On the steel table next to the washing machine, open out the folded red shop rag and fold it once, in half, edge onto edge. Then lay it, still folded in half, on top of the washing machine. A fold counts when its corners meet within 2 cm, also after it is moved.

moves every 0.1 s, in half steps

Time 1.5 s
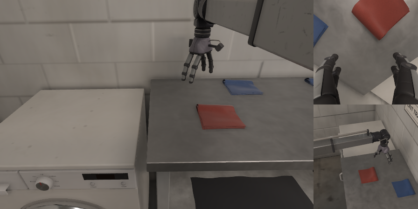C531 R542571429500600500430500429126t518426647i518574647m482574647r482426647e544509404

hold
R501500498500508500500t500506500i500494500m500494500r500506500
R502500494500522500500t500512500i500489500m500489500r500511500
R503500492500540500500i500489500m500489500r500511500
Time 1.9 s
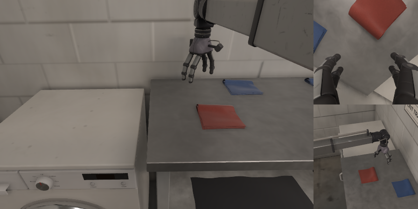C531 R542571428500600500422500438115t518435647i518566647m482566647r482434647e544509403

R504500489500552500500t500509499i500489499m500489499r500511499
R505500487500558500500t500506500i500489500m500489500r500511500
R505500487500560500500t500506500i500489500m500489500r500511500
R504500489500562500500t500506500i500495500m500495500r500505500
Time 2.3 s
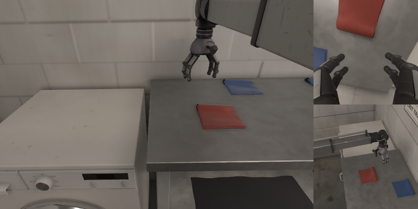C531 R543571425500600500403500477094t518443647i518553647m482553647r482447647e545509401

R504500489500560500500t500507500i500496500m500496500r500504500
R505500487500560500500t500507500i500496500m500496500r500504500
R505500487500562500500t500501501i500491500m500491500r500509500
R504500489500562500500t500514500i500471497m500471497r500529497
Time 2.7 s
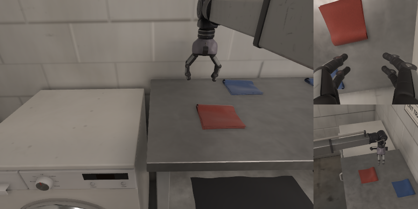C531 R544571423500600500403500524082t518449647i518547647m482547647r482453647e546509398

R504500489500562500500t500501500i500499500m500499500r500501500
R505500487500560500500t500510499i500491499m500491499r500509499
R505500487500562500500t500495500i500514501m500514501r500486501
R505500487500562500500t500497500
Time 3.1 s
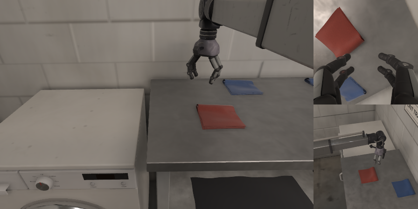C531 R546571420500600500424500565070t518455647i518541647m482541647r482459647e547509395

R505500487500560500500t500495500i500510500m500510500r500490500
R505500487500560500500
R505500487500560500500
R504500489500560500500
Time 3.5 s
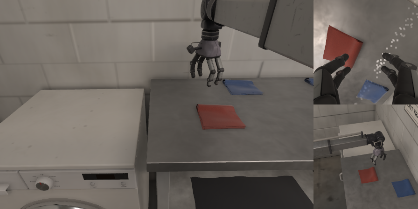C531 R547571417500600500460500592080t518452647i518548647m482548647r482452647e548509393

R504500489500562500500
R504500489500554500500
R503500491500542500500
R502500494500526500500
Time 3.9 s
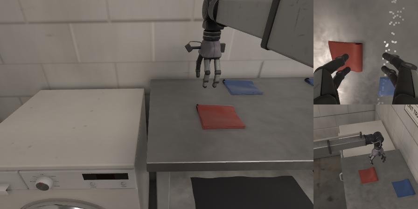C531 R547571415500600500496500600080t518452647i518548647m482548647r482452647e549509390

hold
hold
R501500498
R504500482
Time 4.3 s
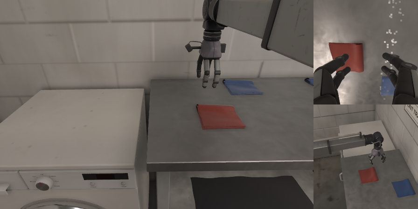C531 R548571415500600500498500600080t518452647i518548647m482548647r482452647e549509390

R509500463
R514500443
R519500430
R520500422
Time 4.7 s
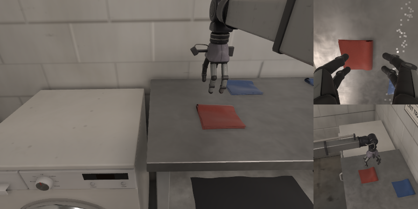C531 R551571401500600500498500600080t518452647i518548647m482548647r482452647e552509379

R519500426
R516500440
R512500455
R505500476
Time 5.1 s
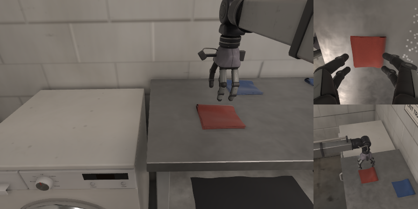C531 R554571389500600500498500600080t518452647i518548647m482548647r482452647e555509365

hold
hold
hold
R498500506500502500500
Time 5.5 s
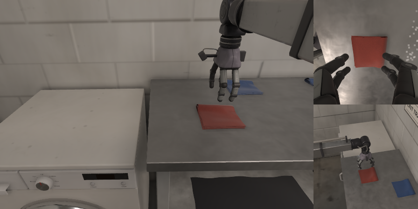C531 R554571389500600500498500600080t518452647i518548647m482548647r482452647e555509364

R495500509
R495500509500502500500
R497500503
hold
hold
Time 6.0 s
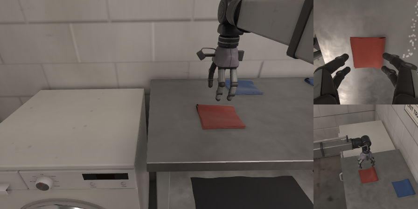C531 R553571391500600500500500600080t518452647i518548647m482548647r482452647e554509366

hold
R500508500e502508501
R500522500e502522501
R500540500e502536501
R500552500e502544501
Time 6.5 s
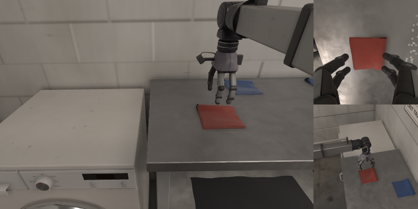C531 R553574390500600500500500600080t518452647i518548647m482548647r482452647e554514366

R500556500e502544501
R500558500e502544501
R500556500e502544501
R500558500e500544500
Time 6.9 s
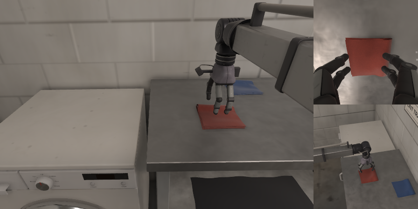C531 R553584391500600500500500600080t518452647i518548647m482548647r482452647e554524366

R500558500e500544500
R500554500e500544500
R500544500e500542500
R500528500e502528501
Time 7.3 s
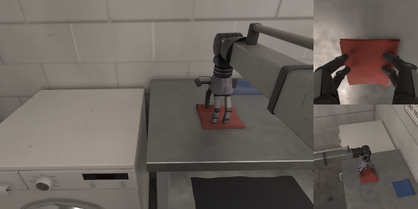C531 R553595390500600500500500600080t518452647i518548647m482548647r482452647e554534366

hold
hold
hold
hold
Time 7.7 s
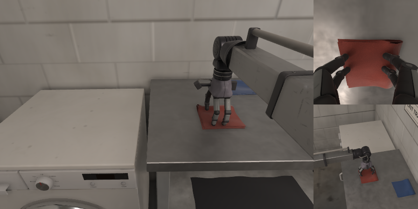C531 R553596390500600500500500600081t518452647i518548646m482548646r482452646e554535365

hold
hold
R500502500i500499501
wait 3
Rm500499501
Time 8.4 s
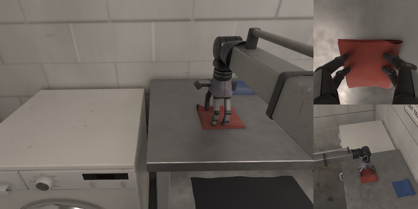C531 R553596390500600501500499600081t518452647i518548647m482548647r482452646e554535365

Rr500500501
hold
hold
Rm500499500
Ri500499500
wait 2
Rt500505500i500495500m500495500r500505500
Rt500511500i500489500m500490500r500510500
Rt500511500i500488500m500489500r500511500
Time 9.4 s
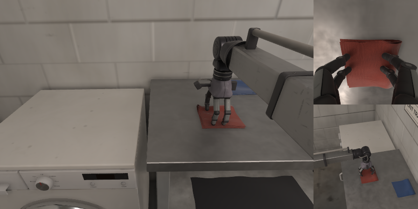C531 R553596390500600500500500600075t518456647i518546646m482545647r482455647e554535365

Rt500510500i500488500m500488500r500512500
Rt500511500i500488501m500488500r500512500
Rt500512500i500488500m500488500r500512500
Rt500512500i500488500m500488500r500512500
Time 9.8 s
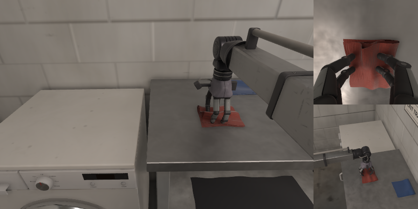C531 R554596390500600500500500600047t518470647i518533647m482532647r482466647e554535366

Rt500511500i500488500m500488500r500512500
Rt500506500i500489500m500494500r500512500
Rt500505499i500494499m500493499r500500499
Rt500508497i500489497m500488496r500511497
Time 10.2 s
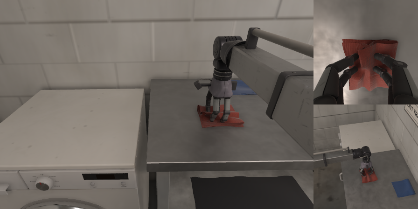C531 R554596390500600500500500600034t518477647i518527647m482525647r482471647e554535366

Rt500522491i500470488m500468487r500531488
Rt500533483i500456476m500455474r500547476
Rt500531483i500459475m500460474r500542475
Rt500520490i500474486m500472484r500528485
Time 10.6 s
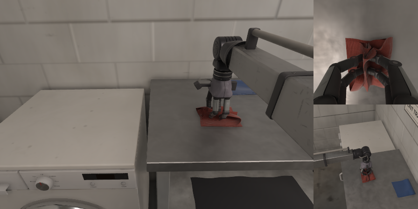C531 R553596390500600500500500600003t518491642i518509641m482508641r482489642e554535366

Rt500514495i500482492m500480491r500520491
Rt500507498i500490497m500488496r500511496
Rt500503500i500496500m500494499r500505499
Rt500501501i500498501m500497500r500503500
Rt500503500i500497500m500495499r500504499
Ri500495498m500493498r500506498
Rt500505499i500493498m500492497r500507498
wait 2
Rr500507498
Rm500491498
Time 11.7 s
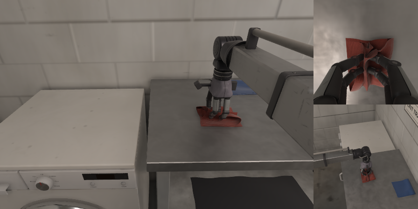C531 R553596390500600500500500600005t518491644i518512644m482510644r482488644e554535366

R500498500i500492497m500491497
R500488500r500507498e500486500
R499476502t500506498r500508497e500476500
R500472500r500509497e500472500
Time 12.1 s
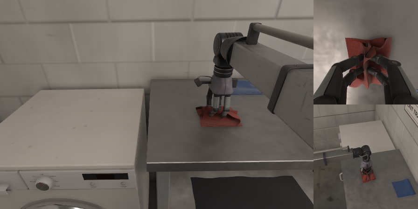C531 R553593391500600500500500600004t518491645i518511644m482509645r482487645e554532366

R500482500e500482500
Rm500491497
hold
Rt500506498i500492497m500490496
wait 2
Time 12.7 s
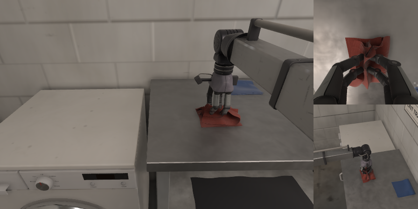C531 R553592391500600500500500600004t518492645i518511644m482509645r482487645e554530366

R499500502496500500500i500491497r500510497
R500498506487500500500t500507498
R500498511478500501500t500507497r500510496
R501494515472500500500i500490497m500489496
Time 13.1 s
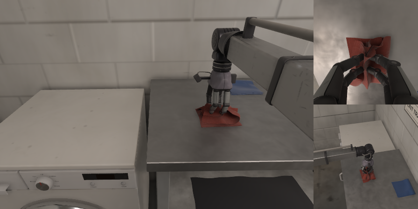C531 R553591392500599489500511599004t518492646i518511645m482509645r482487645e554530372

R501490515468500501500r500511496
R500486517468500501500
R500486530472500500500t500508497i500490496
R500486547477500500500
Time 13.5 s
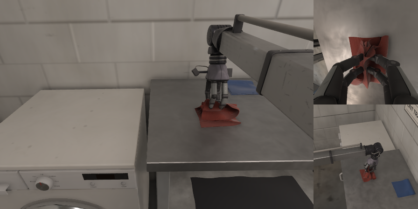C531 R553588397500594467499533594004t518491646i518510645m482509645r482487646e554530389

R500496551494500500500m500489495
R501512543515500499500
R501514526523500500500t500509496i500490496
R501510515522500499500
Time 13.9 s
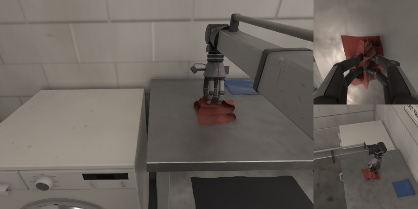C531 R553589404500596474499526596004t518491646i518511645m482509645r482487646e554530396

R499506508515500499500
hold
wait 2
Rt500508497i500491497m500490496r500511496
R500500500t500499499i500499499m500499499r500502498
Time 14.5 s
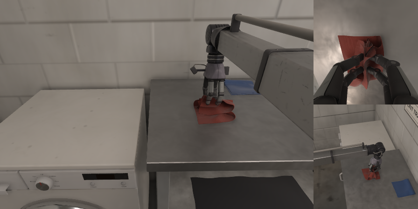C531 R553590406500598480500520598004t518491646i518511645m482509645r482487646e554530393

Rt500486500i500512501m500513501r500490500
Rt500479500i500519501m500520501r500483501
Rt500481500i500519501m500521501r500483501
Ri500511501m500513501r500489501
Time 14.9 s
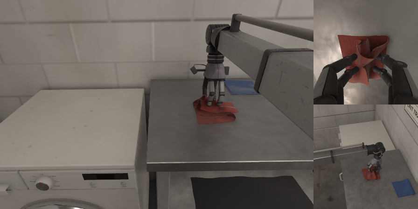C531 R553590406500598480500520598037t518473646i518526646m482525647r482474646e554530393

Rt500497500m500505500
Ri500501500r500499500
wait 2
R500498500
R500488500e502488501
R500472500e502472501
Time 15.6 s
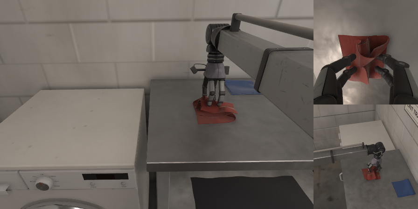C531 R553589406500598480500520598044t518470646i518530647m482530647r482470647e554529393

R500456500e501460503
R500446500e500456504
R500444500e500456506
R500446500e501458503
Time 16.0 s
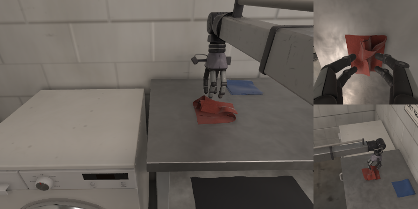C531 R553580406500598479500521598044t518470646i518530647m482530647r482470647e554519393

R500456500e501458498
R500472500e501472496
hold
hold
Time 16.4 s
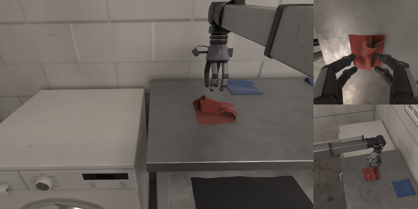C531 R553574406500598480500520598044t518470646i518530647m482530647r482470647e554513393

hold
hold
R498500493501512498500
R495502483504528495500
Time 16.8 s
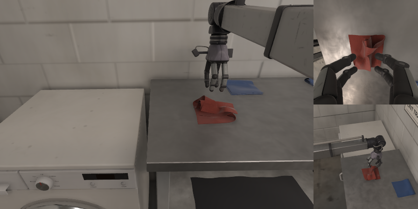C531 R553574405500598480503520598044t518470646i518530647m482530647r482470647e554513392

R494502475505542491500
R494502470507550492500
R492502469507554492500
R493502468507556492500
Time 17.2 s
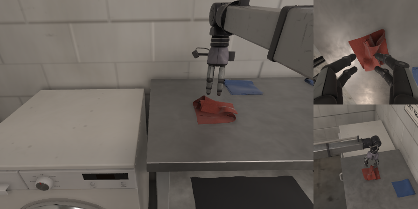C531 R552574400500599485534514593044t518470646i518530647m482530647r482470647e553513383

R493502468507556492500
R493502468507558492500
R493502468507556494500
R493502468508556496500
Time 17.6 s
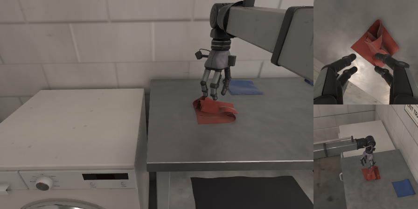C531 R550575392500600491573506568044t518470646i518530647m482530647r482470647e551513373

R493502468508556496500
R492500469508556496500
R492502469508558496500
R493500468507556498500
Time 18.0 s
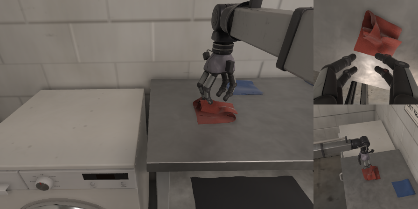C531 R549575386500600497595501530044t518470646i518530647m482530647r482470647e550514363

R494500475504544500500
R494500481504534500500
R497500490503520499500
hold
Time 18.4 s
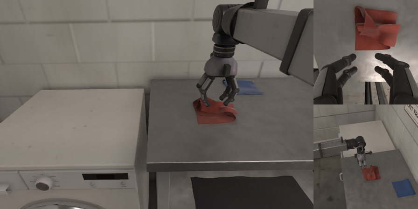C531 R548575381500600500600500505044t518470646i518530647m482530647r482470647e549514356

hold
hold
R500504500
R500516500e501516498
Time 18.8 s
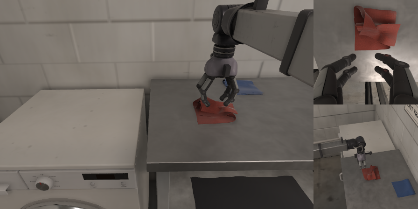C531 R548575381500600500600500505044t518470646i518530647m482530647r482470647e549514357

R500532500e501532498
R500546500e501542498
R500554500e501544498
R500558500e501544498
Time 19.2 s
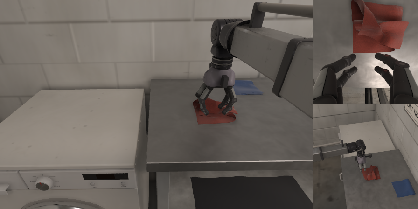C531 R548585381500600500600500505044t518470646i518530647m482530647r482470647e549522357

R500558500e500544500
R500556500e500544500
R500554500e500544500
R500546500e500542500
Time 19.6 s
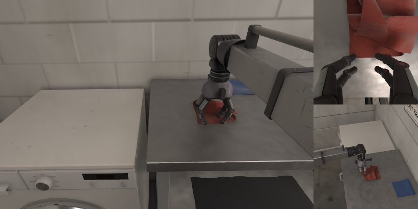C531 R548595381500600500600500505044t518470646i518530647m482530647r482470647e549532356

R500532500e500532500
hold
hold
hold
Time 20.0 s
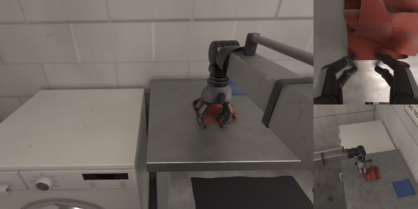C531 R548597381500600500600500505044t518470646i518530646m482530646r482470646e549536356

Rt500500501i500501501
hold
hold
Ri500501501
hold
Ri500501502
Rt501499501
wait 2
R500502500497488501500
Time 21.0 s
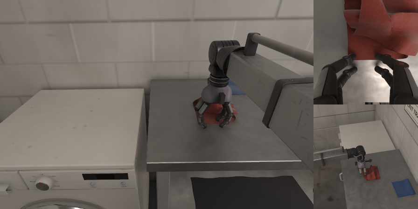C531 R548597381500600501600500506043t519470647i518529647m482530646r482470646e549536356

R501502498497474501500t500499500i500502501
R501502496498460499500
R501502496498452499500
R502502494497448501500
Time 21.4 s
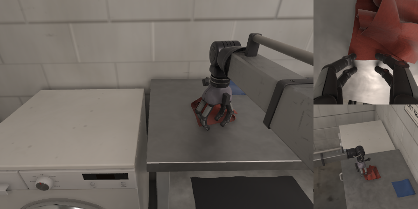C531 R548597380500600501595499531043t519471646i518530647m482530646r482470646e550536355

R502502494497446501500
R502502494497446501500t499498500
R502502494498444499500
R502502494498444499500
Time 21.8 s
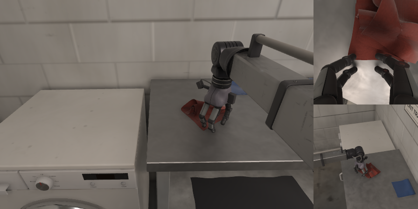C531 R549597379500600501572499569044t518470646i518530646m482530646r482470646e551536353

R502502494497446501500t499498501
R503502492497446501500
R503502492498446499500t500498501
R503502492496444499500
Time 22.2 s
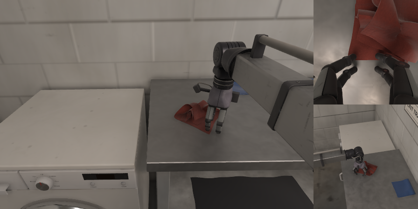C531 R550597377499600501539499592044t518471646i518531647m482530646r482470646e552536352

R502502494496446499500
R503502492498446499500t500497501
R503502492498446499500
R505502493499446497500
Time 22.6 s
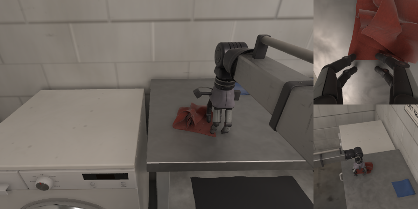C531 R550597376499600501505499600044t518471646i518531646m482530646r482470646e552536351

R505502493499446497500i500500501
R505502493499444497500
R505502493499444497500t500496501
R505502493499444497500i500499501
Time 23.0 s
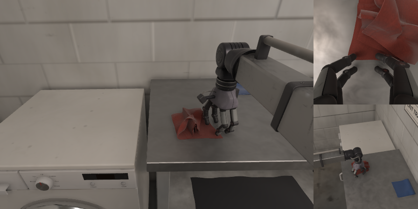C531 R551597375499600501467499594044t518471646i518531646m482530646r482470646e553536350

R505502493499446497500
R505502493499446497500
R505502493499444497500t500496501
R507502494501444498500
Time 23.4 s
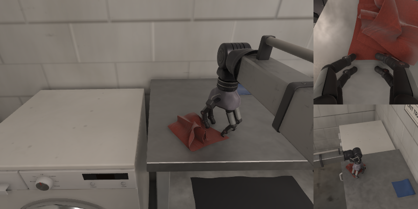C531 R552597373499600500429499570044t518470646i518530646m482530646r482470646e553536349

R507502494501446498500t500496501i500500502
R507502494501446498500
R505502493501444498500
R505502493501446498500
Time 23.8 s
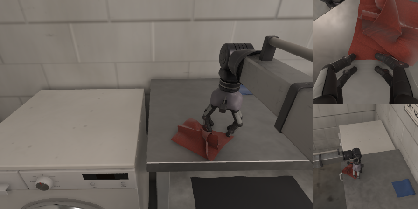C531 R552597371499600499407499537043t518470647i518529647m482530646r482470646e554536347

R505502491501446496500
R507502486501448496500r500499501
R508502473501448498500
R510502450501466498500i500502501r500500501
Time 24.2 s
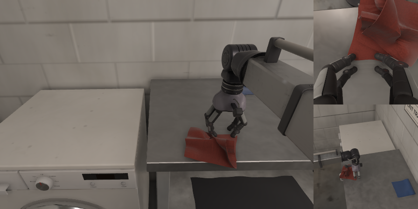C531 R554597367499600499400499501043t518469647i518528647m482530646r482470647e555536344

R510502427501484498500r500499500
R510502416i500503501r500499500
R510502416i500504502
R508502431i500505502
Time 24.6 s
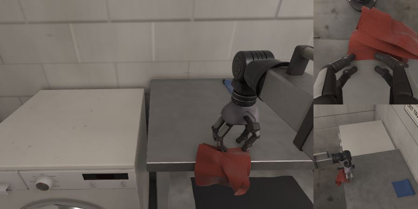C531 R556597350500600499400500497044t518468647i518528646m482530646r482470647e556536328

R506502449502500501500t501499501
R504502472i500505502
R502502488t501500501i500505502
Ri500506502
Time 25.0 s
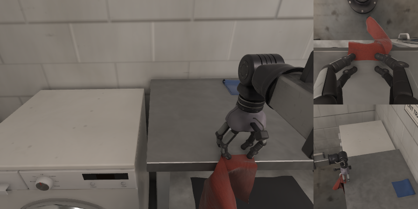C531 R557597345500600499400500497044t519469647i518529646m482530646r482470647e557536321

hold
hold
R500502523t500499501
R498502551i500506502
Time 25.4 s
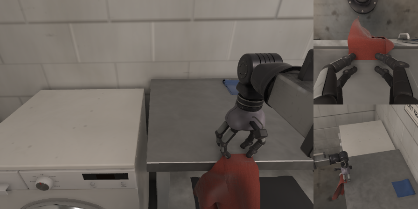C531 R557597348500600499400500497045t519470647i518530647m482530646r482470647e557536323

R499502583
R499502600t499499500
R500502609i500504502
R500502609
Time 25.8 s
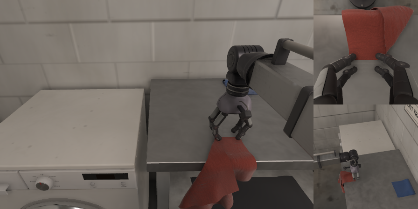C531 R556597368500600499400500497045t518470647i518531647m482530646r482470647e557536341

R500502611
R499502608i500503502
R499502608
R500502609
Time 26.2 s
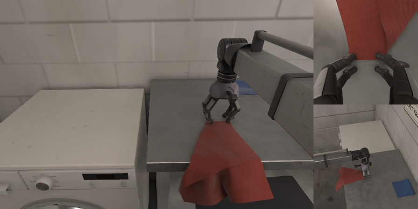C531 R556597390499600499400499497045t518470647i518531647m482530646r482470647e557536363

R500502611
R500502609
R500502609i500503501
R500502604
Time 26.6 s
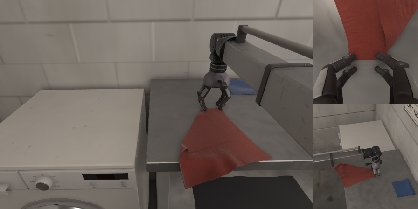C531 R555597409499600499400499497045t518470647i518531647m482530646r482470647e556536385

R501502590
R501502566
R501502539i500502501
R500502517t501499501
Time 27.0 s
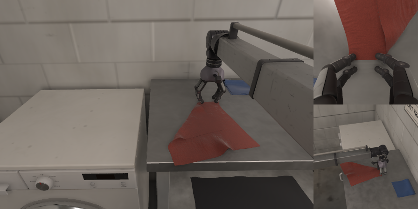C531 R555597423499600499400499497045t518470647i518531647m482530646r482470647e556536399

hold
hold
hold
R501494503t500499500e499492497
R501480503i500501501e499476497
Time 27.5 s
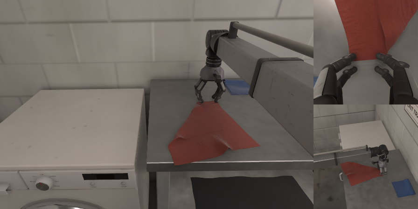C531 R555597424500600500400500497047t519469647i518532648m482530646r482470647e556536399

R500462500e499464497
R501446498t499501500i500498499e499456497
R500442500e500454500
R499444502e500456500
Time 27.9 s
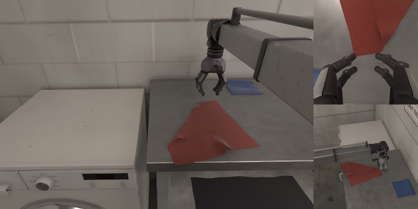C531 R555587424500600500400500497045t518470647i518530647m482530646r482470647e556526399

R500442500e500456500
R500444500e500456500
R500446500e500456500
R500458500e500458500
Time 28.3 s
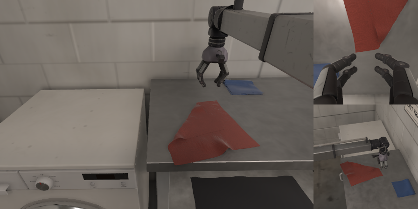C531 R555577424500600500400500497044t518470647i518530647m482530646r482470647e556517399

R500476500e500476500
hold
hold
hold
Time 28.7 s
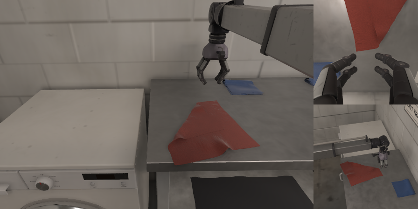C531 R555575424500600500400500497044t518470647i518530647m482530646r482470647e556514399

hold
R507500488500514500500t500496500i500504500m500504500r500496500
R514500473500530500500t500490500i500509500m500510500r500491500
R519498460500544500500t500485500i500514500m500515500r500485500
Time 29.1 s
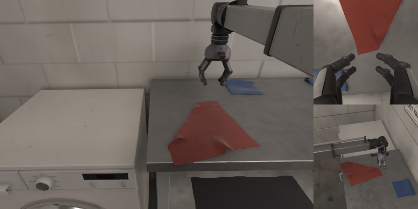C531 R557575420500600500401500512055t518464647i518535647m482535647r482465647e557514396

R522498451500556500500t500483500i500518500m500518500r500482500
R524500447500560500500t500482500i500519500m500519500r500481500
R524500447500560500500t500482500i500519500m500519500r500481500
R524500447500562500500t500481500i500519500m500519500r500481500
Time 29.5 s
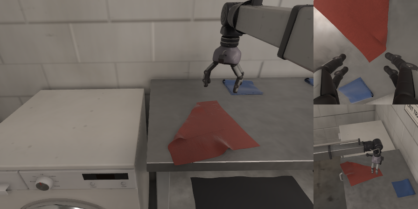C531 R562575409500600500416500555099t518442647i518557647m482558647r482443647e562513385

R526500448498560499500t500482499i500519499m500518499r500481499
R526500448498560499500t500490500i500514499m500514499r500486499
R526500448500560500500t500492499
R524500447500560500500t500497500m500503500
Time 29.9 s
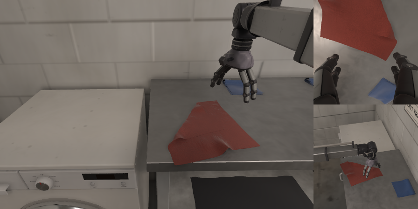C531 R568575397500600500449500586126t518427647i518574646m482574646r482426646e567513374

R522500451500558500500
R520500458500550500500
R516500468500538500500
R508500484500520500500
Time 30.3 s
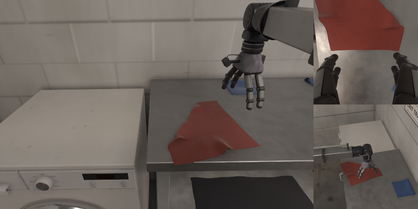C531 R572575389500600500480500598126t518426647i518574646m482574646r482426646e570513365

R502500494
hold
hold
R496500499
R494500500500502500500
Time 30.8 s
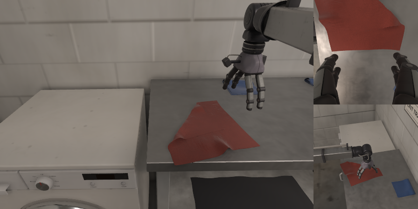C531 R572575389500600500481500598126t518426647i518574646m482574646r482426646e570513364

hold
R498500499
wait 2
R500502500
R500510500e499510502
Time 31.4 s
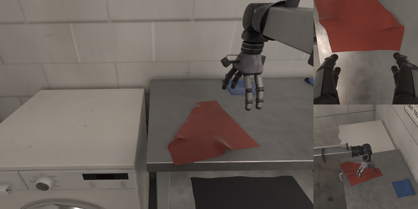C531 R571575389500600500482500598126t518426647i518574646m482574646r482426646e570514363

R500524500e499524502
R500538500e499536502
R500550500e501542503
R500558500e501544503
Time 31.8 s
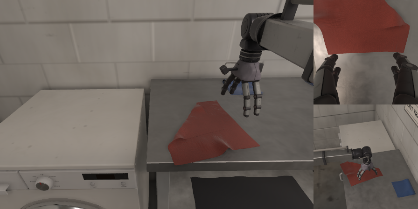C531 R571582389500600500482500598126t518426647i518574646m482574646r482426646e570521363

R500558500e499544502
R500556500e499544502
R500556500e499542502
R500554500e499544502
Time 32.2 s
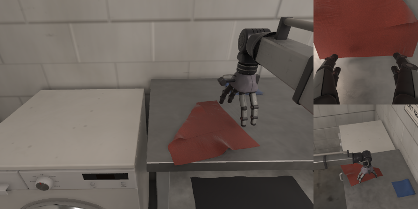C531 R571592389500600500482500598126t518426647i518574646m482574646r482426646e570531363

R500544500e501544503
R500526500e501526503
hold
Rt501503501i500498501
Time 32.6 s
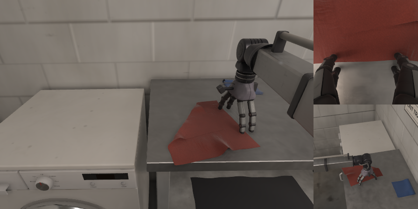C531 R571598388500600500482500598126t518424646i518576646m482574646r482426646e570537364

hold
Rt501504501
Ri500497502
Rt500504501
Ri500496502
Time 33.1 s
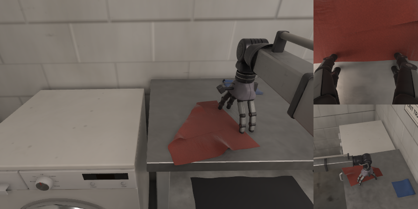C531 R571598388499600500481500598126t519425646i518576646m482574646r482426646e570537363

Rt500504502
Rt500504502i500495502
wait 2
R496502499501490498500t500505502i500495502
R491502495501482498500
R487502489501472498500i500494502
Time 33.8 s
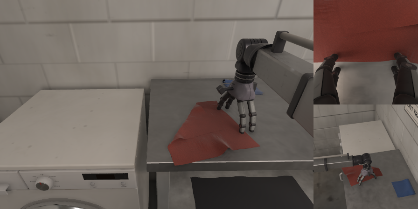C531 R570598388500600500475500597126t519427647i518576646m482574646r482426646e569536363

R484502486500466500500
R483502483501462498500t499502501
R483502483501462498500i500494502
R483502483503462499500t499501501
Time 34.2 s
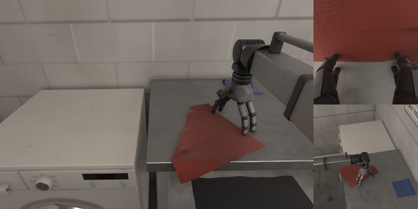C531 R567598384500600499451501587126t518428647i518575646m482574646r482426646e566537360

R481502482503462499500i500493503
R481502482503462499500t500501501
R482502485502462501500t500501501
R483502483500462500500t501501501i500493503
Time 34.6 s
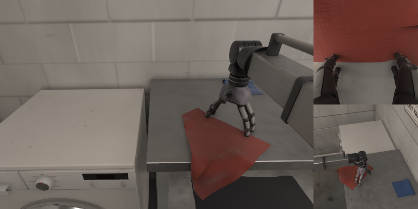C531 R563598381500600499429500570126t518426647i518575646m482574646r482426646e563537356

R483502483503462499500
R481502482503460499500
R481502482502462501500t501503501i500492503
R483502483502462501500
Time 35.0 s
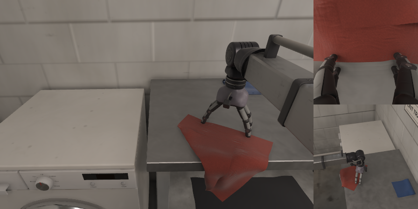C531 R559598377499600499412500548126t518424646i518575646m482574646r482426646e559537353

R483502483501462498500t501504501
R480502484501462498500t500505501
R480502484502462501500
R483502483502462501500
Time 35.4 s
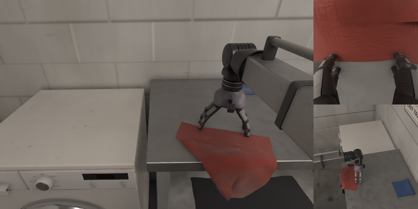C531 R555598373499600499402499522126t519425646i518574647m482574646r482426646e556537349

R480502480501462498500t500505502
R471502457501470498500
R465502432503478499500
R463502410t500505502
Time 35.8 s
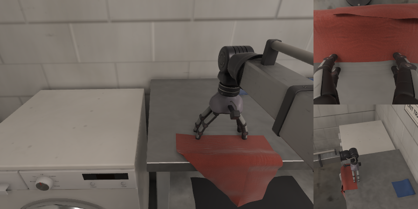C531 R550598364499600500400499500126t519425646i518573647m482574646r482425646e552537339

R463502403501496498500t500505502i500494502
R467502415t500506502
R474502437
R485502465t500506503
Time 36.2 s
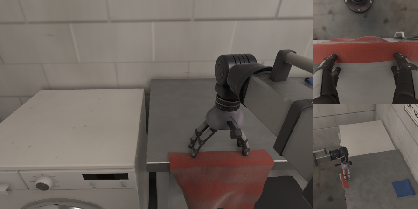C531 R543598347500600499400500498126t518426646i518574646m482574646r482425646e546537322

hold
R499502497
hold
R500502500
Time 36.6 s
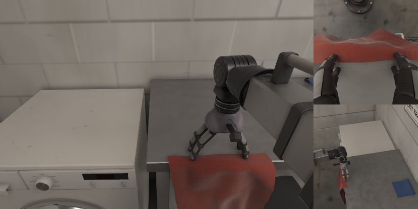C531 R543598345500600499400500498126t517425647i518574646m482574646r482425646e545537321

R498502516t502506502i500493503
R498502540
R500502570
R500502594
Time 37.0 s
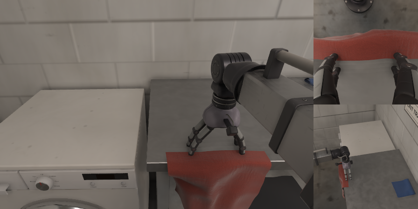C531 R542598352500600498400500498126t520426647i518575646m482574646r482425646e545537328

R500502604
R499502608t498505502i500492503
R499502606
R500502604
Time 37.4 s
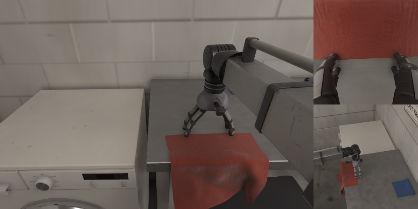C531 R542598373500600498400500498126t520427647i518575646m482574646r482425646e544537350

R499502606t498505502i500492504m500499501
R499502606t498504502
R500502604
R499502606i500490503
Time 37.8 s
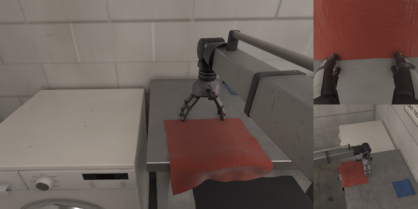C531 R542598394500600498400500498126t518426647i518575647m482574647r482425646e544537371

R499502608
R499502606
R500504594t499504501
R498504574
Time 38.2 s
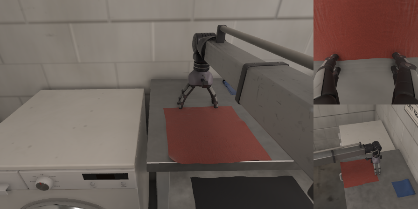C531 R541598413500600498400500498126t518427647i518572647m482574647r482425646e543537392

R500502547i500494502m500500499
hold
Ri500494502m500501499
Rt500503501m500501500
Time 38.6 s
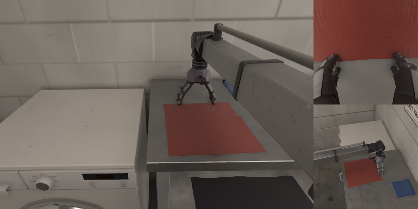C531 R541598421500600499400500498126t518427647i518572647m482573646r482425646e543537397

Ri500495502
R500498504t500502501
R500484504e501482498
R500466504i500496501e501466498
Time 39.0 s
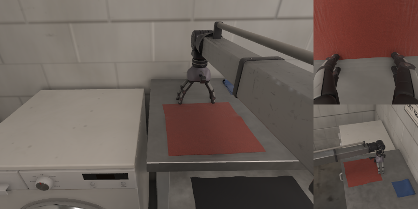C531 R541596421500600499400500498124t518429648i518569648m482574647r482425646e543535397

R500450500t500499499i500502499e501456498
R501442498t501497499i500505498e501454498
R500442500e501456498
R500442500i500504499e500456500
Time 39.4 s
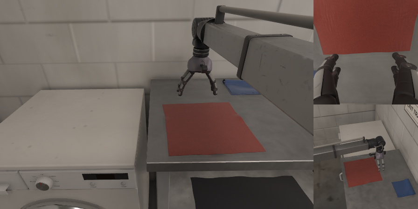C531 R541585421500600500400500498126t519426647i518572647m482574647r482425646e543525396

R500444500e500456500
R500446500i500501500e502456501
R500454500e502458501
R500468500e502468501
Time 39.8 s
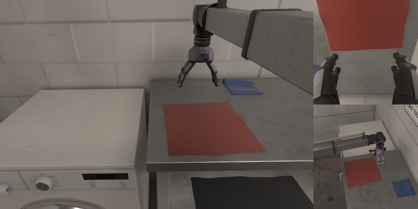C531 R541575421500600500400500498126t519426647i518574647m482574647r482425646e543515396

hold
hold
hold
hold
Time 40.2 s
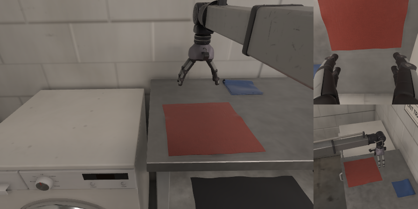C531 R541575421500600500400500498126t519426647i518574647m482574647r482425646e543513396

R500500496500512500500t500502500i500498500m500498500r500503501
R499500491500528500500t500508500i500492500m500492500r500509501
R499500485500542500500t500512500i500488500m500488500r500513501
R501500481500552500500t500511500i500489500m500489500r500511500
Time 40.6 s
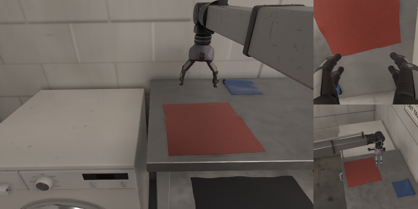C531 R541575419500600500401500517117t519433647i518567647m482567647r482434647e543513394

R501500481500556500500t500508499i500490499m500489499r500510499
R499500480500556500500t500506499i500490499m500489499r500510499
R499500480500556500500t500505500i500489500m500489500r500511500
R499500480500558500500t500506500i500488500m500488500r500512500
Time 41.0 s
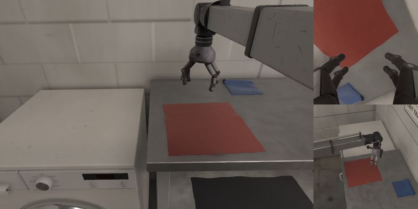C531 R541575414500600500421500561093t519444647i518552647m482552646r482448647e543513390

R501500481500556500500t500507500i500487500m500487500r500512500
R501500481500556500500t500508500i500488500m500488500r500512500
R499500480500556500500t500508500i500488500m500489500r500512500
R499500480500556500500t500509500i500495500m500495500r500505500
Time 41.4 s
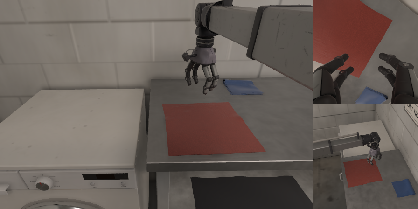C531 R541575410500600500454500589069t519453647i518538647m482538647r482462647e543513386

R501500481500556500500t500509500i500495500m500495500r500505500
R500500483500556500500t500509500
R499500485500546500500t500503500i500494499m500494499r500507499
R498500489500534500500t500515497i500476494m500476494r500524494
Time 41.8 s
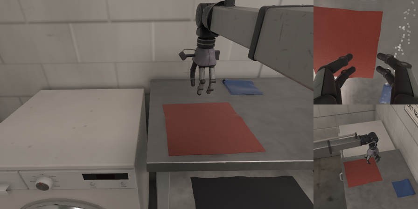C531 R541575407500600500486500599057t519462647i518535646m482535646r482465647e543513382

R500500494500518500500t500504500i500499500m500500501r500501500
Ri500505501m500505501r500495501
R500500500
R500500500500500500500
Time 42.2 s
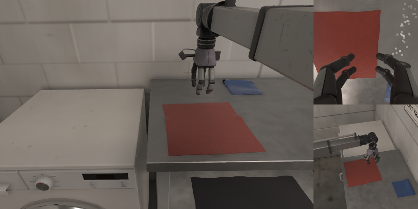C531 R541575406500600500494500600051t519466647i518533646m482533646r482467646e543513381

Rt500499500
hold
R500508500e500508500
R500524500e500524500
R500540500e500538500
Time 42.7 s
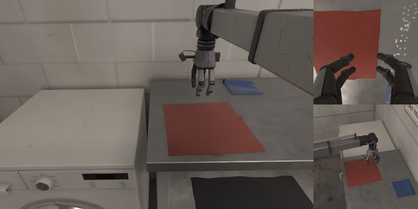C531 R541577406500600500495500600053t519465647i518534646m482534646r482466647e543516381

R500552500e500544500
R500556500e500544500
R500558500e500544500
R500558500e500544500
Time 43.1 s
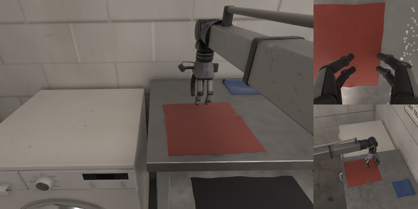C531 R541587406500600500495500600053t519465647i518534646m482534646r482466647e543526381

R500556500e500544500
R500552500e500544500
R500540500e500540500
hold
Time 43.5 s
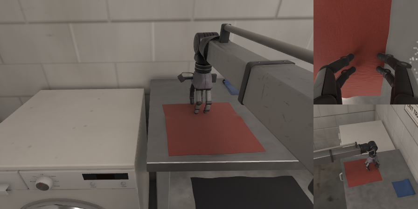C531 R541597406500600500495500600053t519465647i518534646m482534646r482466647e543535381

hold
R499502502
hold
hold
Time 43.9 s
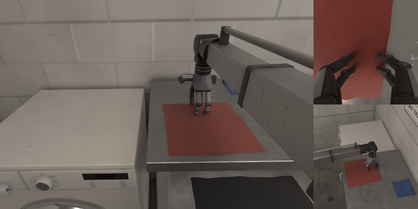C531 R541597406500600500495500600053t519465646i518534646m482534646r482465646e543536381

Rt500502500i500498500m500498500r500502500
Rt500508500i500493500m500493500r500508500
Rt500512500i500489500m500489500r500512500
Rt500512500i500489500m500489500r500511500
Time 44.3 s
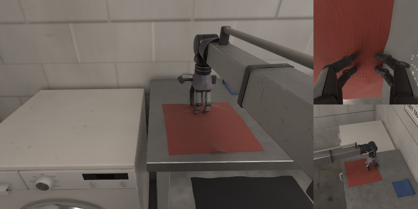C531 R541597406500600500495500600039t519474647i518528646m482528646r482472646e543536381

Rt500505499i500493499m500493499r500507499
Rt500519493i500473490m500473490r500527490
Rt500531485i500458477m500458477r500542477
Rt500533482i500456473m500456473r500544472
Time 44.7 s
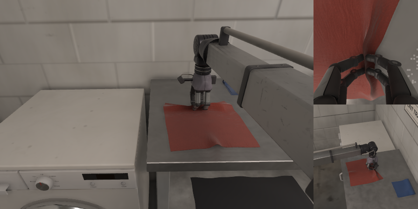C531 R541598406500600500495500600000t519491641i518507639m482508640r482492640e543536381

Rt500520490i500474485m500472484r500529483
Rt500513495i500481492m500479491r500521490
Rt500508498i500488497m500487496r500514496
Rt500503500i500495500m500494499r500506499
Rt500501501i500499501m500498501r500503500
Rt500501501i500501502m500499501r500501501
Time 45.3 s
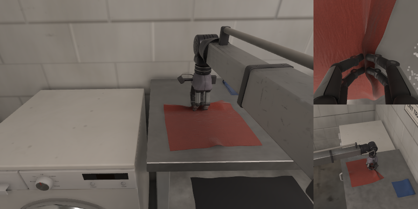C531 R541598406500600500495500600000t519490644i518507642m482508643r482491643e543536381

Rt500504499i500497500m500496499r500505499
Rt500505499i500495499m500494499r500507498
Rt500505498m500494498
Ri500494498m500493498r500507497
Rt500506498r500508497
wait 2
R500494500i500493498m500493498e500494500
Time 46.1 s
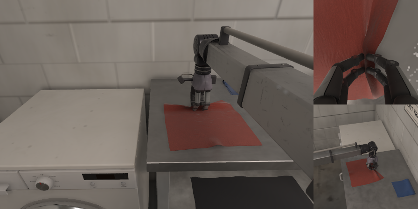C531 R541597406500600500495500600000t519492645i518508644m482508644r482491644e543536381

R499484502r500509497e500484500
R500478500e502478501
R500482500t500507497m500492497e500482500
Ri500493497
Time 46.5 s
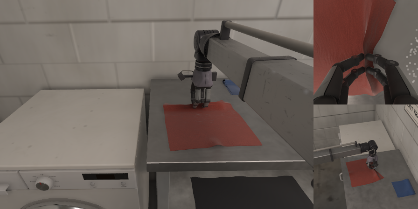C531 R541594406500600500495500600000t519491645i518507644m482508644r482492645e543532381

hold
Ri500492497
hold
Rr500510496
R499500497504500501500m500491497
R501500492510500502500
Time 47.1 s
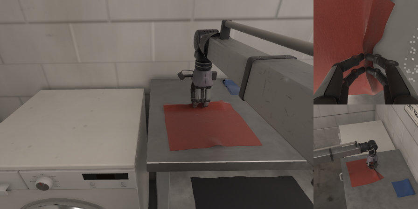C531 R541594406500600500495500600000t519491645i518507644m482508644r482492645e543532380

R501498485519500501500
R501494481526500499500m500491496
R499490474532500501500
R500486470533500502500
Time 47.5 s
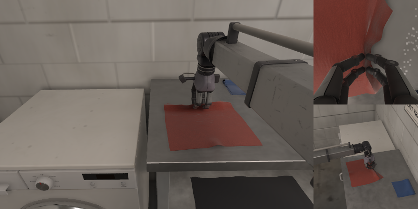C531 R541593403499598519495481598000t519491645i518507644m482508645r482491645e544532366

R502482460532500501500
R502480443532500501500
R502480426528500500500
R503486411515500499500
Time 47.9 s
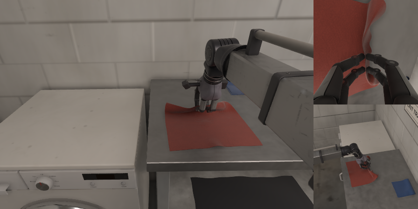C531 R541588391499591541495459591000t519491645i518507644m482508645r482491645e545532341

R500494406
R501502404
R503506416494500500500
R501510432489500500500
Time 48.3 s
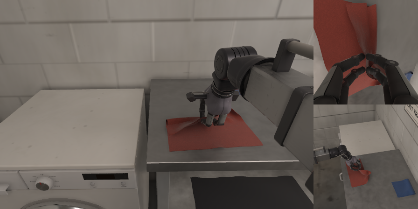C531 R542588373499591542495458590000t519491645i518507644m482508645r482491645e546532321

R500508460489500500500
R500506483
hold
R500500500
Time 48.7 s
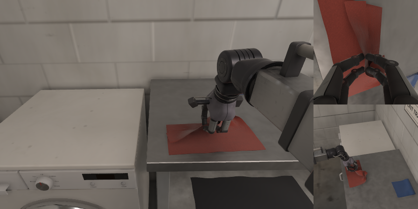C531 R542589365499593537495463593000t519491645i518507644m482508645r482491645e546532318

hold
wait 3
R500506500
R500516500e499514502
R500518500e499518502
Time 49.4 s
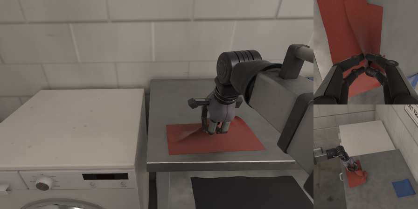C531 R542591366499593537495463593000t519491645i518507644m482508645r482491645e546534318

R500512500e500512500
hold
hold
hold
R501502498494500500500
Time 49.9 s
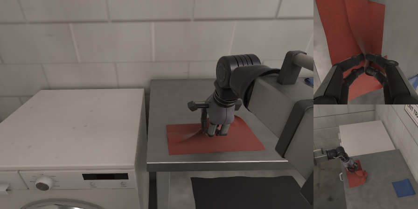C531 R542592366499593537495463593000t519491645i518507644m482508645r482491645e546535318

R500508494489500500500
R501512492483500500500
R500512489479500499500
R501508492481500499500
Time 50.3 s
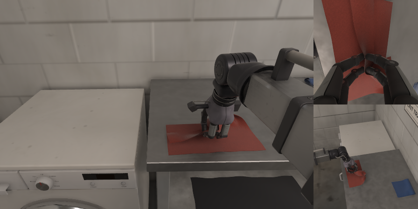C531 R542594364499596528495472596000t519491645i518507644m482508645r482491645e546535322

R500506494485500499500
hold
hold
R501500498
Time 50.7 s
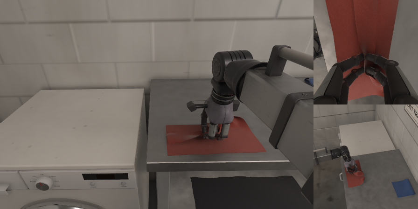C531 R542595362500598520494480598000t519491645i518507644m482508645r482491645e545535325

hold
hold
Rt500501499i500500499m500499498r500503498
Rt500488501i500513502m500512501r500489501
Rt500480501i500522502m500521502r500480501
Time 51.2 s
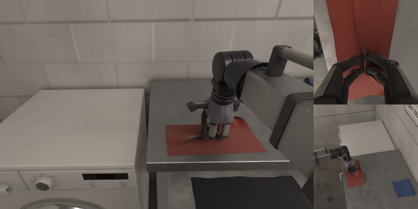C531 R542595362500598520494480598004t519490645i518509644m482509644r482491645e545535325

Rt500480501i500521502m500521502r500478502
Ri500514501r500486501
Rt500496500
hold
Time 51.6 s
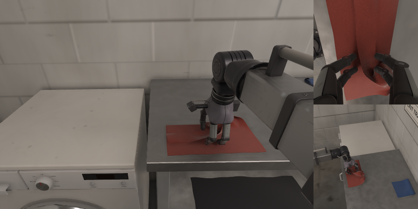C531 R542595362500598520494480598043t519470646i518529646m482529646r482471647e545535325

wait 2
R500498500
R500486500e500486500
R500470500e500470500
R500454500e501460498
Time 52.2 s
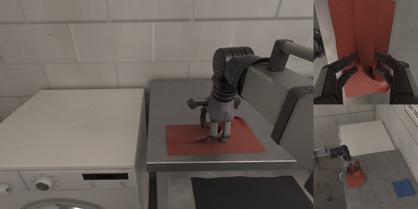C531 R542592362500598520494480598044t519470646i518530646m482530646r482471647e545532325

R500446500e501456496
R500442500e501456496
R500444500e501456498
R500444500e500456500
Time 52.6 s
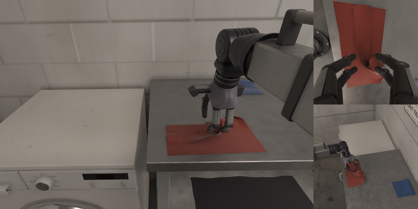C531 R542582362499598521494479598044t519470646i518530646m482530646r482471647e545522324

R500452500e500458504
R500464500e500464506
hold
hold
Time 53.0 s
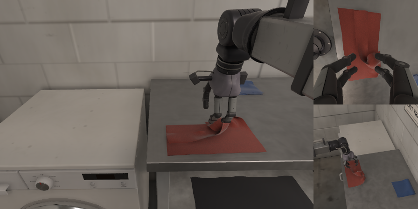C531 R542575362500598520494480598044t519470646i518530646m482530646r482471647e545514325

R497502501500498500500t500499500i500501500r500499500
R493502506499488497500t500494500i500507500m500506500r500493500
R486502510496474494500t500488500i500512500m500512500r500488500
R478502513494458493500t500484500i500516500m500517500r500483500
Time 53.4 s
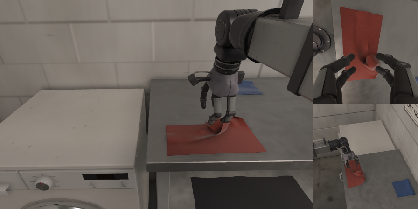C531 R541575363500598519485482597054t519465647i518535647m482535646r482465647e544515327

R474502518493448491500t500482500i500518500m500519500r500481500
R472502519493444491500t500482500i500519500m500519500r500481500
R472502519493444491500t500482500i500519500m500519500r500481500
R472502519492444493500t500482500i500519500m500519500r500481500
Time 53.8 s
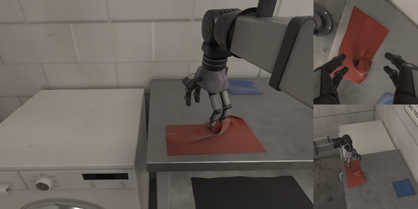C531 R535576367500599513446489584098t519443647i518557647m482557647r482443647e539515334

R472502519492442493500t500483500i500517500m500517500r500483500
R471500521493442495500
R472500519493442495500t500494500
R472502519493442495500t500499500r500499500
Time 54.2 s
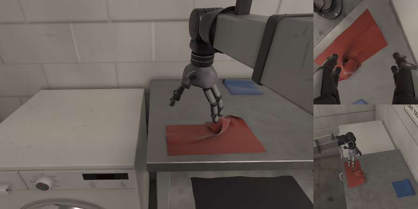C531 R528576371500600508415496553126t519425647i518574647m482574647r482426647e533515342

R472502519492444497500
R472500519492444497500
R474500518492444497500
R477500515494454500500
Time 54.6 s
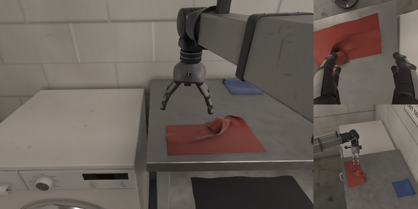C531 R522576375500600502401500513126t519426647i518574647m482574647r482426647e527515349

R483500513496466500500
R492500505498482499500
R497500501500494500500
hold
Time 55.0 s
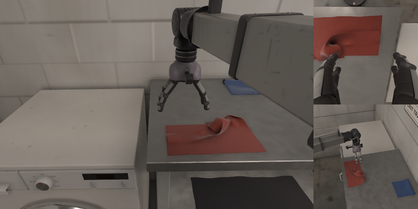C531 R520576377500600500400500496126t519426647i518574647m482574647r482426647e525515352

R500500500
hold
R500508500e500508500
R500524500e500524500
R500542500e500538500
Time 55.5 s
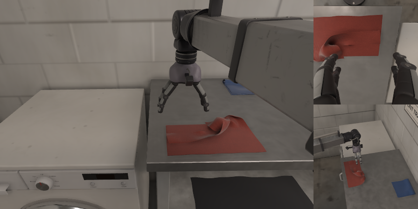C531 R520578377500600500400500497126t519426647i518574647m482574647r482426647e525517352

R500552500e500544500
R500560500e500546500
R500558500e500544500
R500556500e500544500
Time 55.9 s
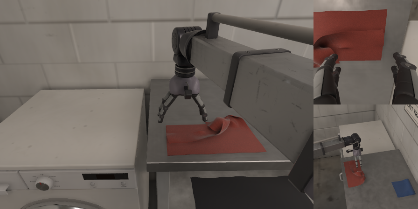C531 R520589377500600500400500497126t519426647i518574647m482574647r482426647e525527352

R500550500e500542500
R500540500e500540500
hold
hold
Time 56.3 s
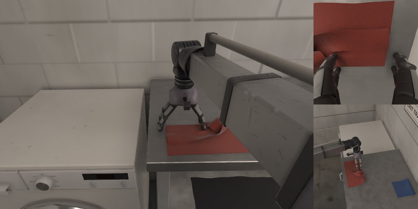C531 R520596377500600500400500497126t519426647i518574647m482574647r482426647e525535352

hold
R511500500
R523500502
R537500503
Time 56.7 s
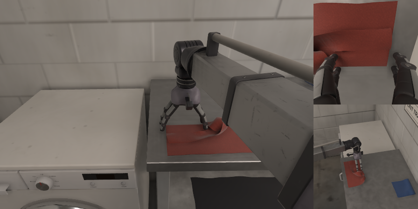C531 R522596377500600500400500497126t519426647i518574647m482574647r482426647e527535352

R546500502
R549500501
R549500501
R550500503
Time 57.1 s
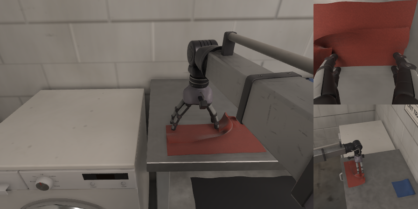C531 R531596377500600500400500497126t519426647i518574647m482574647r482426647e536535352

R548500503
R540500502
R528500500
R515500501
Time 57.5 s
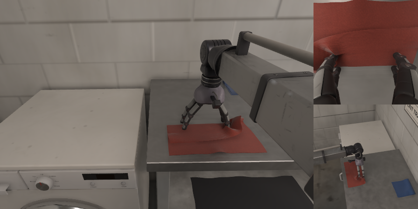C531 R541596378500600500400500497126t519426647i518574647m482574647r482426647e544535353

hold
R500500500
hold
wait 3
R499500502t500503500i500498500m500498500r500502500
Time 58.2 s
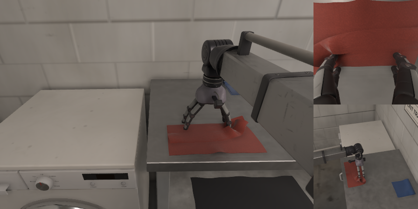C531 R542596378500600500400500497126t519426647i518574647m482574647r482426647e544535353

R500500504t500508500i500492500m500492500r500508500
R500500506t500512500i500489500m500488500r500511500
R500500506t500511499i500490499m500489499r500510499
R499500508t500508499i500490499m500490499r500510499
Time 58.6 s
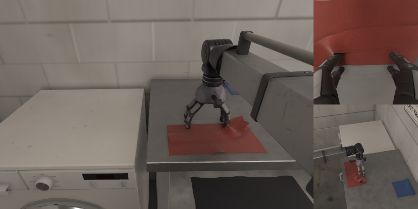C531 R542596379500600500400500497110t519437647i518563647m482563647r482437647e544535354

R499500508t500506500i500490500m500489500r500510500
R499500508t500505500i500488500m500488500r500512500
R497500508t500505500i500495500m500495500r500505500
R497500508t500507500i500496500m500495500r500504500
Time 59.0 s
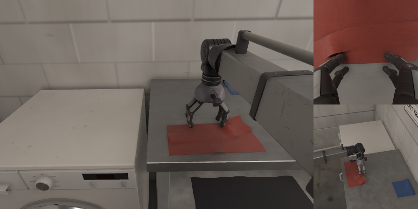C531 R542596380500600500400500497093t519444647i518552647m482551647r482448647e544535356

R499500508t500507500i500497500r500503500
R500500506t500505501i500485500m500484500r500515500
R500500504t500498500i500498500m500499500r500501500
Rt500502500m500501500r500499500
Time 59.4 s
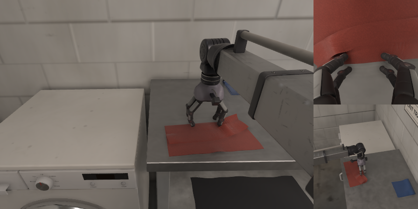C531 R541596382500600500400500497078t519451647i518544647m482543647r482456647e544535357

Rr500495500
hold
Rt500501500i500501500
R500502500
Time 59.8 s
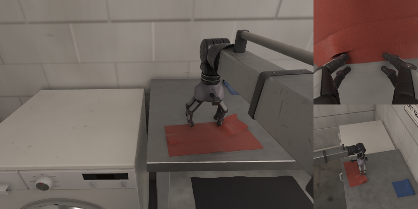C531 R541596382500600500400500497081t519452647i518548647m482548647r482452647e544535357

R500506500
R500510500
R500508500
hold
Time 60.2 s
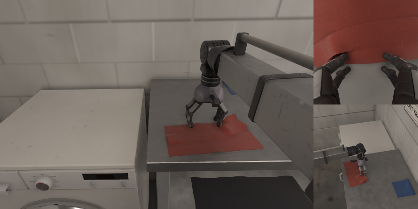C531 R541597382500600500400500497081t519452647i518548646m482548647r482452647e544536357

hold
R499502480
R500502460500502500500
R500502436500504500500i500499501
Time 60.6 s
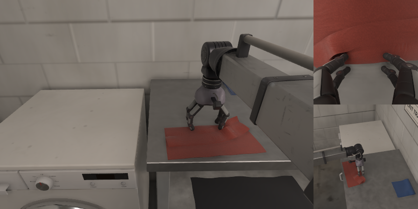C531 R541597376500600500400500498082t519451646i518549646m482548647r482452647e544536353

R501502422500504500500t500501500
R502502413500504500500
R502502413500506500500i500498501
R502502413
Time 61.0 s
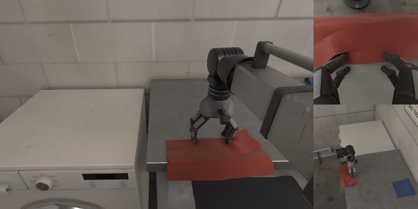C531 R542597359500600500400500501082t518452646i518549646m482548647r482452647e545536336

R503502416500504500500
R502502430500504500500
R501502445500504500500
R500502470i500497502
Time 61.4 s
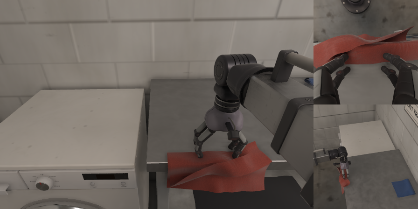C531 R542597345499600500400499504082t518452646i518549646m482548647r482452647e546536322

R500502487r500500499
hold
Rt500501501i500497501r500501500
hold
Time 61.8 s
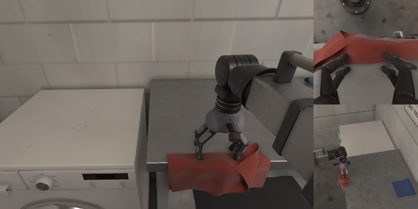C531 R542597345499600499400499504081t518452646i518549647m482548647r482452646e546536320

Rt500501501i500497501r500500501
Ri500496501
hold
hold
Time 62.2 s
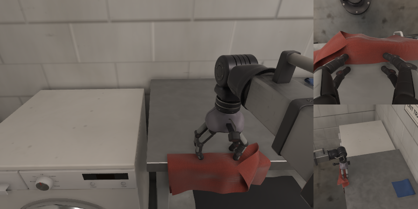C531 R542597345499600499400499504081t518452647i518549647m482548647r482452647e546536321

hold
R503502503503506499500
R504502506503514499500
R507502511503522499500
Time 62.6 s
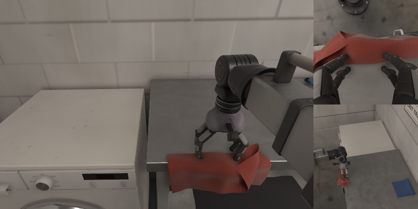C531 R543597345499600499401499510081t518452647i518548647m482548647r482453647e546536321

R508502514501526498500i500496501r500499500
R508502514501530498500
R508502514503530499500r500498500
R508502514503524499500
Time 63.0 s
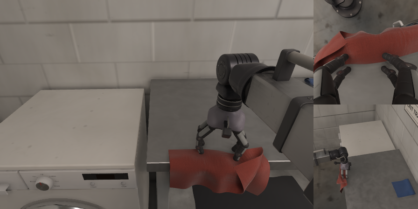C531 R544597347499600499405499530080t518452647i518547646m482548647r482453647e547536323

R506502513501518498500t501501500r500497500
hold
R500502504503504499500i500498501
Ri500499501
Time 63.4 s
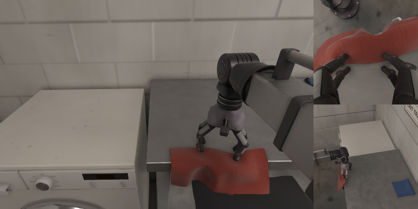C531 R545597348499600499406499535079t519451647i518546646m482548647r482452646e548536324

hold
Rt500502500i500500501r500498500
Rt499502500
Ri500501501
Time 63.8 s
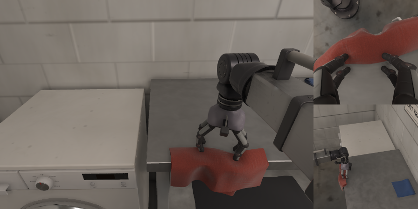C531 R545597348499600499406499535079t519452647i518546646m482548647r482452646e548536324

hold
hold
R500502504i500502501
R502502507501500498500
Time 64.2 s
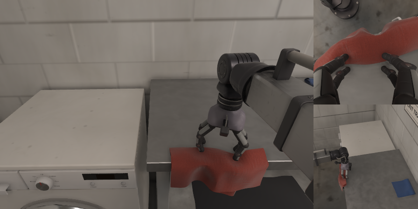C531 R545597348499600499406499535079t518452646i518547646m482548647r482451646e548536324

R500502517501492498500
R496502528501482498500r500499501
R493502542503474499500i500502501r500500501
R494502551503470499500r500501501
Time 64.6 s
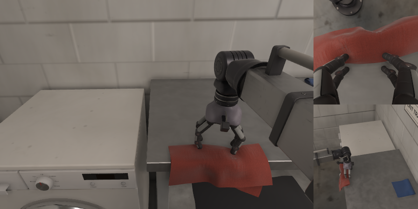C531 R544597354499600499402499521080t518452646i518548647m482548647r482449647e547536328

R493502559503466499500i500502501
R494502568503470499500r500504500
R494502585503480499500t500500501
R495502600501490498500r500504500
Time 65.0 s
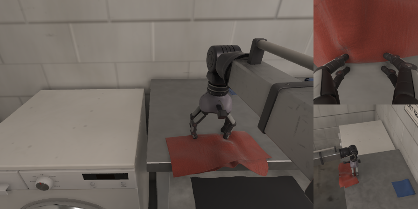C531 R542597369499600499400499503082t519452647i518550647m482548647r482451647e546536342

R496502605501496498500r500503500
R496502609i500499501
R491502605i500498501r500501500
R486502608
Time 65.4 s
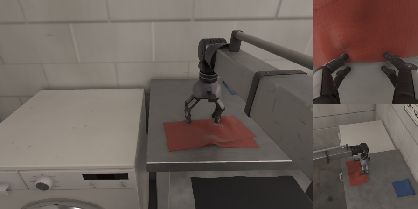C531 R541597391500600499400500502083t519452647i518550647m482548647r482453647e544536364

R485502605i500497501r500499500
R484502603t499500500
R480502606i500497500
R479502603t499501499i500497500r500499500
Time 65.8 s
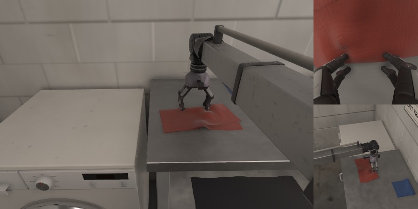C531 R537597409499600499400499502082t518451647i518549647m482548647r482453647e540536386

R481502604t500501499i500497500
R484502603
R483502605
R482502600
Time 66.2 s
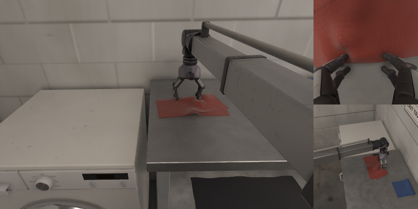C531 R533597433499600499400499502079t518452646i518547646m482548647r482452647e536536407

R485502582i500500501
R489502558
R495502530t500500501
R498502510i500501501
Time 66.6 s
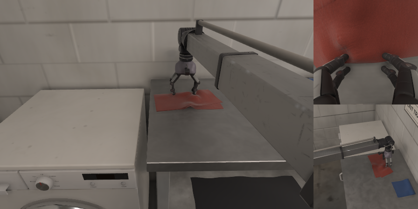C531 R531597443499600499400499502079t518452646i518547647m482548647r482452647e534536419

hold
hold
R499500504
R499490504e499488497
R499474502t501500500i500501500e499472497
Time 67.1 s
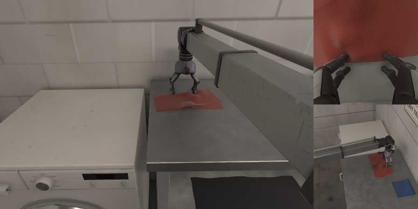C531 R530596444500600499400500502080t518452647i518548647m482548647r482452647e534535419

R501456498e500462496
R501444498t500500499e501456498
R499442502e500456500
R499442502t499500500e500456500
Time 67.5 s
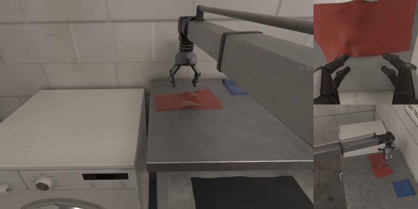C531 R530586444500600500400500502080t518452646i518548647m482548647r482452647e534526419

R500450500e501458498
R500462500e501462498
hold
hold
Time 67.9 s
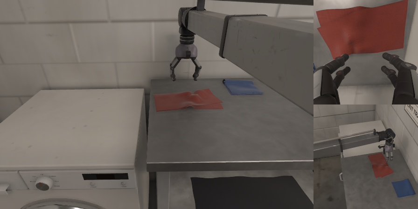C531 R531580444500600500400500502080t518452647i518548647m482548647r482452647e534518419

hold
hold
hold
R495500492500514500500
R487500484500532500500
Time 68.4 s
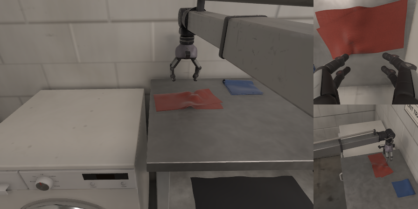C531 R530580443500600500400500506080t518452647i518548647m482548647r482452647e533518418

R477500477500548500500
R472500473500556500500
R471500470500562500500
R472500471500564500500
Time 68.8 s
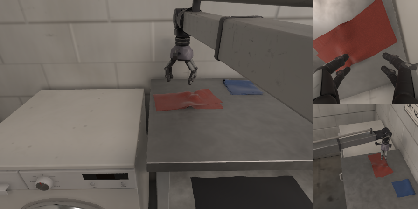C531 R524580437500600500411500546080t518452647i518548647m482548647r482452647e528518412

R472500471500562500500
R471500470500564500500
R469500469500564500500
R471500470500564500500
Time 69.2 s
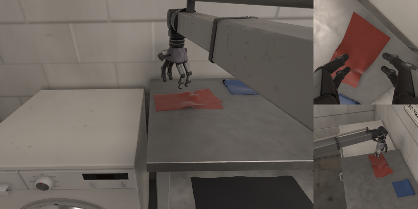C531 R518580431500600500442500581080t518452647i518548647m482548647r482452647e523518406

R472500471500564500500
R472500471500562500500
R477500477500550500500
R482500480500540500500
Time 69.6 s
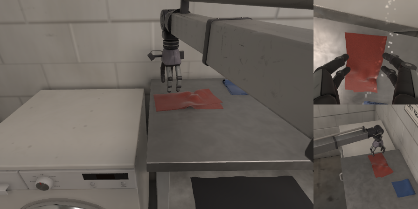C531 R512580424500600500483500598080t518452647i518548647m482548647r482452647e517518400

R491500490499522502500
hold
hold
R500502500
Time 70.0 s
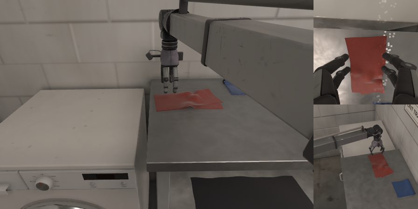C531 R511580423500600500493500600080t518452647i518548647m482548647r482452647e517518399

R500510500e498510499
R500526500e498526499
R500542500e498538499
R500552500e500544500
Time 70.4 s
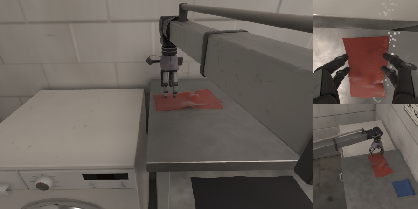C531 R511586423500600500492500600080t518452647i518548647m482548647r482452647e517523399

R500556500e500544500
R500554500e500544500
R500550500e500544500
R500536500e500536500
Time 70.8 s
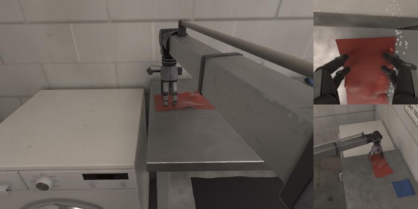C531 R511596423500600500492500600080t518452647i518548647m482548647r482452647e517534399

hold
hold
hold
hold
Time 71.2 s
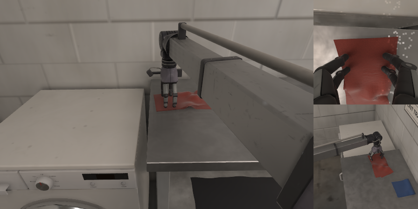C531 R511597423500600500492500600080t518452647i518548647m482548647r482451646e517536399

hold
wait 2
R499502502
hold
Rr500501500
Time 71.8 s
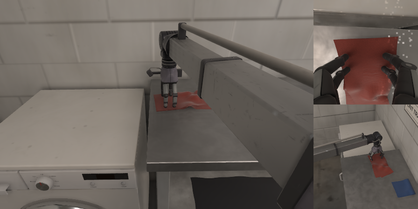C531 R511597423500600500492500600080t518452647i518548647m482548647r482451646e517536399

hold
hold
Rt501500500
R500502500
hold
Rm500501500
Rr500501501
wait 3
Rt499499500
Rr500501500
Ri500499500
hold
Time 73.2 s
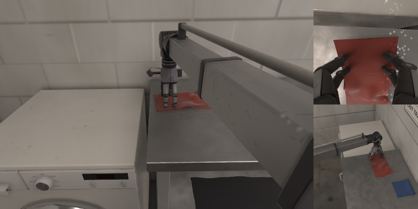C531 R511597423500600500492500600081t518452647i518548647m482548647r482452647e517536399

hold
hold
R499504502
Rt501500500
Ri500499500
hold
Rr500502501
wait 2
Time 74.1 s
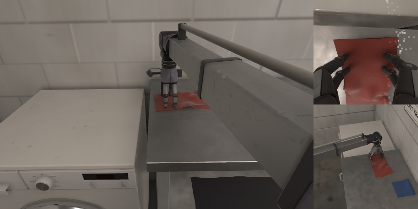C531 R511597423500600500492500600081t519452647i518549646m482548646r482452646e517536399

R504504495500508500500
R509504488500518500500t500500499
R513502481500526500500m500499500
R516502478500532500500i500498501r500498502
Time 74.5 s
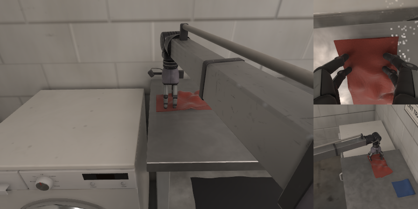C531 R513597420500600500506500600081t519452646i518549646m482550646r482456646e518536397

R520502475500536500500m500498501r500496501
R520502473502538501500t499499501i500497501m500498501r500495501
R519504473502536501500m500498501r500493501
R518504475500536500500t500500501r500492501
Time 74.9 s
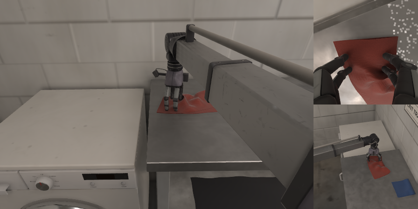C531 R517597415500600500532500595081t518452647i518548646m482549647r482456646e521536391

R518504475500536500500m500498500r500492501
R519504473500536500500r500491501
R519504473500536500500m500498500
R519502473500536500500r500492501
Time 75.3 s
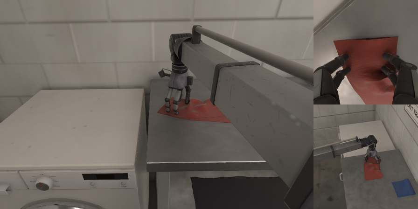C531 R520597410500600500553500585080t519452647i518548646m482548646r482452646e525536386

R519502473500538500500
R519504473500538500500
R519504473500536500500r500496501
R519504473500536500500i500499501
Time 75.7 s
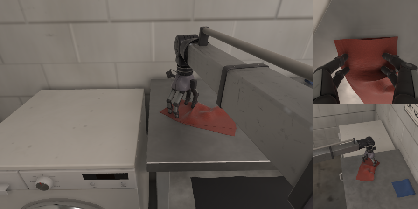C531 R525597403500600500576500565080t519451647i518547646m482547646r482449647e529536380

R518502475500536500500r500497501
R519502473500536500500m500501501r500498501
R518504475501536498500t499501500i500500501
R519504473501538498500m500502501r500500501
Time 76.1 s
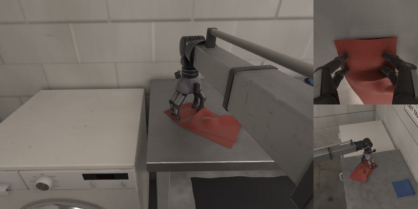C531 R528597398500600500590500543080t518451647i518547647m482546647r482449647e532536374

R519504473500536500500
R520504473498536499500t500502500i500501501m500503501r500501501
R519504473498536499500r500502501
R519504471500536500500m500504501
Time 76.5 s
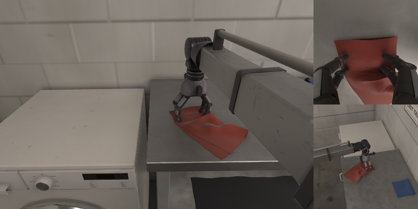C531 R532597393500600500598500521080t518451647i518547647m482546647r482449647e535536369

R525504456500532500500r500503501
R527504439500526500500i500502501
R528504419500516500500t501502500m500504501r500504501
R529504404r500504501
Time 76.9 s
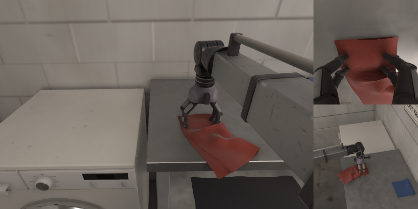C531 R537597381500600501600500502080t518452647i518548647m482547647r482450646e540536356

R529502398m500504500r500504501
R528502395r500504501
R529502391
R528502400
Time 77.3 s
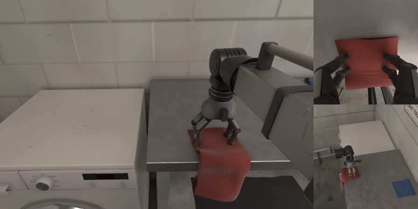C531 R544597356500600501600500502081t519453647i518549647m482550646r482452646e546536334

R523502415
R518502434t499500500i500499501m500501501r500502502
R510502461
Rt499499500m500500501
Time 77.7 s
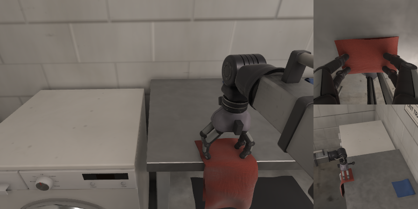C531 R547597345500600501600500502081t518453647i518550647m482550647r482452646e549536320

Ri500498501
Rt500499500m500499501
hold
hold
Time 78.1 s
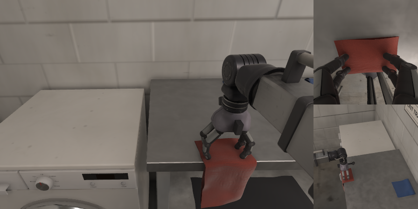C531 R547597345500600500600500502081t518452646i518549647m482550647r482452646e549536321

Ri500497500m500499500
hold
Rm500498500
hold
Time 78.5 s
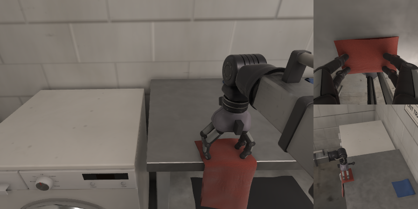C531 R547597345500600500600500502081t518452646i518549646m482549646r482452646e549536321

R499502502t501499500i500497501r500502502
R499502521m500498501
R498502546
R500504577i500497501
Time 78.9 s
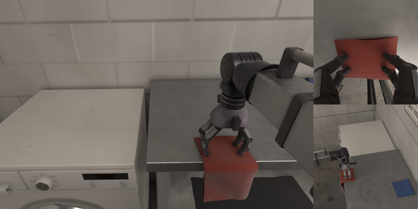C531 R547597349499600499600501502081t519452646i518548646m482548647r482452647e549536325

R500504598m500498500r500501501
R499504606
R499504608
R499504606t499500500r500502501
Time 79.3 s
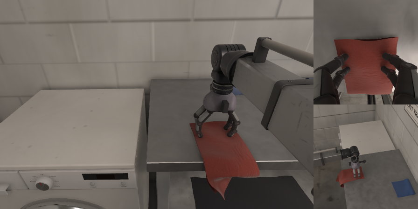C531 R547597371500600499600500502080t519451646i518547646m482547646r482451647e549536344

R499502608m500501500
R499502608i500499502m500501501r500503501
R499504606
R500504604m500501501
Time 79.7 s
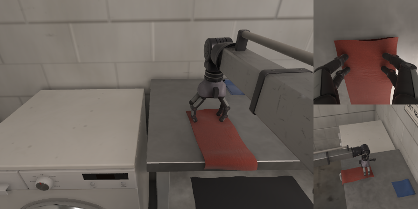C531 R546597392500600500600500502081t518451646i518548647m482547647r482452647e548536365

R499504602i500499501
R500504587m500501500
R499504568t500501501
R499504542
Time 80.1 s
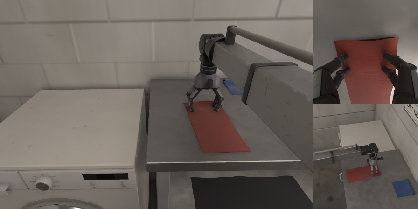C531 R546597407500600499600500502081t518452647i518548647m482548647r482452647e548536382

Rt501501501
hold
Rt501500500
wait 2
R500496506e499492502
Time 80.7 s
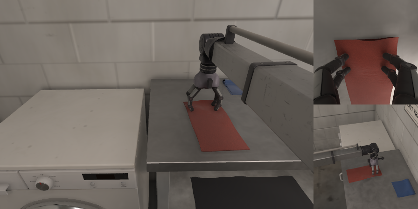C531 R546597408500600500600500502081t519452647i518548647m482548647r482452647e548536384

R500482506e499478502
R499466504e499464502
R500456500i500500499r500499500e499458502
R500462500i500501499r500498499e499462502
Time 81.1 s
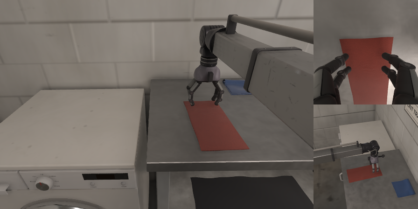C531 R546590409500600500600500502079t519452647i518547647m482548647r482453648e548530384

R499480502e500478500
hold
hold
hold
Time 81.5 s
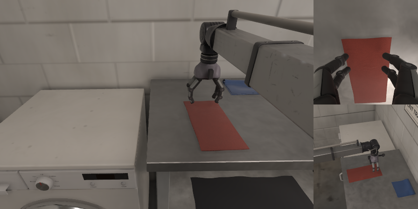C531 R546589409500600500600500502080t519452647i518548647m482548647r482452647e547527384

hold
R501500492500488500500t499499500i500502500m500501500r500499500
R502500484500472500500t499493500i500507500m500507500r500493500
R503500475500456500500t500488500i500513500m500512500r500487500
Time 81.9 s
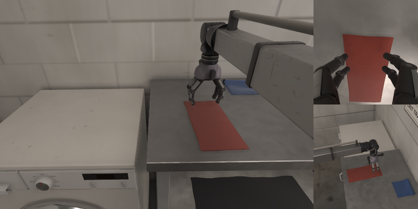C531 R546589407500600500599500516088t518448647i518551647m482552647r482449647e548527382

R501500473500446500500t500483500i500517500m500517500r500483500
R502500471500440500500t500482500i500518500m500518500r500482500
R503500469500440500500t500486499i500515499m500515499r500485499
R503500469500440500500t500491499
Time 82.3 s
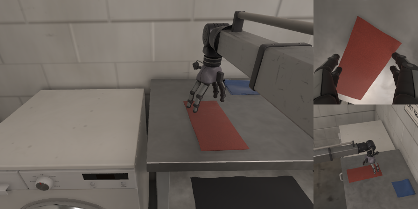C531 R547589400500600500582500557126t518428647i518572646m482572647r482428646e548527376

R503500469500440500500i500503500r500497500
R503500469500440500500t500499500
R503500469498440499500
R503500469498440499500
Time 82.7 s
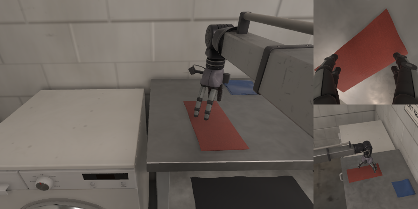C531 R547589394500600500554500584126t518426647i518574647m482574646r482426647e549527369

R502500471500440500500
R502500471500440500500
R502500471500442500500
R501500475500450500500
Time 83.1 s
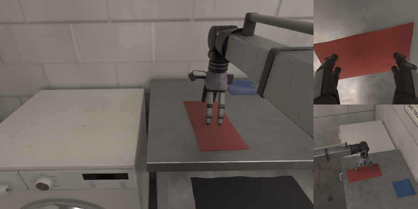C531 R548589388500600500512500599126t518426647i518574647m482574646r482426647e549527363

R501500481500464500500
R501500492500482500500
hold
R500500500
hold
R500502500
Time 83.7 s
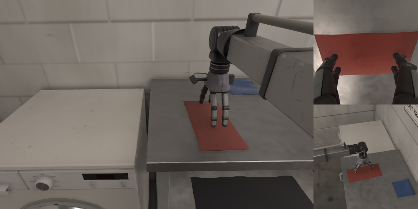C531 R548589385500600500495500600126t518426647i518574647m482574646r482426647e550527360

R500510500e500510500
R500526500e500526500
R500540500e500538500
R500542500e500542500
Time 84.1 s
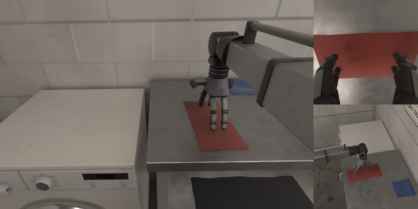C531 R548594385500600500495500600126t518426647i518574647m482574646r482426647e550532360

R500532500e500532500
hold
R500502500
hold
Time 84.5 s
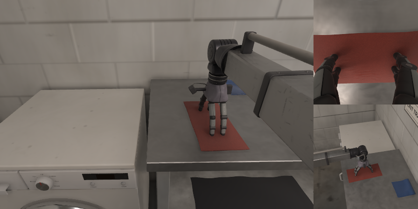C531 R548598385500600500495500600126t518426646i518574646m482574646r482426647e550536360

hold
Rt500501500
hold
R500502500
hold
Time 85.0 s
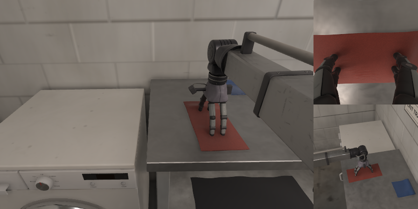C531 R548598385500600500495500600126t518426646i518574646m482575646r482426646e550536360

hold
Rt500501501m500499501
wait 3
R497502508500490500500
R494502515500482500500
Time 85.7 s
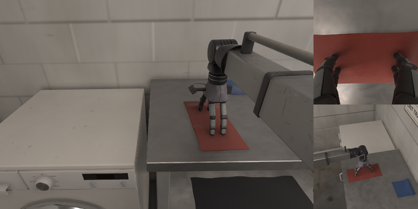C531 R548598385500600500493500600126t518426647i518574646m482575647r482426646e550536361

R491502524500472500500
R489502530500466500500
R488502534500464500500t500502501r500501501
R488502534500464500500
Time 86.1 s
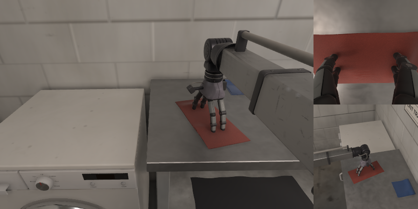C531 R546598391500600500471500596126t518425647i518574647m482574647r482425646e548536366

R488502534500462500500m500499501r500502501
R490502533500462500500m500499500
R490502533500464500500
R489502534500462500500t500503500
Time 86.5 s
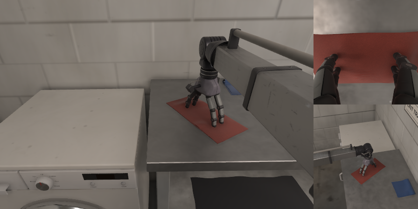C531 R543598397500600500446500584126t519425647i518574647m482574647r482425647e546536372

R488502534500462500500
R488502534500464500500r500503500
R488502532500464500500
R488502532500462500500i500499501
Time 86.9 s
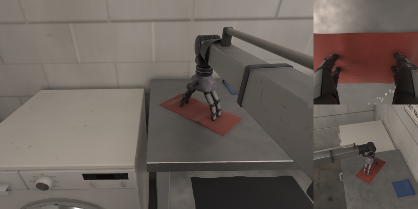C531 R541598404500600500426500567126t519427646i518574646m482574647r482426646e543536379

R488502534500462500500r500502501
R488502534500464500500
R488502532500464500500t500501501
R488502532501462498500
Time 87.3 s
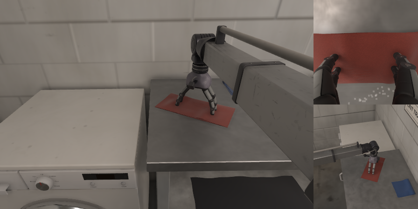C531 R539598410499600500411500545126t519427646i518574647m482574647r482426646e541536385

R488502534501462498500t499501501r500502501
R488502534500464500500t499501501
R488502534500464500500
R484502532500464500500
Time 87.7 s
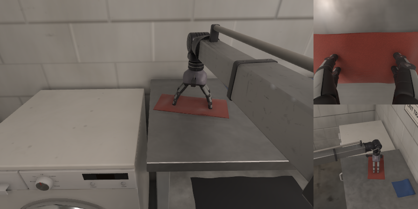C531 R536597416500600500402500519126t518426647i518574647m482574647r482426646e539536392

R465502536500468500500
R446502538502474501500
R437502532m500500501
R440502523500494500500i500499499
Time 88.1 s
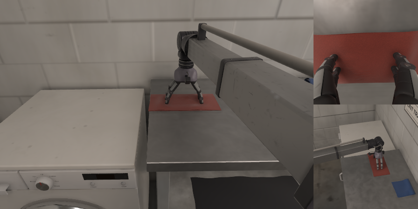C531 R528597422500600500400500501126t518425647i518574647m482574647r482426646e530536399

R463502514500498500500
Rt501502501m500499500
Rm500499500
hold
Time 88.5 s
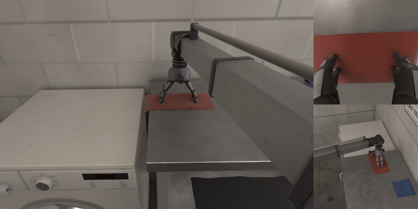C531 R522598424500600500400500500126t518425647i518573646m482574647r482426646e526536400

Ri500501501m500499500
Rt500503501
hold
Rr500502501
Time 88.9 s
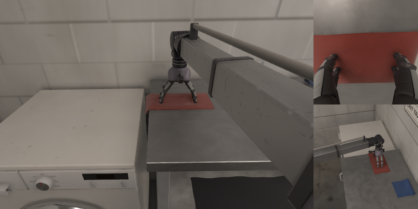C531 R522597424500600500400500500126t518426647i518574647m482574646r482426646e526536400

hold
R497498501t500503500
R497488501e499486497
R499474502e501474498
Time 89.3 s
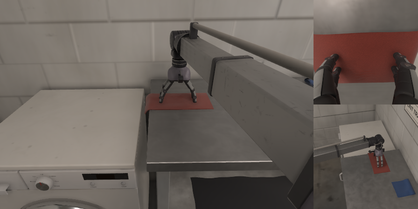C531 R521597425500600500400500500126t518428647i518574647m482574647r482427647e526535400

R503468499t500499500r500499500e501470498
R501478498t500498500e501478498
R500494500t500498500
hold
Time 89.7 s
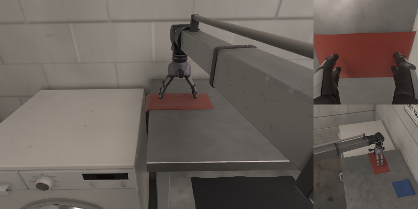C531 R522592425500600500400500500126t518427647i518574647m482574647r482426647e526530400

Rt500499500
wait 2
R487500500501500492500t500506500i500494500m500494500r500505500
R472500500502498484500t500512500i500489500m500489500r500511500
R458498499503498475500t500511500i500489500m500488500r500511500
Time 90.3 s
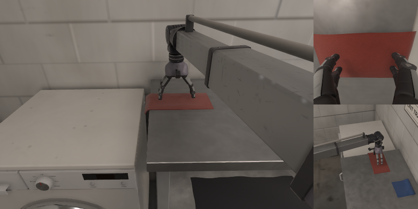C531 R519592425506600500400506499121t518432647i518568648m482568647r482431648e520531400

R451492499502498471500t500509499i500490499m500489499r500510499
R448488498501496468500t500506499i500490499m500489499r500510499
R446484497502496467500t500506500i500490500m500489500r500510500
R448480498504498467500t500506500i500489500m500487500r500511500
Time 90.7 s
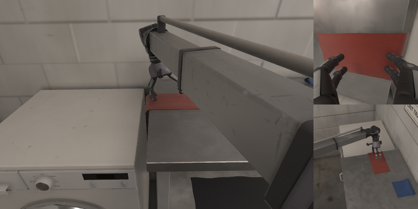C531 R508590424529596503404529497097t518442646i518555647m482554646r482445647e498531399

R448476498503498469500t500507500i500488500m500487500r500512500
R445472499501496468500t500507500i500489500m500488500r500511500
R445468499500496466500t500508500i500489500m500488500r500511500
R448464498502498467500t500508500i500488500m500488500r500512500
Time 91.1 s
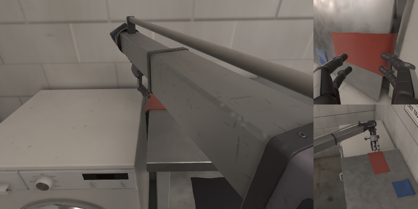C531 R497583424551586505414552496076t518450647i518543647m482540646r482457647e475531397

R449462498501498468500t500509500i500488500m500495500r500512500
R448460498501498468500t500509500i500495500m500495500r500505500
R447456500501498468500t500510500i500495500m500497500r500505500
R449452498499498468500t500504500i500498499m500499500r500502499
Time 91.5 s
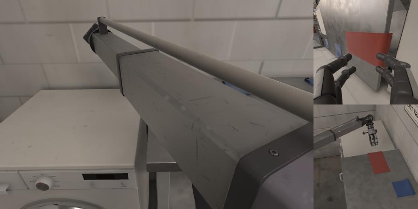C531 R486574423570571507429571496056t518462647i518533647m482532646r482467647e455531397

R451452499499498468500t500509499i500483496m500485497r500517496
R458456499501498473500t500502500i500499500m500499500r500502500
R468466499501498481500t500505500
R484482498500500489500
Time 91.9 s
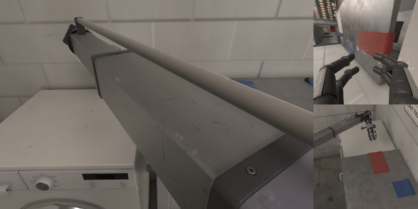C531 R478565423583555508445583495044t518467646i518527646m482528646r482473646e440531396

hold
Ri500501500
R502500501r500499500
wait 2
R500504500
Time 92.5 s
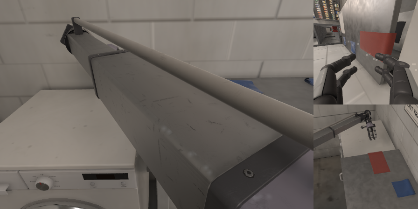C531 R477564423584554508446584495045t518469646i518530647m482530646r482470647e439531396

R500512500e500512500
R500524500e500524500
R500538500e501536498
R500550500e503544499
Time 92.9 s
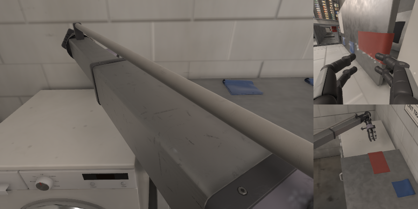C531 R477569423584554508446584495045t518469646i518530647m482530646r482470647e439536396

R500558500e504546500
R500556500e504544500
R500554500e503544499
R500548500e500544500
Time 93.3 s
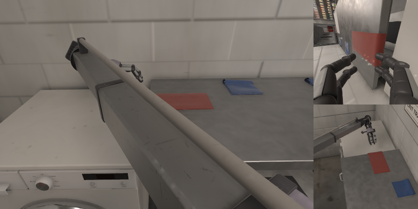C531 R477580423583556508445583495045t518469646i518530647m482530646r482470647e439546396

R500550500e500544500
R500550500e501544498
R500550500e500544500
R500548500e500544500
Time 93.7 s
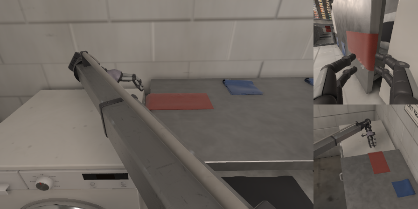C531 R477590423583556508445583495045t518469646i518530647m482530646r482470647e439556396

R500548500e500542500
R500550500e500542500
R500544500e498542499
R500532500e496540499
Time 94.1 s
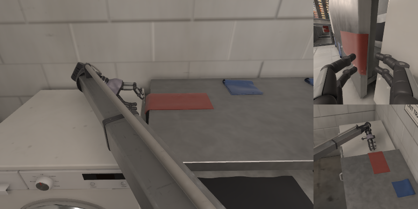C531 R477600423583555508445584495045t518469646i518530647m482530646r482470647e439566396

R500516500e496520499
R500504500
hold
hold
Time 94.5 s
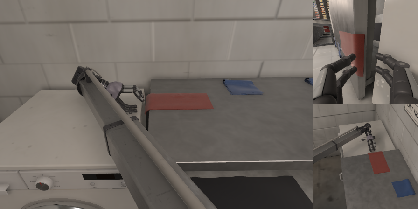C531 R477602423584554508446584495045t518469646i518530647m482530646r482470647e439569396

hold
R512500502
R526500503
R542500503
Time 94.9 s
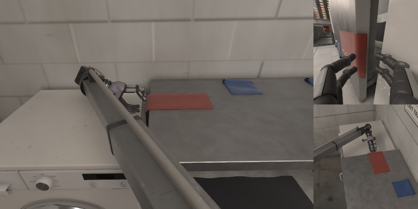C531 R481602423584554508446584495045t518469646i518530647m482530646r482470647e441568397

R546500502
R544500503
R533500504
R516500502
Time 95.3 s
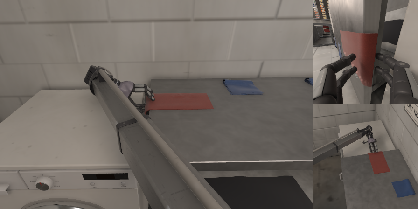C531 R489602424584554508446584495045t518469646i518530647m482530646r482470647e449568397

hold
hold
Rt500502500i500497500m500498500r500503500
R497498501t500505500i500495500m500495500r500505500
R496496500501500498500i500495500r500505500
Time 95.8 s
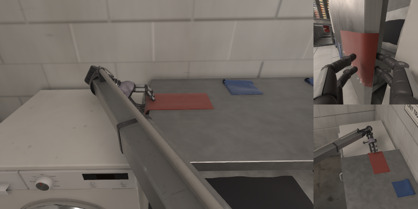C531 R489602424584554508446584495041t518471646i518529647m482529646r482472647e450568397

R494494500500500496500t500504500i500495500m500495500r500505500
R494494498t500504500i500495500m500495500r500505500
R494496500501500498500t500504500i500495500m500495500r500505500
R494496500501500498500t500504500i500495500m500495500r500505500
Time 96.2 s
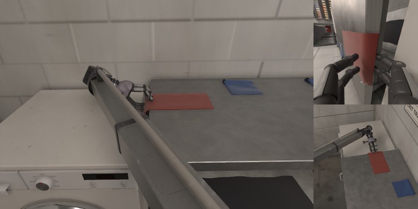C531 R488600424585552508448585495030t518477646i518523647m482523646r482478647e448568397

R494494500501500496500t500504500i500495500m500495500r500505500
R496494500t500504500i500495500m500495500r500505500
R496494499499500497500t500504500i500495500m500495500r500505500
R496496499499500497500t500504500i500495500m500495500r500505500
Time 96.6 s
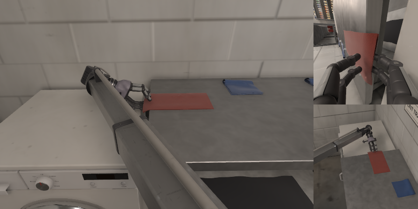C531 R487599424586550508450587495020t518482646i518517647m482517646r482483647e446568397

Rt500504500i500495500m500495500r500505500
R498498499t500504500i500495500m500495500r500505500
Rt500504500i500495500m500495500r500505500
Rt500504500i500495500m500495500r500505500
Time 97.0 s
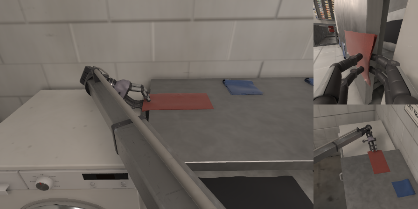C531 R486599424587549508451587495011t518486646i518512647m482513646r482488647e446568397

Rt500504500i500495500m500495500r500505500
Rt500504500i500495500m500495500r500506500
Rt500504500i500495500m500495500r500506500
Rt500505500i500494499m500494499r500507499
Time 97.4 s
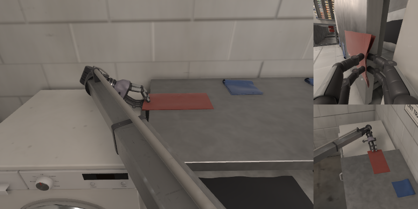C531 R486599424587549508451587495002t518490647i518508648m482509648r482492648e446568397

Rt500506500i500493499m500493499r500509499
Rt500507499m500491498r500504498
Rt500505498i500493497m500492497r500509496
Rt500509496i500486494m500486494r500515493
Rt500513494i500481491m500482491r500521491
Ri500480491m500481491r500522490
Rt500513494
R494500500i500481491
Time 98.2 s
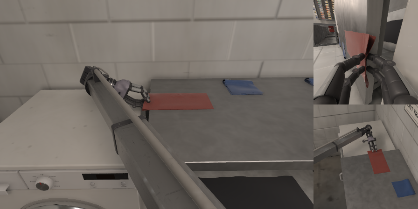C531 R486599424587549508451587495000t518491648i518507648m482508649r482492649e446568397

R476500495
R455500488500498500500
R437500481
R424500476500496500500
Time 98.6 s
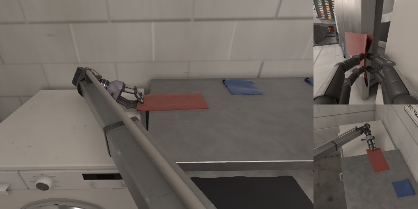C531 R478599421587549509451587495000t518491648i518507648m482508649r482492649e438568394

R420502473499492502500
R424502470499488502500
R426500469500486500500
R424500468500486500500
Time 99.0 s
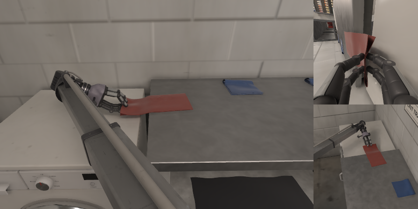C531 R461599415585550516451587491000t518491648i518507648m482508649r482492649e423568385

R424502468500488500500
R428500469500488500500
R426500469500486500500
R426500471500488500500
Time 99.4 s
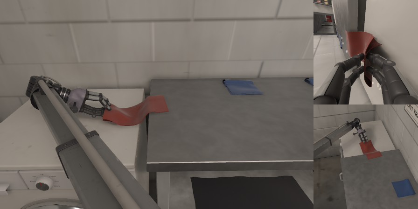C531 R446599409584550523452587487000t518491648i518507648m482508649r482492649e409568374

R426498471500490500500
R425500472500490500500
R423500472500492500500
R423500472500494500500
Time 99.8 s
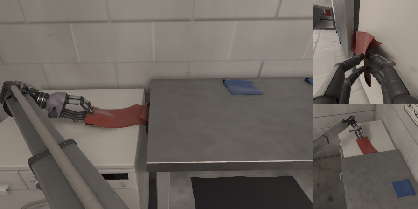C531 R428599402581549531454587482000t518491648i518507648m482508649r482492649e395568365

R423500472500494500500
R423500472500492500500
R422502474499494502500
R422510474498494506500
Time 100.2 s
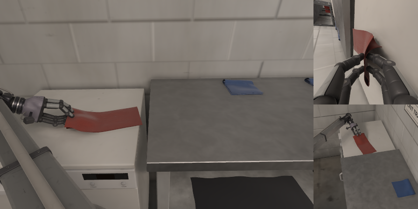C531 R413599396580549534455587480000t519491648i518507648m482508649r482492649e380568357

R428522476496496511500
R434530476494498517500
R449530481492500516500
R464522487493500512500
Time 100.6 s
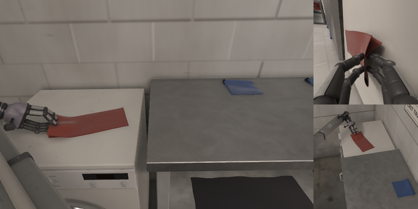C531 R396605390574559534447581476000t519491648i518507648m482508649r482492649e370568354

R483512494
R496504499
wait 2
Ri500482491m500482491r500520491
Rt500506496i500490494m500489494r500512494
Rt500497498i500502497m500501497r500499497
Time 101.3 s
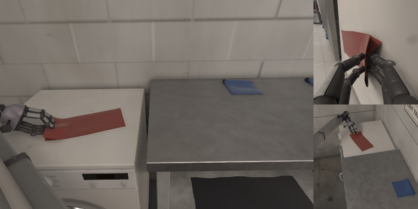C531 R394606389572561533444579475001t519491647i518507648m482509648r482492649e369568353

Rt500493499i500509498m500508498r500492498
Rt500492499i500510499m500508498r500490498
Rm500508500
Rt500498500i500504500m500504500r500496500
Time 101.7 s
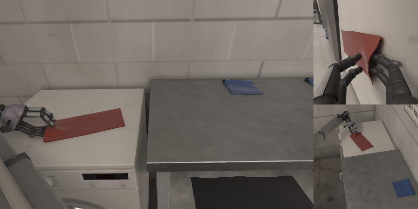C531 R394606389572561533444579475017t518483646i518516646m482516646r482484646e369568353

Ri500501500m500501500
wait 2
R494500498
R487500495
R478500490
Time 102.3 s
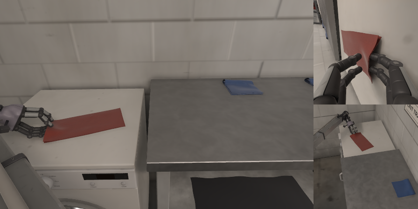C531 R392606389572561533444579475018t518483646i518517646m482517646r482483646e368568353

R474500488
R478500490
R483500494
R491500497
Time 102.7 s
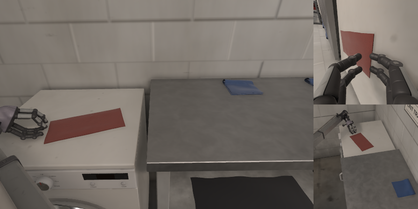C531 R388606387572561533444579475018t518483646i518517646m482517646r482483646e363568351

hold
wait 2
R500492500e503490499
R500476500e503476499
R500460500e501462498
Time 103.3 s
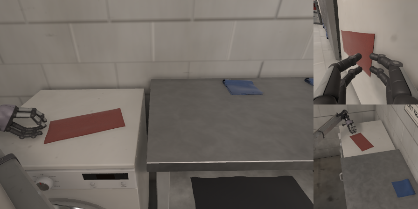C531 R388604387572561533444579475018t518484646i518517646m482517646r482483646e363566351

R500448500e499456497
R500444500e497454497
R500446500e499456497
R500448500e499456497
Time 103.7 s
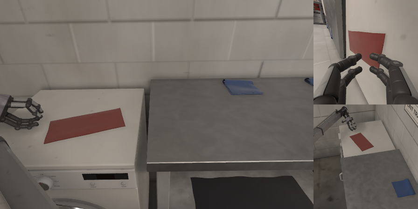C531 R388593387573560533446580475018t518484646i518517646m482517646r482483646e363556351

R500452500e501456498
R500460500e504456500
R500476500e506470502
hold
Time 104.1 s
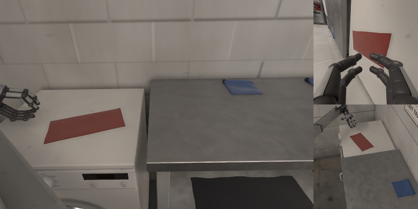C531 R388585387572561533445579475018t518483646i518517646m482517646r482483646e363547351

R500502500
hold
hold
hold
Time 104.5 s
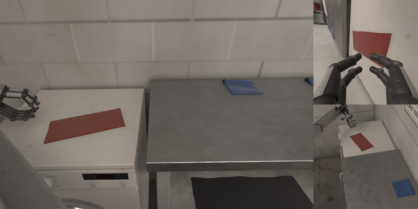C531 R388585387572561533444579475018t518483646i518517646m482517646r482483646e363547351

hold
hold
hold
hold
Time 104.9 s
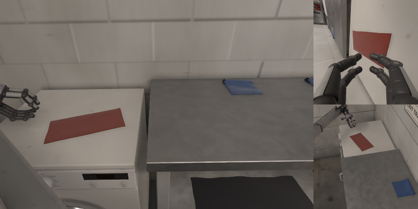C531 R388585386572561533444579475018t519483646i518517646m482517646r482483646e363547351

hold
hold
hold
hold
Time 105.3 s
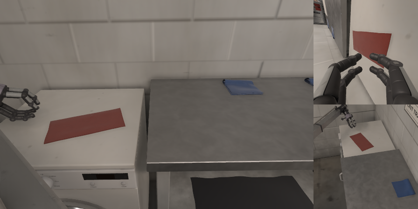C531 R388585387572561533444579475018t519484646i518517646m482517646r482483646e363547351

done
